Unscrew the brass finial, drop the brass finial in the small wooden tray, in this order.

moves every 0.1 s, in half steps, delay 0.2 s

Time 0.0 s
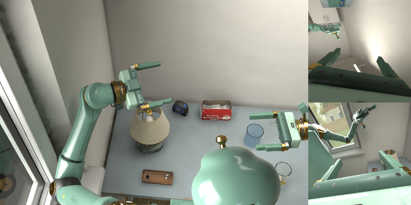C552 R573757414400507499500505600110e646775348 L505724438595507531474460588110e431766371

hold
L505502506498496503500
L512508518493492507500
L519518535481482506500
L525532552465472505484
L520548565443464497500
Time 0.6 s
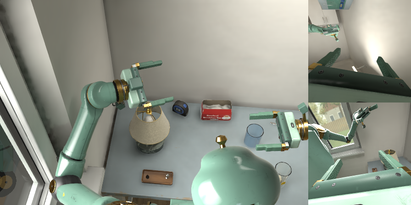C552 R573757414400507499500505600110e646775349 L507725441593511535472463588110e431765372

L508564576424456486471e527500524
L490578578412450483500e529500525
L475584571409450488484
R499498497 L465578558415452497500
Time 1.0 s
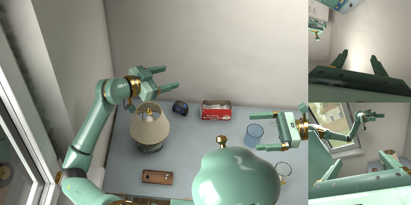C552 R573757414400507499500505600110e646774348 L510736455582527550447505585069e434763377

L462568547425456509491
L462558537437460520500
L462548530447464527496
L464540524453470533500
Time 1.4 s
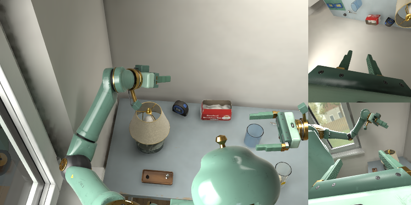C552 R573757414400507499500505600110e646775348 L504752467565558549424545548044e438757384

L467532519459474538500
L470526516464478541500
L471524514468480543500e543420540
L472518512473484539500e547420538
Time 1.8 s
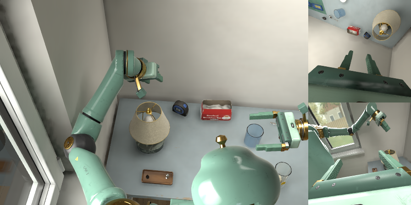C552 R573757414400507499500505600110e646775348 L497761472538585537408535516040e442744393

L475512512478488536500e550428530
L482508509483494527500e549446524
L490504508490496522500e541464514
L494502505494498513500
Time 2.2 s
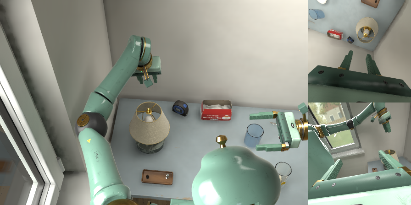C552 R573757414400507499500505600110e646775348 L492765475510597521400510502040e451728400

L498502503
L499502502499500502500
hold
hold
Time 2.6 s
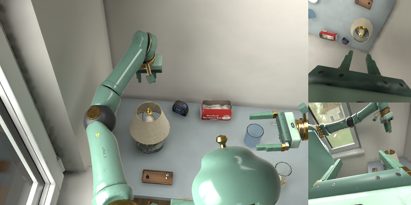C552 R573757414400507499500505600110e646775348 L491766476502598517400502501040e458723402

hold
hold
R500500500 L498500499
R500508500e507502500 L500508500e497502501
R500522500e513512502 L500522500e494510501
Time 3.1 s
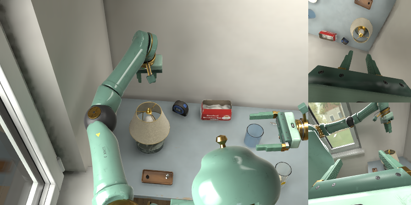C552 R573757414400507499500505600110e646775348 L491766476502599517400502501040e458723402

R500536500e516526501 L500538500e491524503
R500548500e514534500 L500548500e489536505
R500554500e513536499 L500554500e489540505
R500548500e510536500 L500548500e489538505
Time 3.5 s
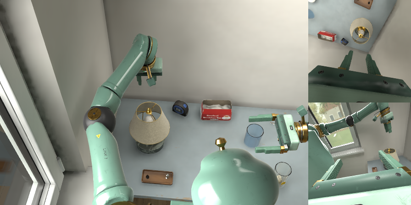C552 R573761414400507499500506600110e648777349 L491771477502599517400501501040e457725403

R500542500e509538501 L500542500e491536506
R501540498e509538501 L498538499e491536506
R501542498e509538501 L498540499e491536506
R498540499e508538503 L500538500e491534506
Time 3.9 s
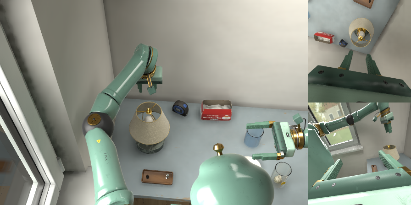C552 R573772415400507499500505600110e650785349 L491781477502599517400502501040e455734404

R498540499e508540503 L501540498e491536506
R501538498e508540503 L501540498e491538506
R501538498e510538502 L499538497e488536506
R499536497e510538502 L499536497e488534506
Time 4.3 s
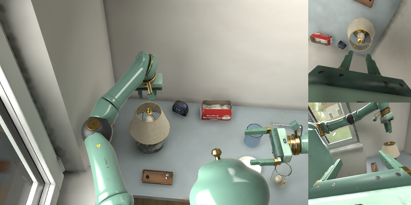C552 R573781415400507499500505600110e652793349 L491790477501599517400501501040e453741405

R499530497e511536505 L498528499e488530506
R501516498e511524505 L500514500e492516504
Re506508502
hold
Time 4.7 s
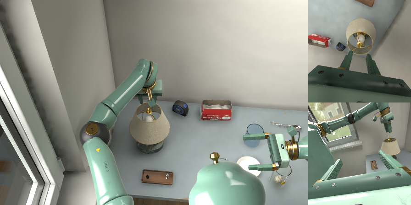C552 R573789414400507499500505600110e654801350 L491798477502599517400501501040e450749406

L501498496
R498502499 L499502497
hold
L500504500499520504500
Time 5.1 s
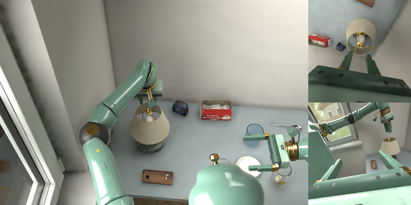C552 R574789414400507499500505600110e655802350 L491798476502599517400501501040e450749406

L501508498495560511500
L500512500493592514500
L502516501491604516500
L501518498490608515500
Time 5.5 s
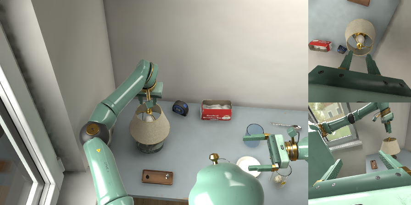C552 R573789414400507499499505600110e655802350 L491799476501599515402498520040e451749407

L501518498489608512500
L501518498489608509495
L499520497490608508500
L499520497491608506496
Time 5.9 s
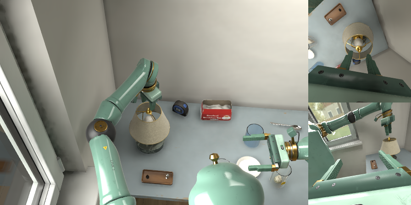C552 R573789414400507499500505600110e655802350 L491803477501600507445494583040e456747408

L498520499495606504500
L500518500498608503500
L500518500499608502500
L501514498499608502500
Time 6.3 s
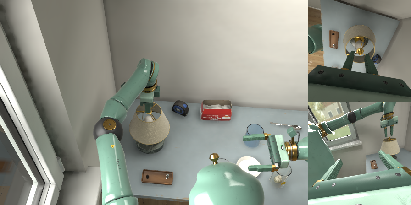C552 R573789414400507499500505600110e655802350 L491807476500600501520499598031e461748410

L499512497499608502500
L498506499499592502500
L500502500500562500500
L500500500500532500500
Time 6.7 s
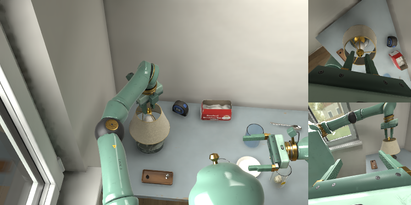C552 R573789414400507499500505600110e655802350 L491811476500600500584500555031e462749410

L498498499500512500500
hold
hold
L501500498
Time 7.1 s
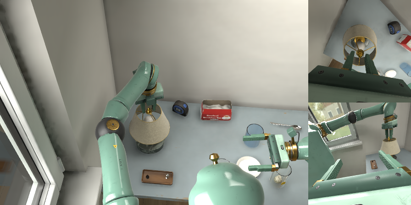C552 R573789414400507499500505600110e655802350 L491811476500600499596500527031e462749410

L501502498502500501495
L500508500
L499510502500500500492
L499508502
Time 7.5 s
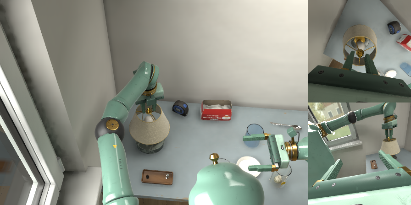C552 R573789414400507499500505600110e655802350 L491812476500600500596500527026e462749410

L500504500
hold
L501500498500500500477
hold
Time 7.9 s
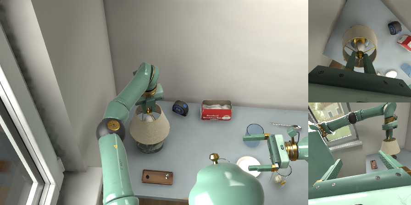C552 R573789414400507499500505600110e655802350 L491813477500600500596500527023e463750410

hold
hold
L498500499500494500500
L498500499500458500500
L498500499501416498500
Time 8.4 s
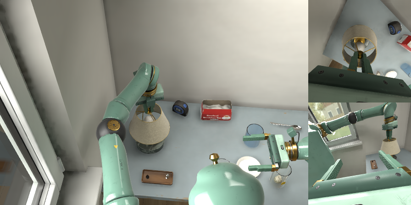C552 R573789414400507499500505600110e655802350 L491813477500600500596500527012e463750410

L498500499501392498500
L498500499501386498500
L498498499499386497500
L498498499499386497500
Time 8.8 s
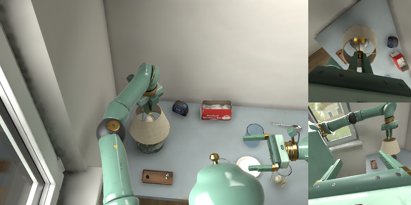C552 R573789414400507499500505600110e655802350 L491813477500600500571500570012e463750410

L499498497501386498500
L499498497503386499500e491512499
L499498497501386498500
L499498497501386498500
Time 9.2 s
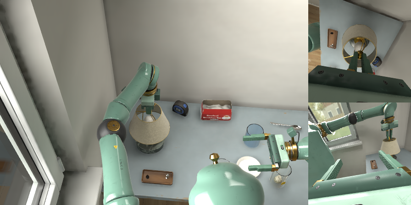C552 R573789414400507499499505600110e655802350 L491813477500600499495501600013e463751410

L498498496501386498500
L498498496501386498500
L498498496501386498500
L498498496501386498500
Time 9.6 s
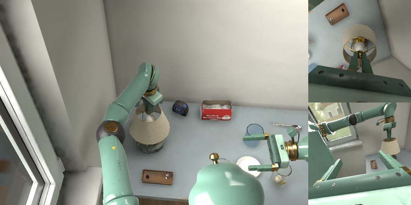C552 R573789414400507499499505600110e655802350 L491813477500600500423500564013e462753410

L499498497498386499500
L498498496498386499500
L499498494501386498500
L499498494501386498500
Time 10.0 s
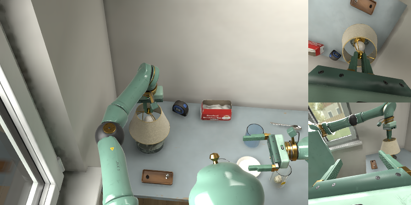C552 R573789414400507499500506600110e655802350 L491813477500600500401500486013e462754410

L499498494499386497500
L501498496499386497500
L501498496499386497500
L499496494499386497500
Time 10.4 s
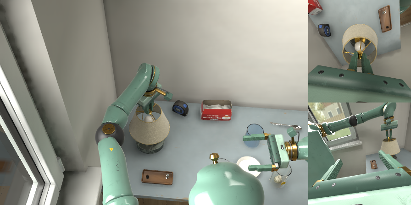C552 R573789415400507499500506600110e655802350 L491813477500600501444500417013e461756410

L499496494499386497500
L501496496498386499500
L501494496498386499500
L499494494501386498500
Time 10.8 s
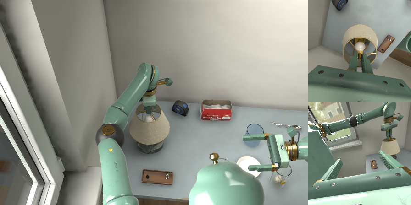C552 R573789415400507499499506600110e655802350 L491813477500600500524500403013e461757410

L499494494501386498500e498516499
L499494494499392497500
L501494496498430499500
L501494496500472500500
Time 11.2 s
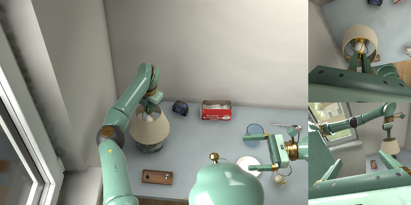C552 R573789415400507499500506600110e655802350 L491813477500600500588500452013e462760410

hold
hold
L499498497500500500500
hold
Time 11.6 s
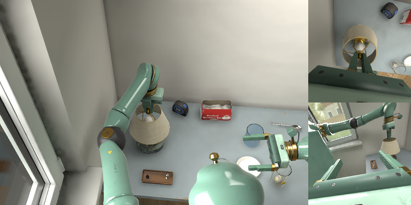C552 R573789415400507499499506600110e655802350 L491813477500600500598500483013e462761410

hold
hold
L499498497500500500500
hold
hold
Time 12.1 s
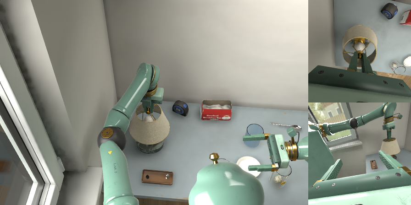C552 R573789414400507499500506600110e655802350 L491813477500600500599500483013e462761410

hold
hold
L499498497500500500500
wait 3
L499498497500502500514
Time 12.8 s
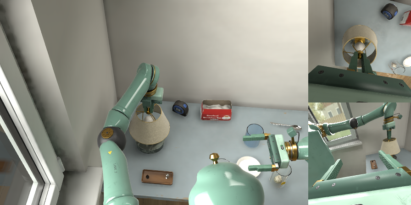C552 R573789414400507499500505600110e655802350 L491813477500600500599500484013e462761410

L498496496500504500510
L498496496
L499496497
L501498498499518502500
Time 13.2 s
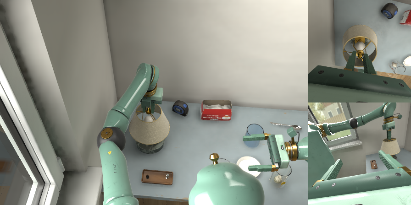C552 R573789414400507499499505600110e655802350 L491813476500600500599500483023e462761410

L500498500499560502500
L500498500499598502500
L498498499499612502500
L500498500500614500500
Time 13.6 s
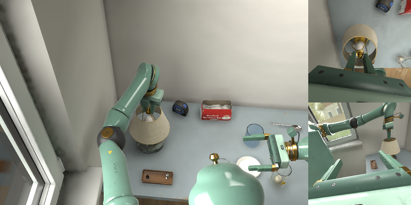C552 R573789414400507499500505600110e655802350 L491812476500600500590500456023e462760410

L500498500500614500500
L500498500499614502500
L501500498499614502500
L501498498499614502500
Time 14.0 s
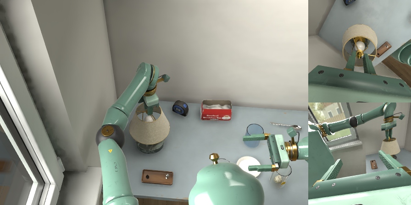C552 R573789414400507499500505600110e655802350 L491812477500600500528500404023e461758410

L498498499502614501500
L500498500502614501500
L500500500499612502500
L500498500499614502500
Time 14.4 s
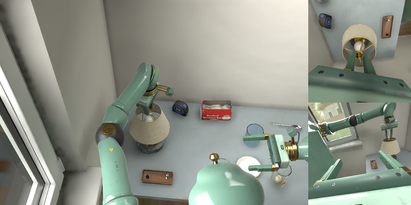C552 R573789414400507499499505600110e655802350 L491812476500600500447500415023e461756410

L500498500499614502500
L500498500500614500500
L501500498500614500500
L498500499502614501500
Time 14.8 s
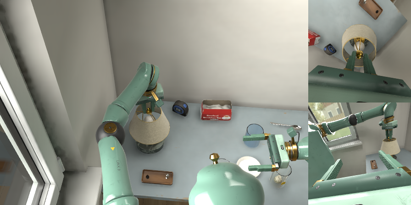C552 R573789414400507499500505600110e655802350 L491813477500600500402500482023e462754410

L500498500501614503500
L500498500499612502500
L501500498499614502500
L500500500500614500500
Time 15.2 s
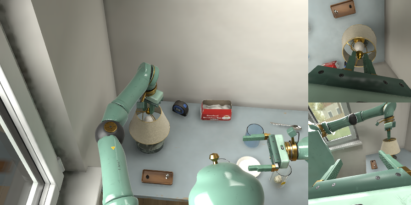C552 R573789414400507499500505600110e655802350 L491813477500600500421500561023e462752410

L498500499500614500500
L500500500499612502500
L501502498501614503500
L501502498501614503500
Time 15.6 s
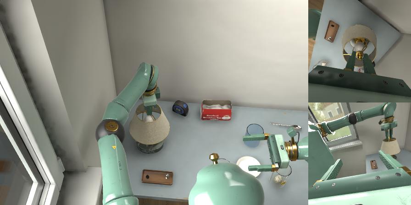C552 R573789414400507499500505600110e655802350 L491813477500600500492500600023e462751410

L498500499499614502500
L498498499499614502500
L500498500499612502500
L500498500499596502500
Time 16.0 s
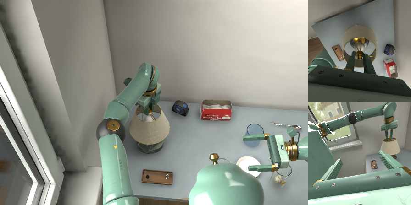C552 R573789414400507499500505600110e655802350 L491813477500600500568500573023e463750410

L500498500500554500500
hold
hold
L499500497500498500477
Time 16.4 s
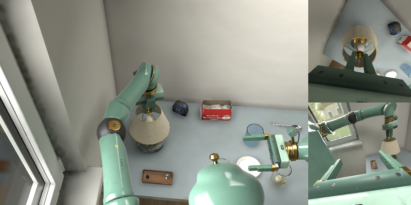C552 R573789414400507499500505600110e655802350 L491813477500600500596500527023e463749410

hold
L500500500500500500500
hold
L498500499500484500500
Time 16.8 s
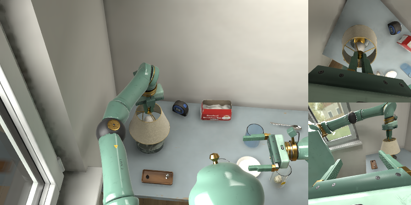C552 R573789414400507499500505600110e655802350 L491813477500600500596500527013e463750410

L498498499500440500500
L498498499501404498500
L498498499501388498500e494510498
L498498499501386498500
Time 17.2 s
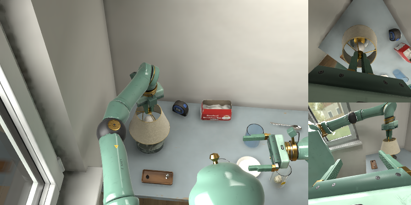C552 R574789414400507499500505600110e655802350 L491813477500600500585500553013e463750410

L498498499501386498500
L498498499501388498500
L498498499502386497500
L498498499502386497500
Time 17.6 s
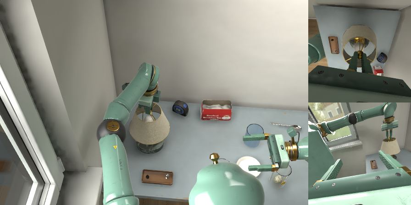C552 R574789414400507499500505600110e655802350 L491813477500600500518500598013e463751410

L498498496501386498500
L498498496501386498500
L498498496501386498500
L498498496499386497500
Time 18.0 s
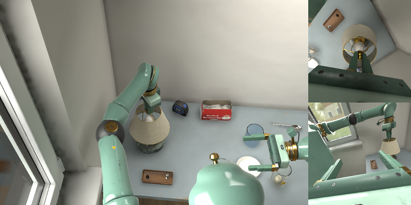C552 R573789415400507499500506600110e655802350 L491813477500600500440500580013e462752410

L498498496498386499500
L498498496498386499500
L498498496500386500500
L498498496501386498500
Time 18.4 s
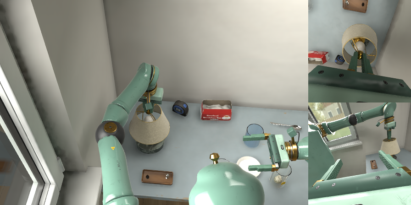C552 R574789414400507499500506600110e655802350 L491813477500600500400500509013e462753410

L498498496499386497500
L498498496499386497500e500514500
L498498496498386499500
L498498496500386500500
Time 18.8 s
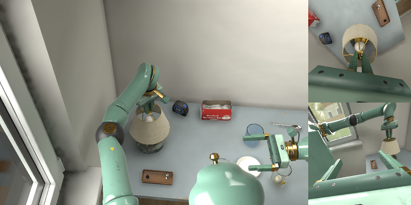C552 R573789414400507499500505600110e655802350 L491813477500600500427500432013e461755410

L499496494501386498500
L499496494501386498500
L498496496499386497500
L498496496499386497500
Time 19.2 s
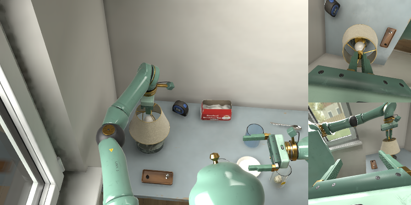C552 R573789415400507499499506600110e655802350 L491813477500600500501500400013e462757410

L499496494501386498500
L499494494500386500500
L498494496498388499500
L499494497500406500500
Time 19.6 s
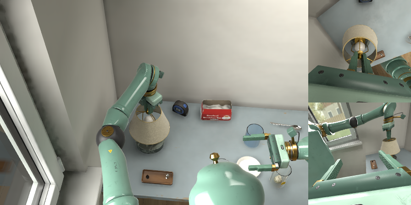C552 R573789415400507499500506600110e655802350 L491813477500600500575500434013e461759410

L499494494500446500500
hold
L498494496
hold
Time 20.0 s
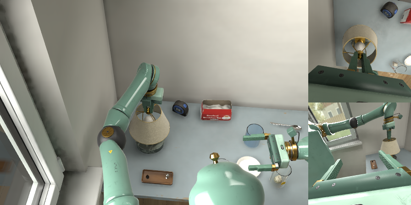C552 R573789415400507499499506600110e655802350 L491813477500600500598500483013e462760410

hold
L499498497500500500500
hold
hold
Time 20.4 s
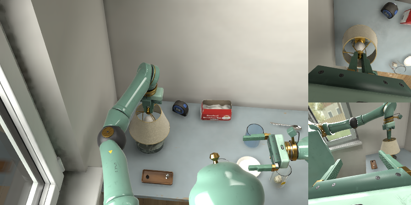C552 R574789415400507499500506600110e655802350 L491813477500600500599500483013e462760410

hold
L499498497500500500500
hold
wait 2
L499498497500502500514
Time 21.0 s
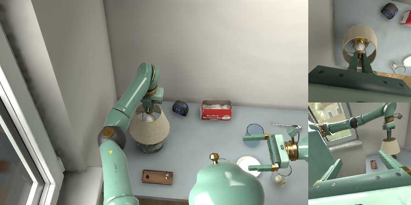C552 R573789414400507499499505600110e655802350 L491813477500600500599500484013e462760410

L498496496500502500510
hold
L499496497500502500500
L501498498500508500500
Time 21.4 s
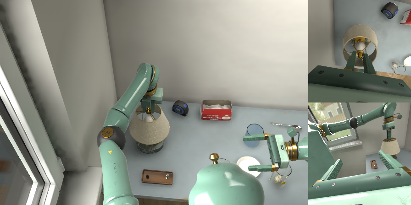C552 R573789414400507499499505600110e655802350 L491813476500600500599500483023e462760410

L500498500500542500500
L500498500499584502500
L501498498499608502500
L501498498499614502500
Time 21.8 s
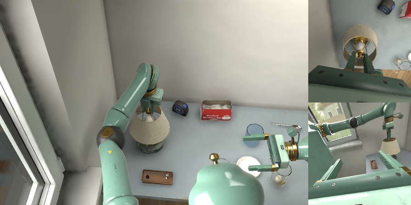C552 R573789414400507499500505600110e655802350 L491812477500600500593500463023e462760410

L498498499500614500500
L498500499499614502500
L500500500499614502500
L502498501499614502500
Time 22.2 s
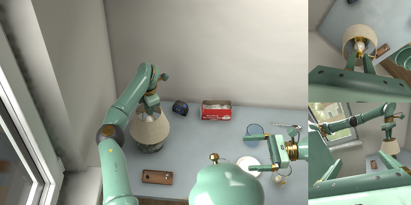C552 R573789414400507499500505600110e655802350 L491812476500600500536500407023e461757410

L500498500500614500500
L499498497500614500500
L498498499502614501500
L500498500502614501500
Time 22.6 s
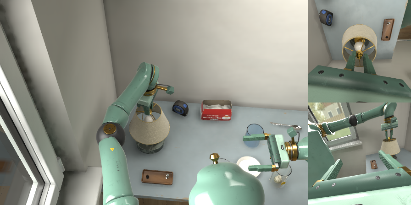C552 R573789414400507499500505600110e655802350 L491813477500600500455500411023e462755410

L500498500499614502500
L500500500499612502500
L500498500501614503500
L501498498502614501500
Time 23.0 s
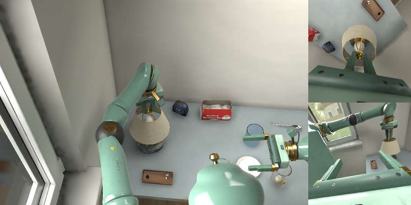C552 R573789414400507499500505600110e655802350 L491812477500600500404500474023e462754410

L500498500500614500500
L500500500499614502500
L501500498499614502500
L501500498499614502500
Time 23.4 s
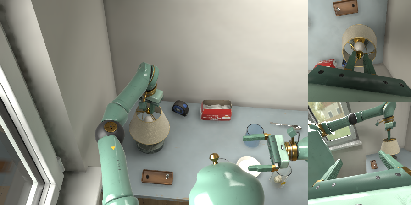C552 R573789414400507499500505600110e655802350 L491813477500600500416500554023e462752410

L498500499500614500500
L498500499502614501500
L498502499501612503500
L500502500499612502500
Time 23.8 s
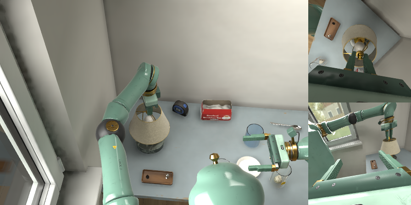C552 R573789414400507499500505600110e655802350 L491813477500600500484500599023e462751410

L502500501499614502500
L500498500499614502500
L499498497499614502500
L499498497499608502500
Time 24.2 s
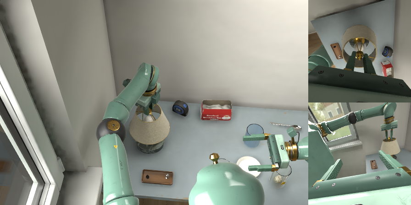C552 R573789414400507499500505600110e655802350 L491813477500600500562500579023e463750410

L500500500500572500500
L500500500
L501500498500504500500
L501498498500500500477
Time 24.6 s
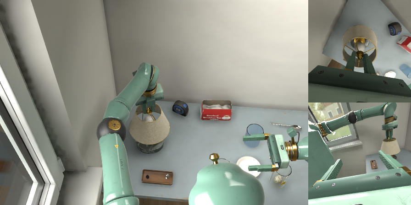C552 R573789414400507499500505600110e655802350 L491813477500600500596500527023e463749410

hold
hold
hold
L498498499502494501500
L498498499500458500500
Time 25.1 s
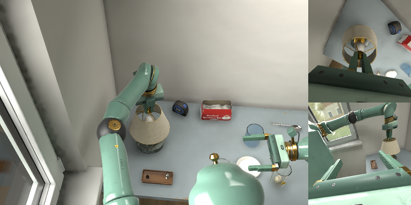C552 R573789414400507499500505600110e655802350 L491813477500600499596500527013e463749410

L498498499501416498500
L498498499501392498500
L498498499501388498500
L498498499499386497500
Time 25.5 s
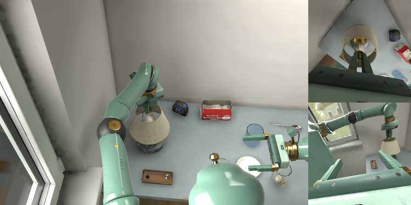C552 R574789414400507499500505600110e655802350 L491813477500600500584500555013e463750410

L498498499501386498500e496512499
L498498499501386498500
L498498499501386498500
L498498499501386498500
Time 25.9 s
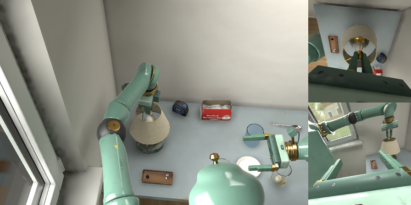C552 R573789414400507499500505600110e655802350 L491813477500600500517500599013e463751410

L498498496501386498500
L498498496501386498500
L498498496501386498500
L498498496501386498500
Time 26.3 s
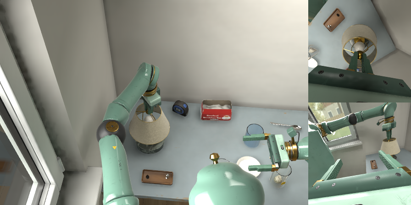C552 R573789414400507499499505600110e655802350 L491813477500600500438500578013e462752410

L498498496498386499500
L498498496498386499500
L498498496499386497500
L498498496501386498500
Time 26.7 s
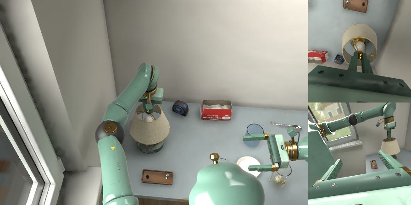C552 R573789414400507499500505600110e655802350 L491813477500600500400500507013e462753410

L498498496500386500500
L498498496498386499500
L498496496499386497500
L498496496501386498500
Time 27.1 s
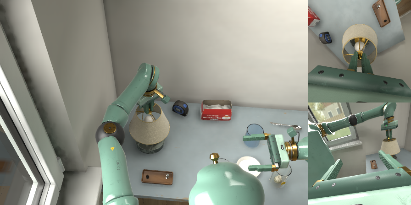C552 R573789414400507499500506600110e655802350 L491813477500600500428500431013e462754410

L498496496501384498500
L498496496501386498500
L498494496501386498500e501514503
L498494496498386499500
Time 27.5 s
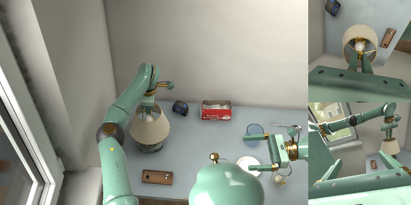C552 R573789415400507499500506600110e655802350 L491813477500600500503500400013e462756410

L498494496499386497500
L499494494501388498500
L498494496500392500500
L498494496500428500500
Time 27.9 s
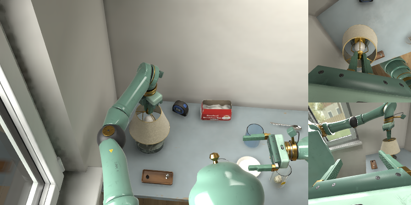C552 R574789415400507499500506600110e655802350 L491813477500600500576500435013e462759410

L498494496500470500500
L498494496
hold
L499498497500500500500
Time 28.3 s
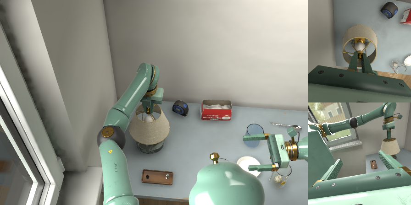C552 R574789415400507499500506600110e655802350 L491813477500600500598500482013e462760410

hold
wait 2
L499498497500500500500
hold
hold
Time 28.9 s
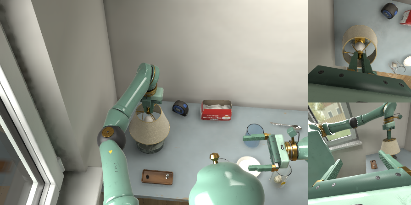C552 R573789414400507499500506600110e655802350 L491813477500600500599500483013e462760410

hold
hold
L499498497500500500500
hold
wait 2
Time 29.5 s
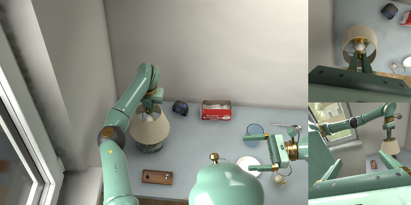C552 R573789414400507499499505600110e655802350 L491813477500600500599500484013e462760410

L499498497500502500514
L498496496500504500510
hold
L499496497
L501498498500518500500
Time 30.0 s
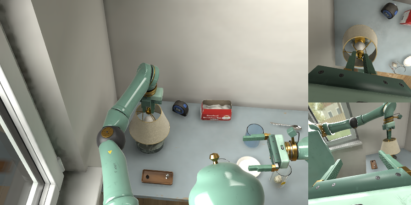C552 R573789414400507499499505600110e655802350 L491813477500600500599500483023e462760410

L500498500499560502500
L498498499499596502500
L501498498499612502500
L500498500499614502500
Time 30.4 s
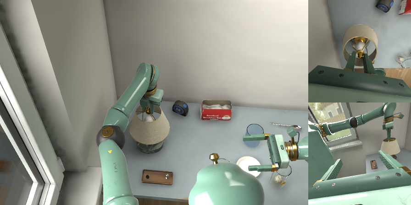C552 R573789414400507499500505600110e655802350 L491812476500600500590500456023e462759410

L500498500499614502500
L500500500500614500500
L501498498500614500500
L501498498499614502500
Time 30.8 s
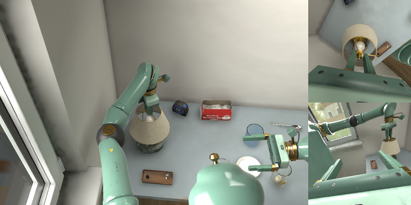C552 R573789414400507499500505600110e655802350 L491812477500600500528500404023e462757410

L498498499501614503500
L500500500502614501500
L500498500500614500500
L500498500499614502500
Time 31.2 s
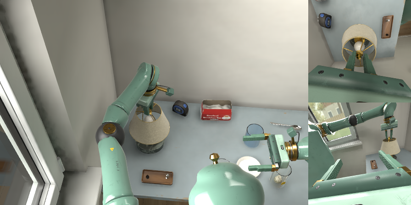C552 R573789414400507499500505600110e655802350 L491812476500600500447500415023e462755410

L500498500501614503500
L500498500501614503500
L498498499499612502500
L498500499499614502500
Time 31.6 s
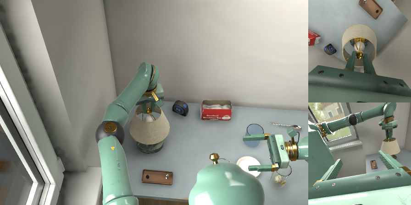C552 R573789414400507499500505600110e655802350 L491813477500600500402500482023e462753410

L501500498500614500500
L501500498500614500500
L500498500499614502500
L500500500499614502500
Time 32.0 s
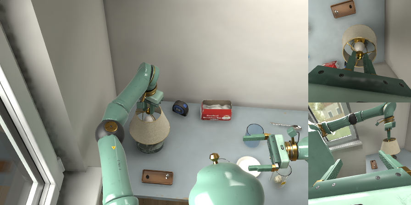C552 R573789414400507499500505600110e655802350 L491813477500600500420500561023e462752410

L500500500499614502500
L498502499500614500500
L500502500500614500500
L500502500501614503500
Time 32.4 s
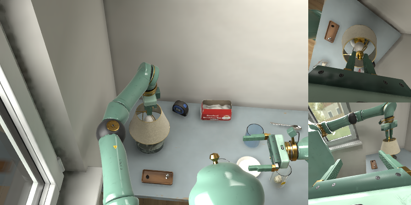C552 R573789414400507499500505600110e655802350 L491813477500600500492500600023e463751410

L501498498501614503500
L501498498499612502500
L498498499499612502500
L500500500499596502500
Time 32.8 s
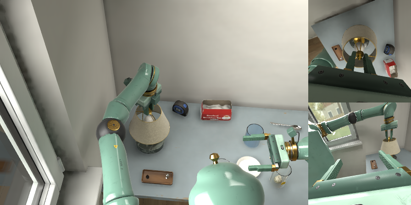C552 R573789414400507499500505600110e655802350 L491813477500600500568500573023e463750410

L500500500500554500500
L501498498
L499498497
L499498497500500500477
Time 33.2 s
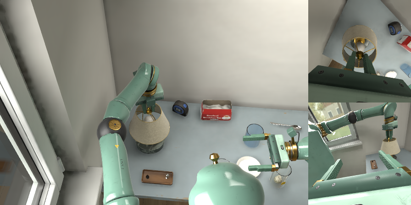C552 R573789414400507499500505600110e655802350 L491813477500600500596500527023e463749410

hold
hold
hold
L498500499500482500500
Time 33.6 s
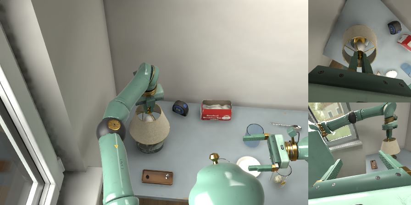C552 R573789414400507499500505600110e655802350 L491813477500600500596500527013e463749410

L498500499500440500500
L498498499500404500500
L498498499501390498500
L498498499501386498500
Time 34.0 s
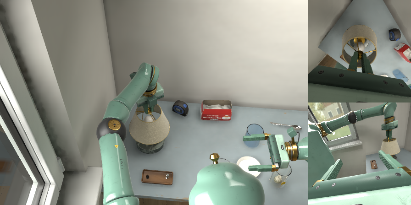C552 R574789414400507499500505600110e655802350 L491813477500600500585500553013e463749410

L498498499501386498500
L498498499501386498500e494512498
L498498499501386498500
L497498498501386498500
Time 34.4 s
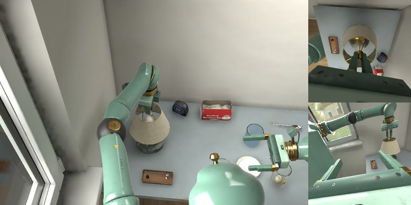C552 R574789414400507499500505600110e655802350 L491813477500600500519500598013e463750410

L497498498501386498500
L498498496501384498500
L498498496501386498500
L498498496501386498500
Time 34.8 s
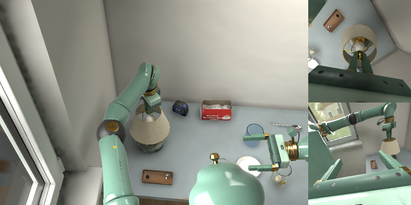C552 R574789414400507499499505600110e655802350 L491813477500600500440500580013e463752410

L498498496501386498500
L498498496499386497500
L498498496499386497500
L498498496498386499500
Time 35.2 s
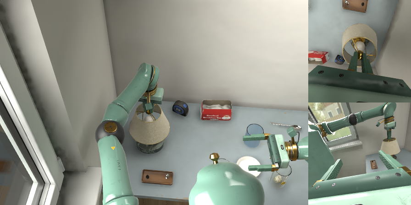C552 R573789414400507499499505600110e655802350 L491813477500600501400500509013e462753410

L498498496498386499500
L499498494501386498500
L499498494501386498500
L499498494499386497500
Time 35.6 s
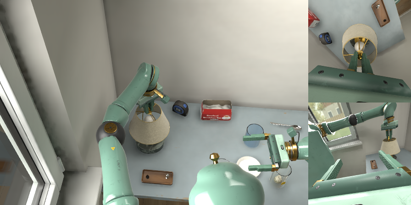C552 R574789414400507499500506600110e655802350 L491813477500600500426500432013e462754410

L499498494499386497500
L498496496499386497500
L498496496499386497500
L499496494500386500500
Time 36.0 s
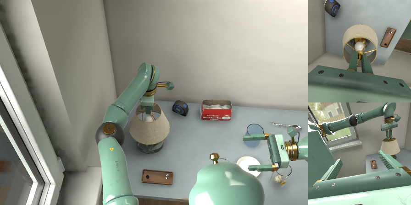C552 R574789415400507499500506600110e655802350 L491813477500600500501500400013e461755410

L499496494500386500500
L498494496499386497500e501514498
L498494496499386497500
L498494496501404498500
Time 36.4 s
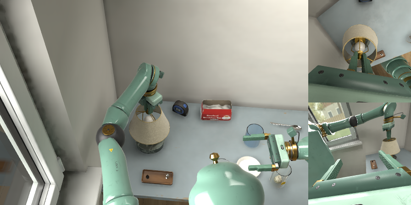C552 R573789415400507499500506600110e655802350 L491813477500600500575500433013e461757410

L498496496500446500500
hold
hold
L499498497500500500500
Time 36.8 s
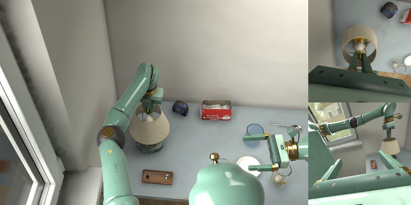C552 R574789414400507499500506600110e655802350 L491813477500600500598500482013e462759410

hold
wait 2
L499498497500500500500
hold
hold
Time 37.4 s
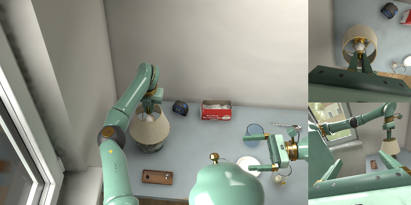C552 R573789414400507499499505600110e655802350 L491813477500600500599500483013e462759410

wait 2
L499498497500502500514
L498496496500502500510
L498494496
L498496499500502500500
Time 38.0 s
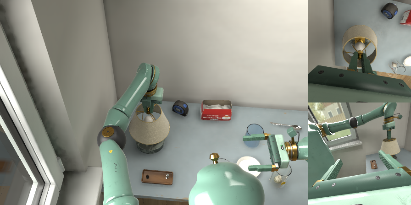C552 R573789414400507499500505600110e655802350 L491813477500600500599500483025e462759410

L500498500500522500500
L501498498499564502500
L499498497499598502500
L500498500499612502500
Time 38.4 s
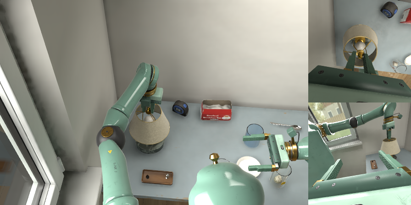C552 R573789414400507499500505600110e655802350 L491812477500600500597500477023e462759410

L500498500500614500500
L500500500500614500500
L498500499499614502500
L500498500501614503500
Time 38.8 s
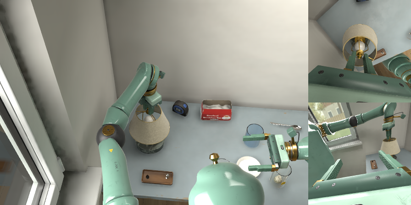C552 R573789414400507499500505600110e655802350 L491812476500600500554500416023e462757410

L502498501502614501500
L501498498499614502500
L498498499499614502500
L500498500499614502500
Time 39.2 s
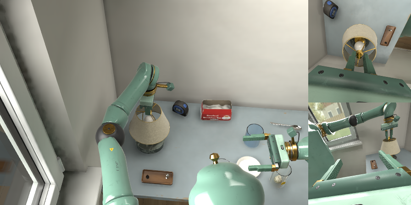C552 R573789414400507499500505600110e655802350 L491812477500600500474500403023e461755410

L500500500500614500500
L501500498500614500500
L498498499502614501500
L500498500501614503500
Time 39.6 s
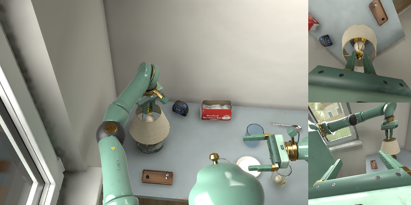C552 R573789414400507499500505600110e655802350 L491813477500600500411500454023e462753410

L500498500499614502500
L501498498499614502500
L500498500500612500500
L498500499500612500500
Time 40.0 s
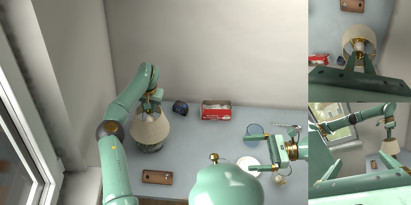C552 R573789414400507499500505600110e655802350 L491813477500600500407500536023e462752410

L500502500501614503500
L500502500501614503500
L501500498499614502500
L498500499499614502500
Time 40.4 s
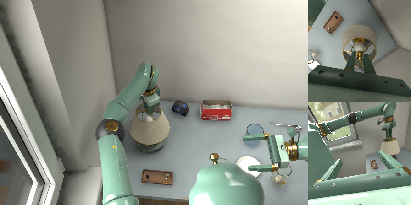C552 R573789414400507499500505600110e655802350 L491813477500600500463500593023e462751410

L500502500499614502500
L500500500499614502500
L501498498499614502500
L501498498500612500500
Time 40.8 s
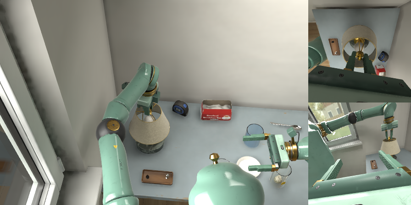C552 R573789414400507499500505600110e655802350 L491813477500600500544500590023e463750410

L501500498500592500500
L498500499499550502500
hold
L500498500500500500500
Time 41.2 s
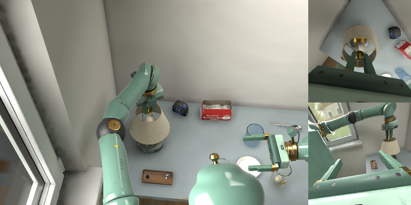C552 R573789414400507499500505600110e655802350 L491813477500600500594500533023e463749410

L500498500500498500477
hold
hold
hold
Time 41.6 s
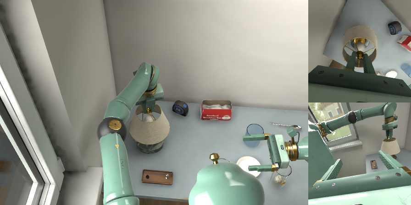C552 R573789414400507499500505600110e655802350 L491813477500600499596500527013e464749410

L499500497501480498500
L499500497501436498500
L499500497501402498500
L499498497501388498500
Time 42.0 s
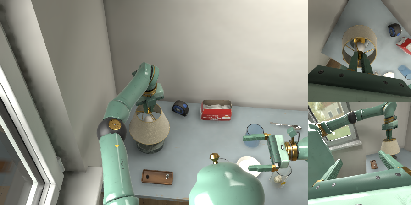C552 R573789414400507499500505600110e655802350 L491813477500600500593500538013e463749410

L499498497499386497500
L499498497499384497500
L499498497501384498500e494512498
L499498497501386498500
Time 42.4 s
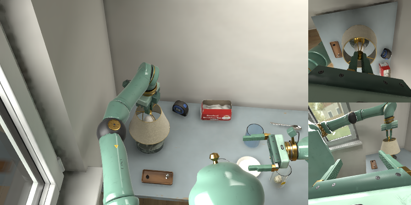C552 R573789414400507499500505600110e655802350 L491813477500600499537501593013e463750410

L499498497502386497500
L499498497501386498500
L499498497501386498500
L499498497501386498500
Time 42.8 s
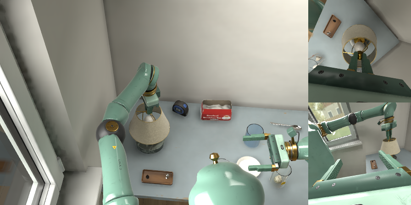C552 R573789414400507499499505600110e654802350 L491813477500600500455500589013e462752410

L499498497501388498500
L498498499501386498500
L498498499499386497500
L498498499499386497500
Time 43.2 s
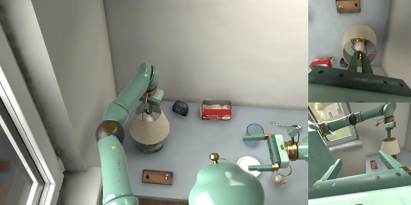C552 R573789414400507499500505600110e654802350 L491813477500600500404500528013e462752410

L497498498501386498500
L497498498501386498500
L497498498501386498500
L498498496498386499500
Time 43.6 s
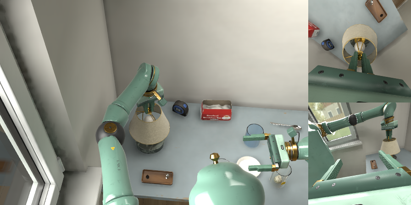C552 R574789414400507499500505600110e654802350 L491813477500600500415500447013e462754410

L498498496498386499500
L498496496501384498500
L496496495501384498500
L498496496501386498500
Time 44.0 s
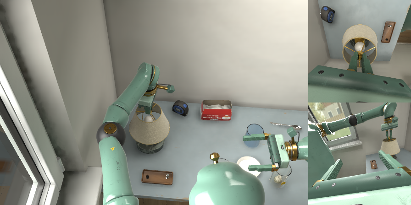C552 R574789415400507499499506600110e654802350 L491813477500600500482500402013e462755410

L498496496501386498500
L498496496499386497500
L498494496499388497500
L498496496500388500500e501514498
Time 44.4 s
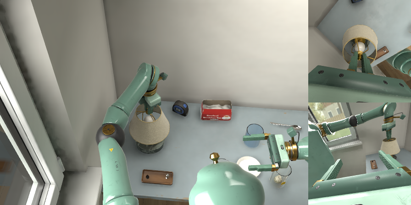C552 R574789415400507499499506600110e654802350 L491813477500600500561500421013e462756410

L498496496500408500500
L498496496500450500500
hold
L498496496500498500500
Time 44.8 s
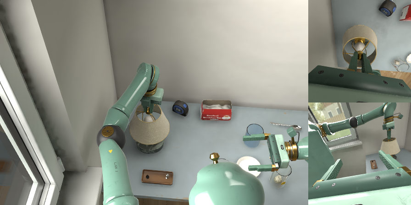C552 R574789415400507499500506600110e655802350 L491813477500600500598500480013e462759410

hold
hold
L499498497500500500500
hold
hold
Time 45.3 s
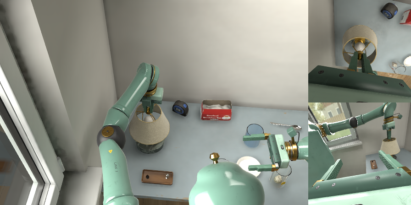C552 R574789415400507499500506600110e655802350 L491813477500600500599500483013e462759410

hold
L498496496500502500514
L496496495500502500510
L498496496
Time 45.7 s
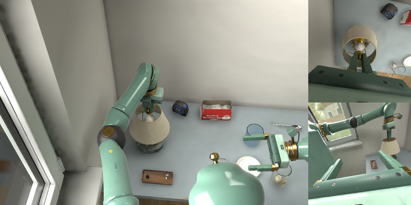C552 R573789415400507499499506600110e655802350 L491813477500600500599500483016e462759410

L499498497
L501498498497516501500
L501498498499556502500
L501498498500592500500
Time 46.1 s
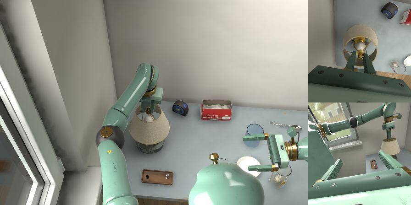C552 R573789414400507499500505600110e655802350 L490812476500600500598500482023e461759410

L498498499500610500500
L500498500499614502500
L500500500501614503500
L500498500499614502500
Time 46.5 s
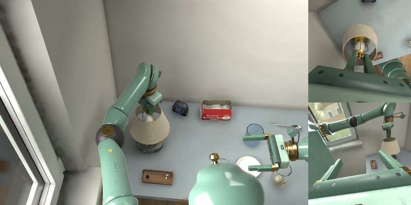C552 R573789414400507499500505600110e655802350 L491812476500600500566500425023e461757410

L498498499499614502500
L500498500500614500500
L501500498500614500500
L500498500502614501500
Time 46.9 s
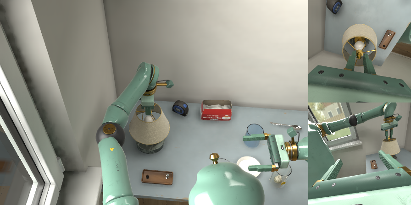C552 R573789414400507499500505600110e655802350 L491812476500600500488500401023e462755410

L500498500501614503500
L500498500501614503500
L501500498499614502500
L500498500499612502500
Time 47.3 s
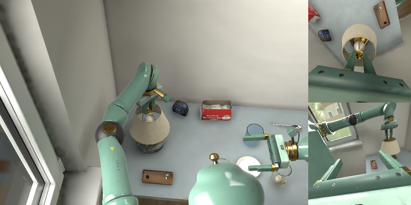C552 R573789414400507499500505600110e655802350 L491812477500600500418500442023e461754410

L500498500500614500500
L500498500500614500500
L498500499499614502500
L500500500501614503500
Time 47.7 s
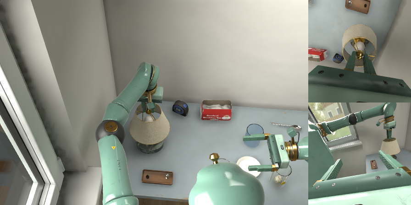C552 R573789414400507499499505600110e655802350 L491812477500600500402500521023e462752410

L501500498502614501500
L500500500500614500500
L498500499499614502500
L501502498499614502500
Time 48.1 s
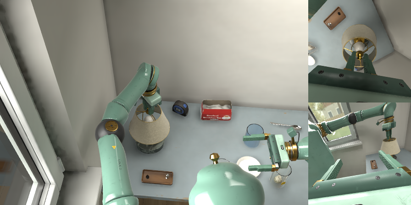C552 R573789414400507499499505600110e655802350 L491813477500600500450500587023e462751410

L501502498499614502500
L500500500501614503500
L500498500501614503500
L498500499499614502500
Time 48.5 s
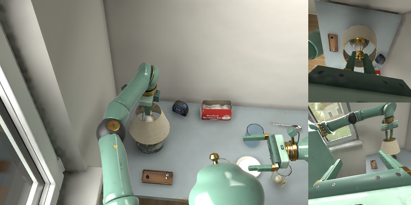C552 R573789414400507499500505600110e655802350 L491813477500600500531500595023e463750410

L500498500499612502500
L500498500499598502500
L501498498500558500500
L501500498
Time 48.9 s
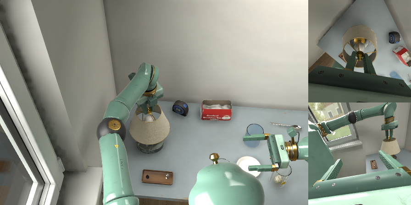C552 R573789414400507499500505600110e655802350 L491813477500600500590500543023e463749410

L499500497500502500500
L499500497500500500477
hold
L500498500
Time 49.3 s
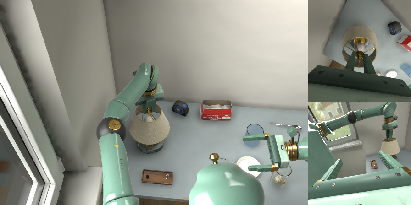C552 R573789414400507499500505600110e655802350 L491813477500600500596500527023e463749410

hold
L500498500500486500500
L498498499500444500500
L498498499501406498500
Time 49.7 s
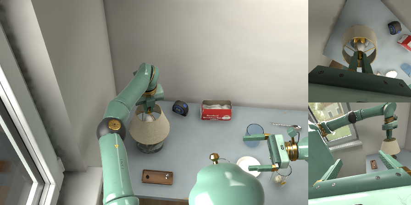C552 R573789414400507499500505600110e655802350 L491813477500600500596500528013e463749410

L498498499501390498500
L498498499501388498500
L498498499501386498500
L498498499501386498500
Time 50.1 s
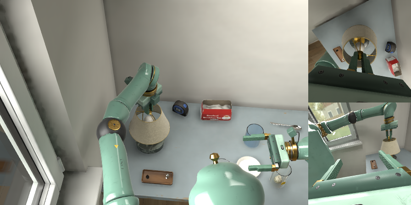C552 R573789414400507499500505600110e655802350 L491813477500600500559500581013e463749410

L498498499501386498500e496512499
L498498499502386497500
L497498498502386497500
L497498498501386498500
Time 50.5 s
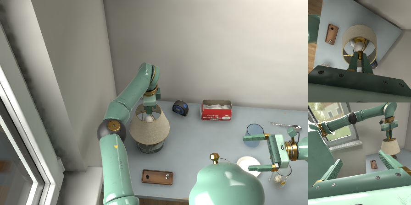C552 R573789414400507499499506600110e655802350 L491813477500600500479500598013e463751410

L497498498500386500500
L498498496501384498500
L498498496501386498500
L498498496499386497500
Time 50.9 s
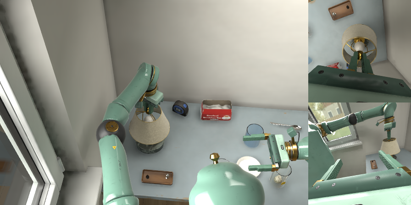C552 R574789414400507499500505600110e655802350 L491813477500600500414500550013e462752410

L498498496498386499500
L498498496498386499500
L498498496501386498500
L498498496501386498500
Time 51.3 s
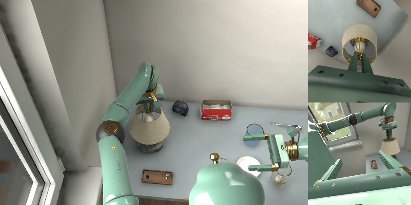C552 R574789414400507499500505600110e655802350 L491813477500600500405500470013e462753410

L498496496499386497500
L498496496499386497500
L498496496501386498500
L498496496501386498500
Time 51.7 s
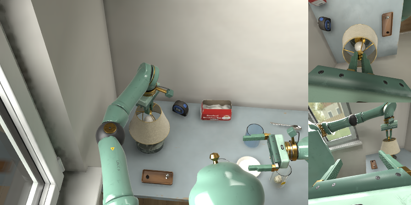C552 R574789415400507499500506600110e655802350 L491813477500600500459500409013e462754410

L498494496499386497500
L498494496499386497500
L498494496500386500500
L498494496500386500500
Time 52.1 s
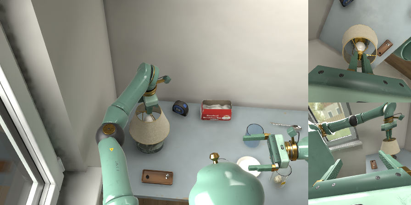C552 R573789415400507499500506600110e655802350 L491813477500600500540500408013e461756410

L498494496501388498500e500514500
L498494496501402498500
L498494496500442500500
L498494496500480500500
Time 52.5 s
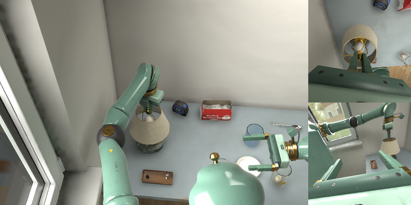C552 R574789415400507499500505600110e655802350 L491813477500600500594500466013e462758410

hold
hold
L499498497500500500500
hold
hold
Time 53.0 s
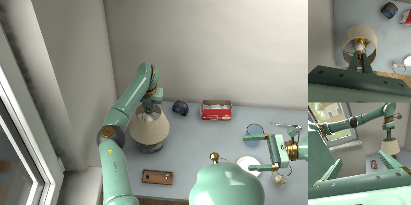C552 R573789415400507499499506600110e655802350 L491813477500600500598500483013e462759410

hold
L498496496500502500514
L498496496500502500510
L498494496
hold
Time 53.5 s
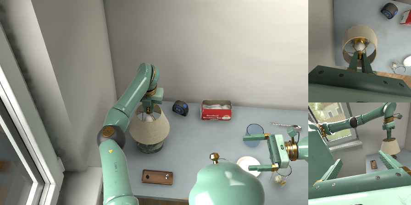C552 R573789414400507499499506600110e655802350 L491813477500600500599500483022e462759410

L500498500500508500500
L500498500499546502500
L499498497499588502500
L501498498499610502500
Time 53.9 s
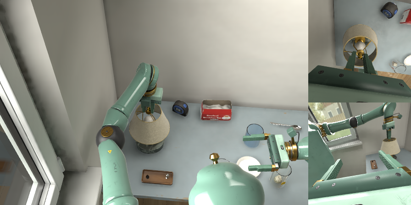C552 R573789414400507499500505600110e654802350 L491812476500600500598500481023e461759410

L500498500499614502500
L500500500500614500500
L500500500500614500500
L498498499501614503500
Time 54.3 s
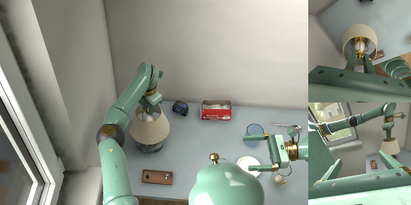C552 R573789414400507499500505600110e655802350 L491812476500600500561500421023e462757410

L500498500501614503500
L501498498499614502500
L500498500499614502500
L500498500500614500500
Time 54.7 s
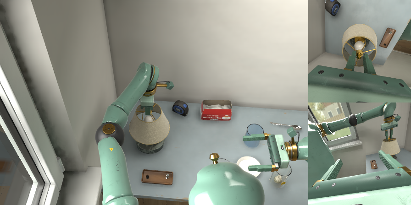C552 R573789414400507499500505600110e655802350 L491813476500600500482500402023e461755410

L500500500500614500500
L500498500501614503500
L501498498501614503500
L501498498499614502500
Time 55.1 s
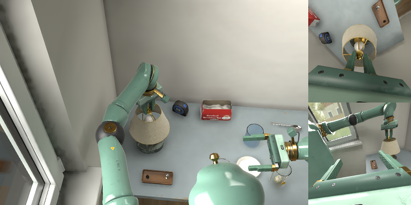C552 R573789414400507499499505600110e655802350 L491813477500600500415500447023e462753410

L498500499500614500500
L500500500500612500500
L500498500499612502500
L500498500499614502500
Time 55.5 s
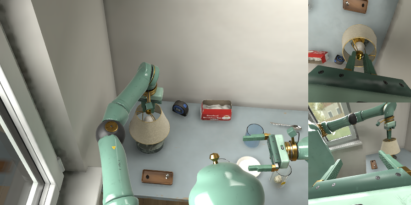C552 R573789414400507499500505600110e655802350 L491813477500600500404500528023e462752410

L500500500501614503500
L499502497500614500500
L499502497500614500500
L500500500499614502500
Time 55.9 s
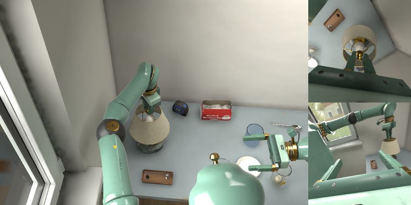C552 R573789414400507499500505600110e655802350 L491813477500600500455500589023e463751410

L500500500501614503500
L500500500499614502500
L498500499499614502500
L500498500499614502500
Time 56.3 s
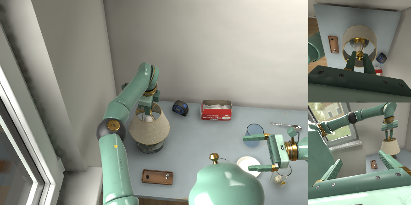C552 R573789414400507499500505600110e655802350 L491813477500600500536500593023e463750410

L501498498500606500500
L501498498500566500500
L500500500500524500500
hold
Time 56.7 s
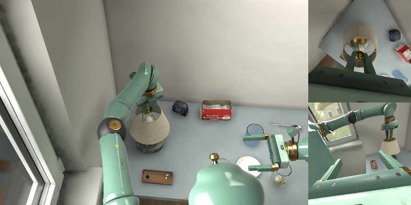C552 R573789414400507499500505600110e655802350 L491813477500600500593500538023e463749410

L501500498500500500477
hold
hold
hold
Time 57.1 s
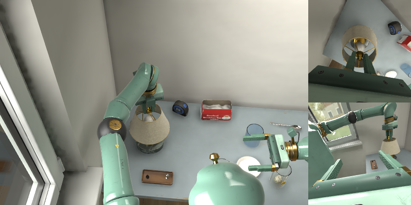C552 R573789414400507499500505600110e655802350 L491814477500600500596500527020e463749410

L498498499500492500500
L498498499500454500500
L498498499500412500500
L498498499501392498500
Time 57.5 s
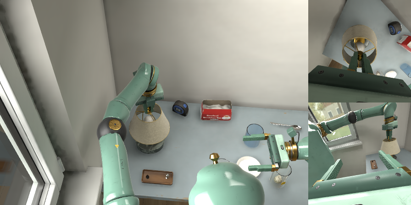C552 R573789414400507499500505600110e655802350 L491814477500600500596500529013e463749410

L499498497501388498500
L499498497501386498500
L499498497501386498500
L499498497501386498500e494510498
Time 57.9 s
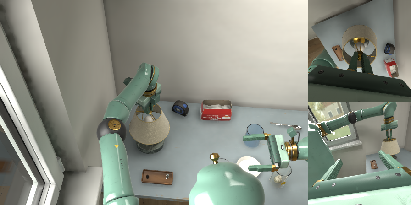C552 R573789414400507499500505600110e655802350 L491813477500600500553500585013e463750410

L498498499501386498500
L498496499501386498500
L498496499501386498500
L499496497501386498500
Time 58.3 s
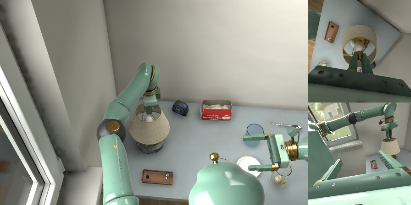C552 R573789414400507499499505600110e655802350 L491813477500600500473500596013e463751410

L499496497501386498500
L498496496501386498500
L498496496501386498500
R499498497 L498496496501386498500
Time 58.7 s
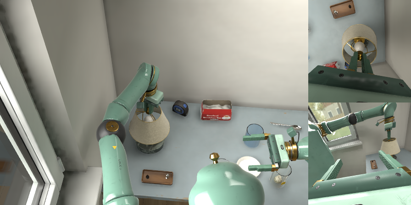C552 R573789414400507499499506600110e654802350 L491813477500600500410500545013e463752410

L498496496501386498500
L498496496501386498500
L498496496499386497500
L498496496499386497500
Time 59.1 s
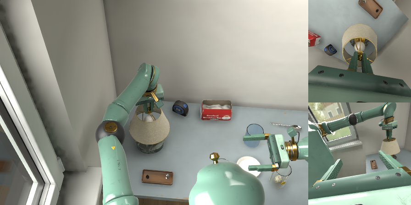C552 R573789414400507499500506600110e655802350 L491813477500600500407500464013e462753410

L498496496499386497500
L498496496500386500500
L498494496500386500500
L498494496501386498500e497512501
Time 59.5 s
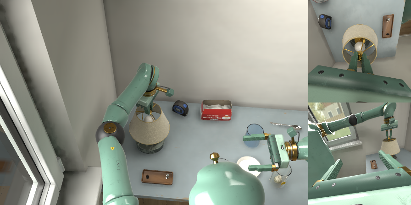C552 R573789414400507499499506600110e655802350 L491813477500600500464500407013e462754410

L498494496501384498500
L498494496501384498500
L498494496501386498500
L498494496499388497500
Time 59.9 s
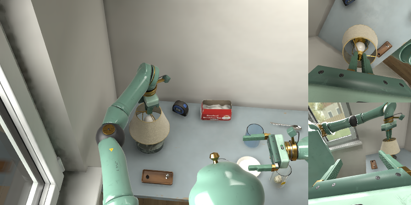C552 R573789415400507499499506600110e655802350 L491813477500600500545500411013e462757410

L498494496499394497500
L498494496500432500500
hold
hold
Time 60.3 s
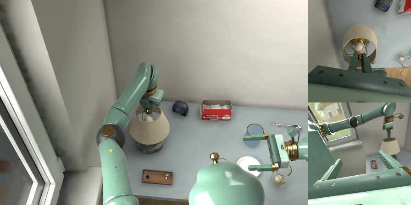C552 R573789415400507499500506600110e655802350 L491813477500600500596500471013e462758410

hold
L499498497500500500500
hold
hold
hold
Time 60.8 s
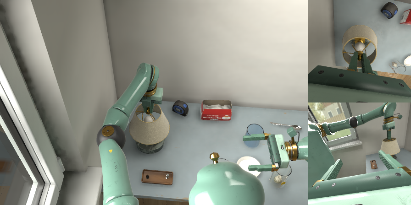C552 R573789414400507499500506600110e655802350 L491813477500600500598500483013e462758410

L499498497500500500500
hold
hold
hold
L499498497500500500500
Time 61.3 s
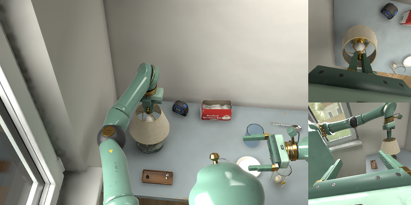C552 R573789414400507499499505600110e654802350 L491813477500600500599500483013e462759410

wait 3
L499498497500500500514
L498496496500502500510
L496494495
hold
L499498497500506500500
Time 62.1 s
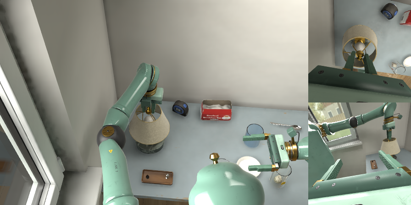C552 R573789414400507499500505600110e655802350 L491813477500600500599500483027e462759410

L501498498499542502500
L500498500499586502500
L500498500499608502500
L500498500499614502500
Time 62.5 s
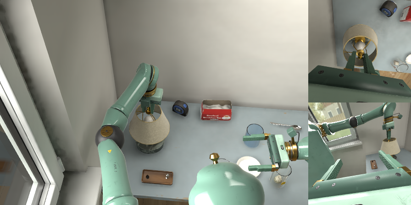C552 R573789414400507499500505600110e655802350 L491812476500600500596500471023e461758410

L500498500499614502500
L500498500499614502500
L501500498500614500500
L501500498500614500500
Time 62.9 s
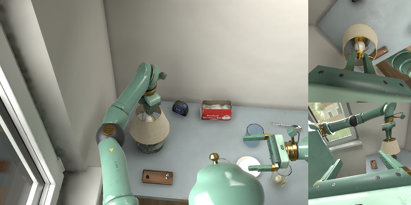C552 R573789414400507499500505600110e655802350 L491812477500600500545500411023e462756410

L498498499502612501500
L500498500501614503500
L500498500499614502500
L500498500499614502500
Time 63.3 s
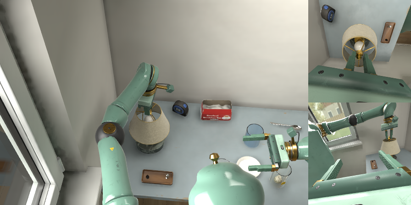C552 R573789414400507499500505600110e655802350 L491813476500600500464500407023e461754410

L500498500501614503500
L501498498502614501500
L501500498500614500500
L498500499499614502500
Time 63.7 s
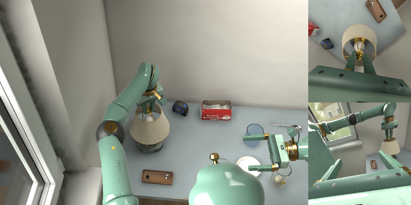C552 R573789414400507499500505600110e655802350 L491812477499600500407500464023e462752410

L500500500499614502500
L500498500499614502500
L500498500500614500500
L500500500500614500500
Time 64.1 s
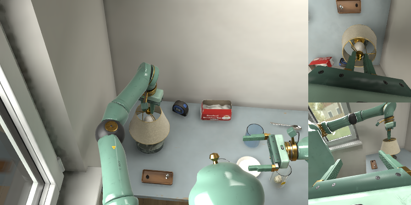C552 R573789414400507499500505600110e655802350 L491813477500600500411500545023e462751410

L498502499501612503500
L501500498501612503500
L500500500499614502500
L500500500499614502500
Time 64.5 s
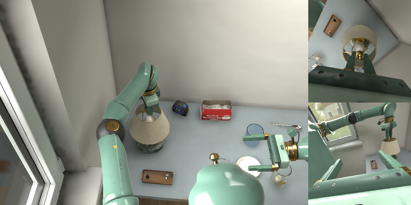C552 R573789414400507499500505600110e655802350 L491813477500600500473500596023e462750410

L500500500499614502500
L501498498499614502500
L501498498500614500500
L500500500500608500500
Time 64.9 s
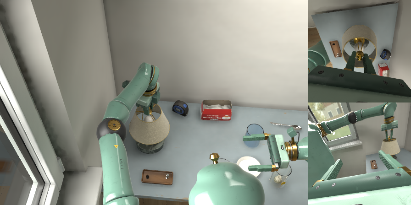C552 R573789414400507499500505600110e655802350 L491813477500600500553500585023e463749410

L498500499499572502500
hold
hold
L500498500500500500477
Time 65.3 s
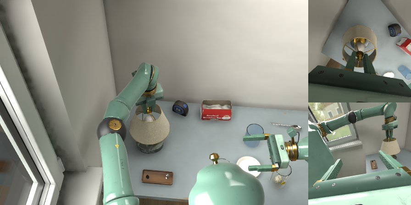C552 R573789414400507499500505600110e655802350 L491813477500600500596500529023e464749410

hold
hold
L499500497
L499500497500494500500
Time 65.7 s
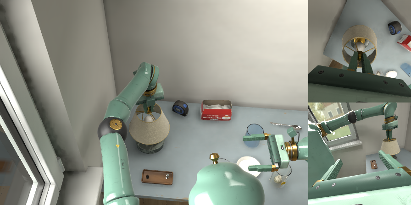C552 R573789414400507499500505600110e655802350 L491813477500600499596500527013e464749410

L499500497501458498500
L499500497501416498500
L499500497501392498500
L499500497499386497500
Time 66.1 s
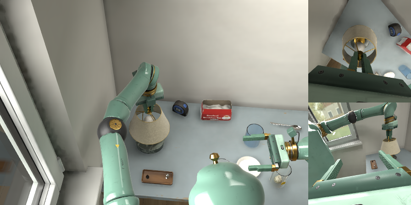C552 R573789414400507499500505600110e655802350 L491813477500600500592500538013e463749410

L499500497499386497500
L499500497501386498500
L499500497501384498500
L499500497501384498500
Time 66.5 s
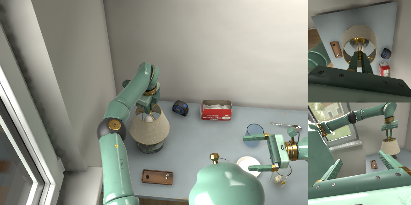C552 R573789414400507499500505600110e655802350 L491813477500600500537500593013e463749410

L499500497501386498500e494512498
L499500497501386498500
L499500497502386497500
L498500499501384498500
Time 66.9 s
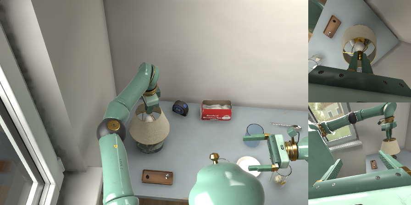C552 R573789414400507499500505600110e655802350 L491813477500600500456500590013e463750410

L498500499499384497500
L498500499501386498500
L497500498501386498500
L497500498501386498500
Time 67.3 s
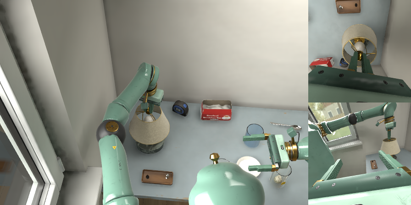C552 R573789414400507499500505600110e654801350 L491813477500600500404500527013e462752410

L497500498499386497500
L497498498499386497500
L497498498500386500500
L498498496500386500500
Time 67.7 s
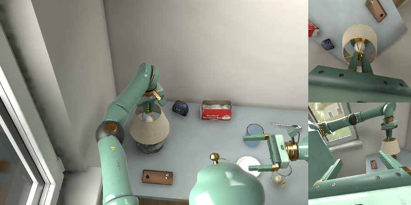C552 R574789414400507499500505600110e654801350 L491813477500600500415500447013e462753410

L498498496500386500500
L497498498499386497500
L496498495499386497500
L496496495498386499500
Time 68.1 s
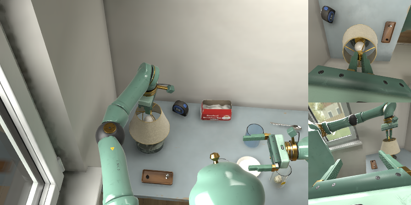C552 R573789414400507499499505600110e654801350 L491813477500600500482500402013e462754410

L496496495498386499500
L498496496500386500500
L498498496500386500500
L498498496501392498500
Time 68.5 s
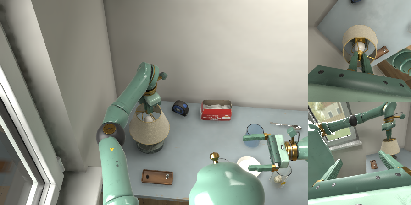C552 R573789414400507499499506600110e654801350 L491812477500600500561500421013e462755410

L496498495501428498500
L496498495498470499500
hold
hold
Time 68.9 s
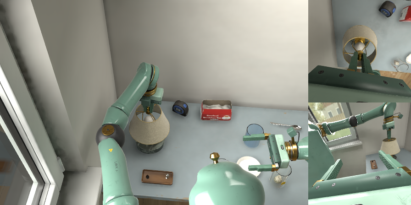C552 R574789414400507499499506600110e654801350 L491812477500600501598500480013e461757410

hold
L496496495
hold
L498494496
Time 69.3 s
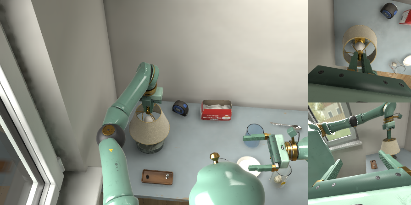C552 R574789414400507499500506600110e654801350 L491812477500600500599500483013e462757410

L501494498
L503492499
hold
L500496500
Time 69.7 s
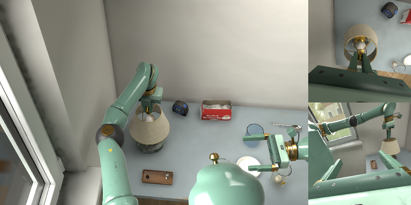C552 R573789414400507499500505600110e654801350 L490811476500600500598500483013e461757410

hold
hold
hold
hold
hold
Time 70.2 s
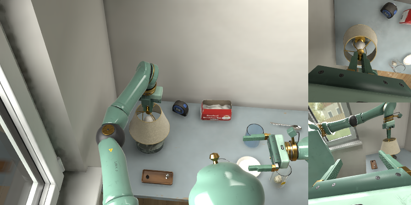C552 R573789414400507499500505600110e654801350 L491811476500600500598500482013e462756410

L499496497e496506499
hold
hold
hold
hold
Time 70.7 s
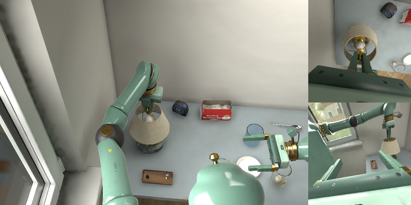C552 R573789414400507499499505600110e655802350 L491811476500600500598500482013e461757410

L499490497501514503500
L499480497501528506500
L498472492503542514500
L500470486506554523500
L500472478505568535500
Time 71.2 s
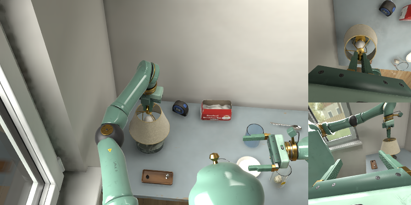C552 R573789414400507499500505600110e655802350 L490809476498600500596502473013e461755410

L501476471501576547500
L503484463498574555500
L508492454494570557500
L513502443489570558500
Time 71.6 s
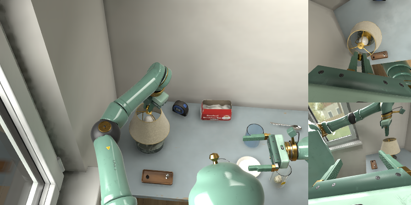C552 R573789414400507499499505600110e655802350 L490803472477597510570524432013e459749409

L517510434483570559500e534450500
L523524421480568557500
L528538410477564550500
L532554408477558537500
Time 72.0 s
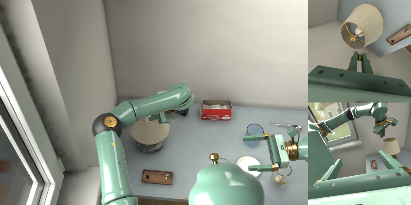C552 R573789414400507499499505600110e655802350 L493804461448582525513536408013e462740409

L533566411476552525500
L531576417478550514500
L529584423482548509500
L526590431485546507500
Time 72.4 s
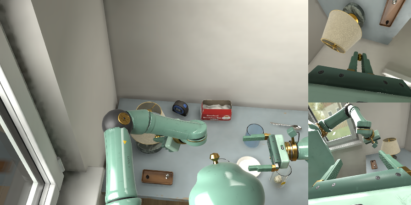C552 R573789414400507499499505600110e654802350 L499814442440570539463519409013e469738409

L521594439487546508500
L515588454492540509500
L507576469494532508500
L501556484497520505500
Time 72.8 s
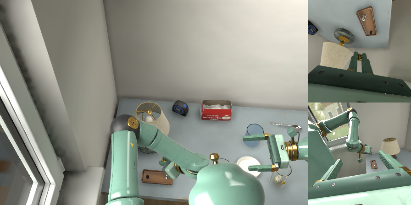C552 R573789414400507499499505600110e654801350 L504833428451571550433505426013e474748411

L498540496498510503500
L497522501
L498510499500502500500
hold
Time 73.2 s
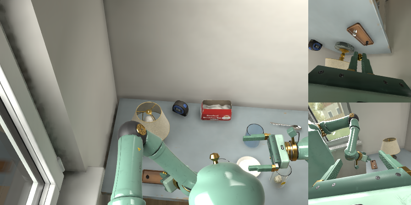C552 R573789414400507499500505600110e654801350 L505845424456571555422500438013e478756412

hold
hold
L493508507
L485518514500502500500e493504500
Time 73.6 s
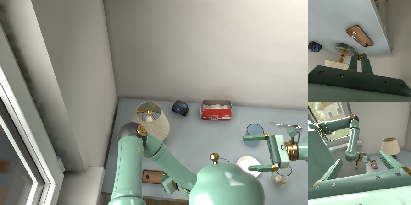C552 R573789414400507499500505600110e654801350 L504847423457571556421500439013e478757412

L477530523498504499500e488508499
L473540528497506498500e486510500
L473548528497506498500e484520499
L478550524497506498500e487524498
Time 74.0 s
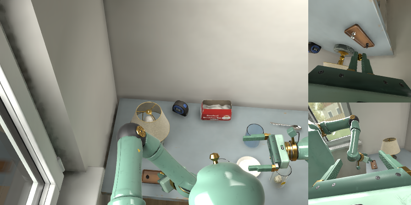C552 R573789414400507499500505600110e654801350 L502851426458571556420500440013e477758412

L485546519497504498500e492522497
L488540514497504498500e497520498
L493528510e498514499
L495522504499502497500e498512499
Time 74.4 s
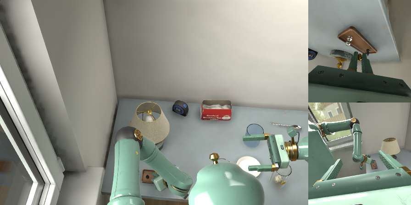C552 R573789414400507499500505600110e655802350 L497861432460573556418499442013e475763411

hold
L500502500500502500500
hold
hold
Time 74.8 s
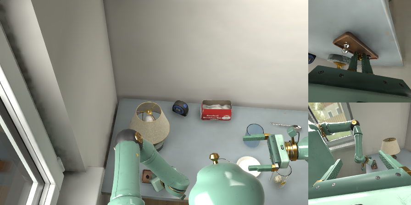C552 R573789414400507499500505600110e655802350 L496866433462574556417500444013e475766411

hold
L499498497500500500515
L499498497500500500508
L500498500
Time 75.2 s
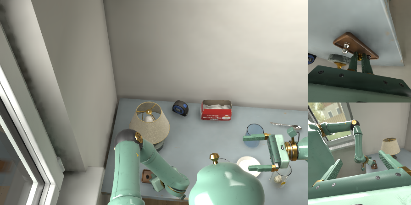C552 R573789414400507499500505600110e655802350 L496866433463574556417500444016e475766411

L501488498
L502472497
L505454493
L507442490500498500509
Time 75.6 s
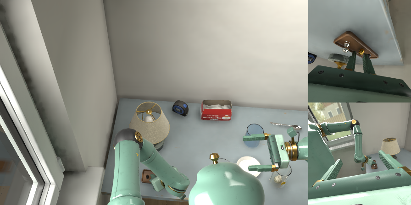C552 R573789414400507499500505600110e655802350 L496864433463574556417500444021e475765411

L511428484
L514416476500500500540
L519412469500500500540e507426497
L522416469500500500520e513430495
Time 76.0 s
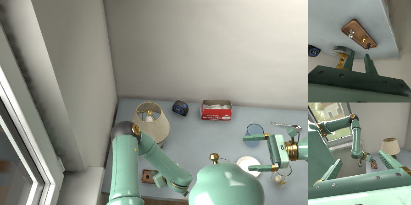C552 R573789414400507499499505600110e655802350 L498851430463574556417500444045e474756412

L519432472
L515452479
L508474489
hold
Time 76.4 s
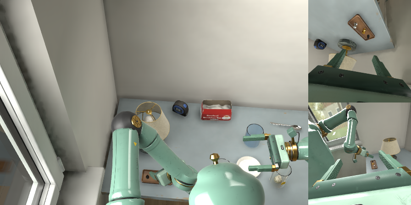C552 R573789414400507499499505600110e655802350 L502835424463574556417501444080e475742411

L499500497
hold
hold
hold
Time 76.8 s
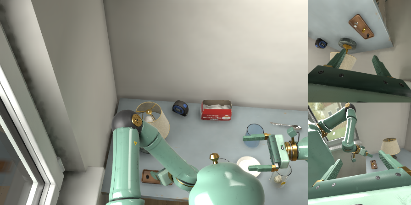C552 R573789414400507499499505600110e655802350 L503833423463574556417500444080e476739410

hold
hold
hold
hold
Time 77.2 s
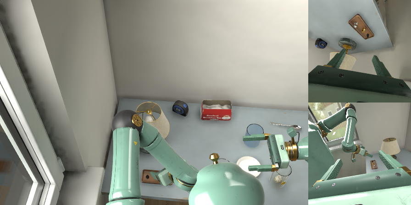C552 R573789414400507499500505600110e655802350 L503833423463574556417500444080e476739410

L500498500
hold
hold
hold
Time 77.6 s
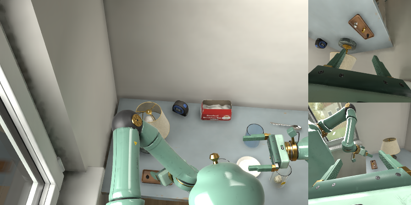C552 R573789414400507499500505600110e655802350 L503833423463574556417500444080e476740410

done
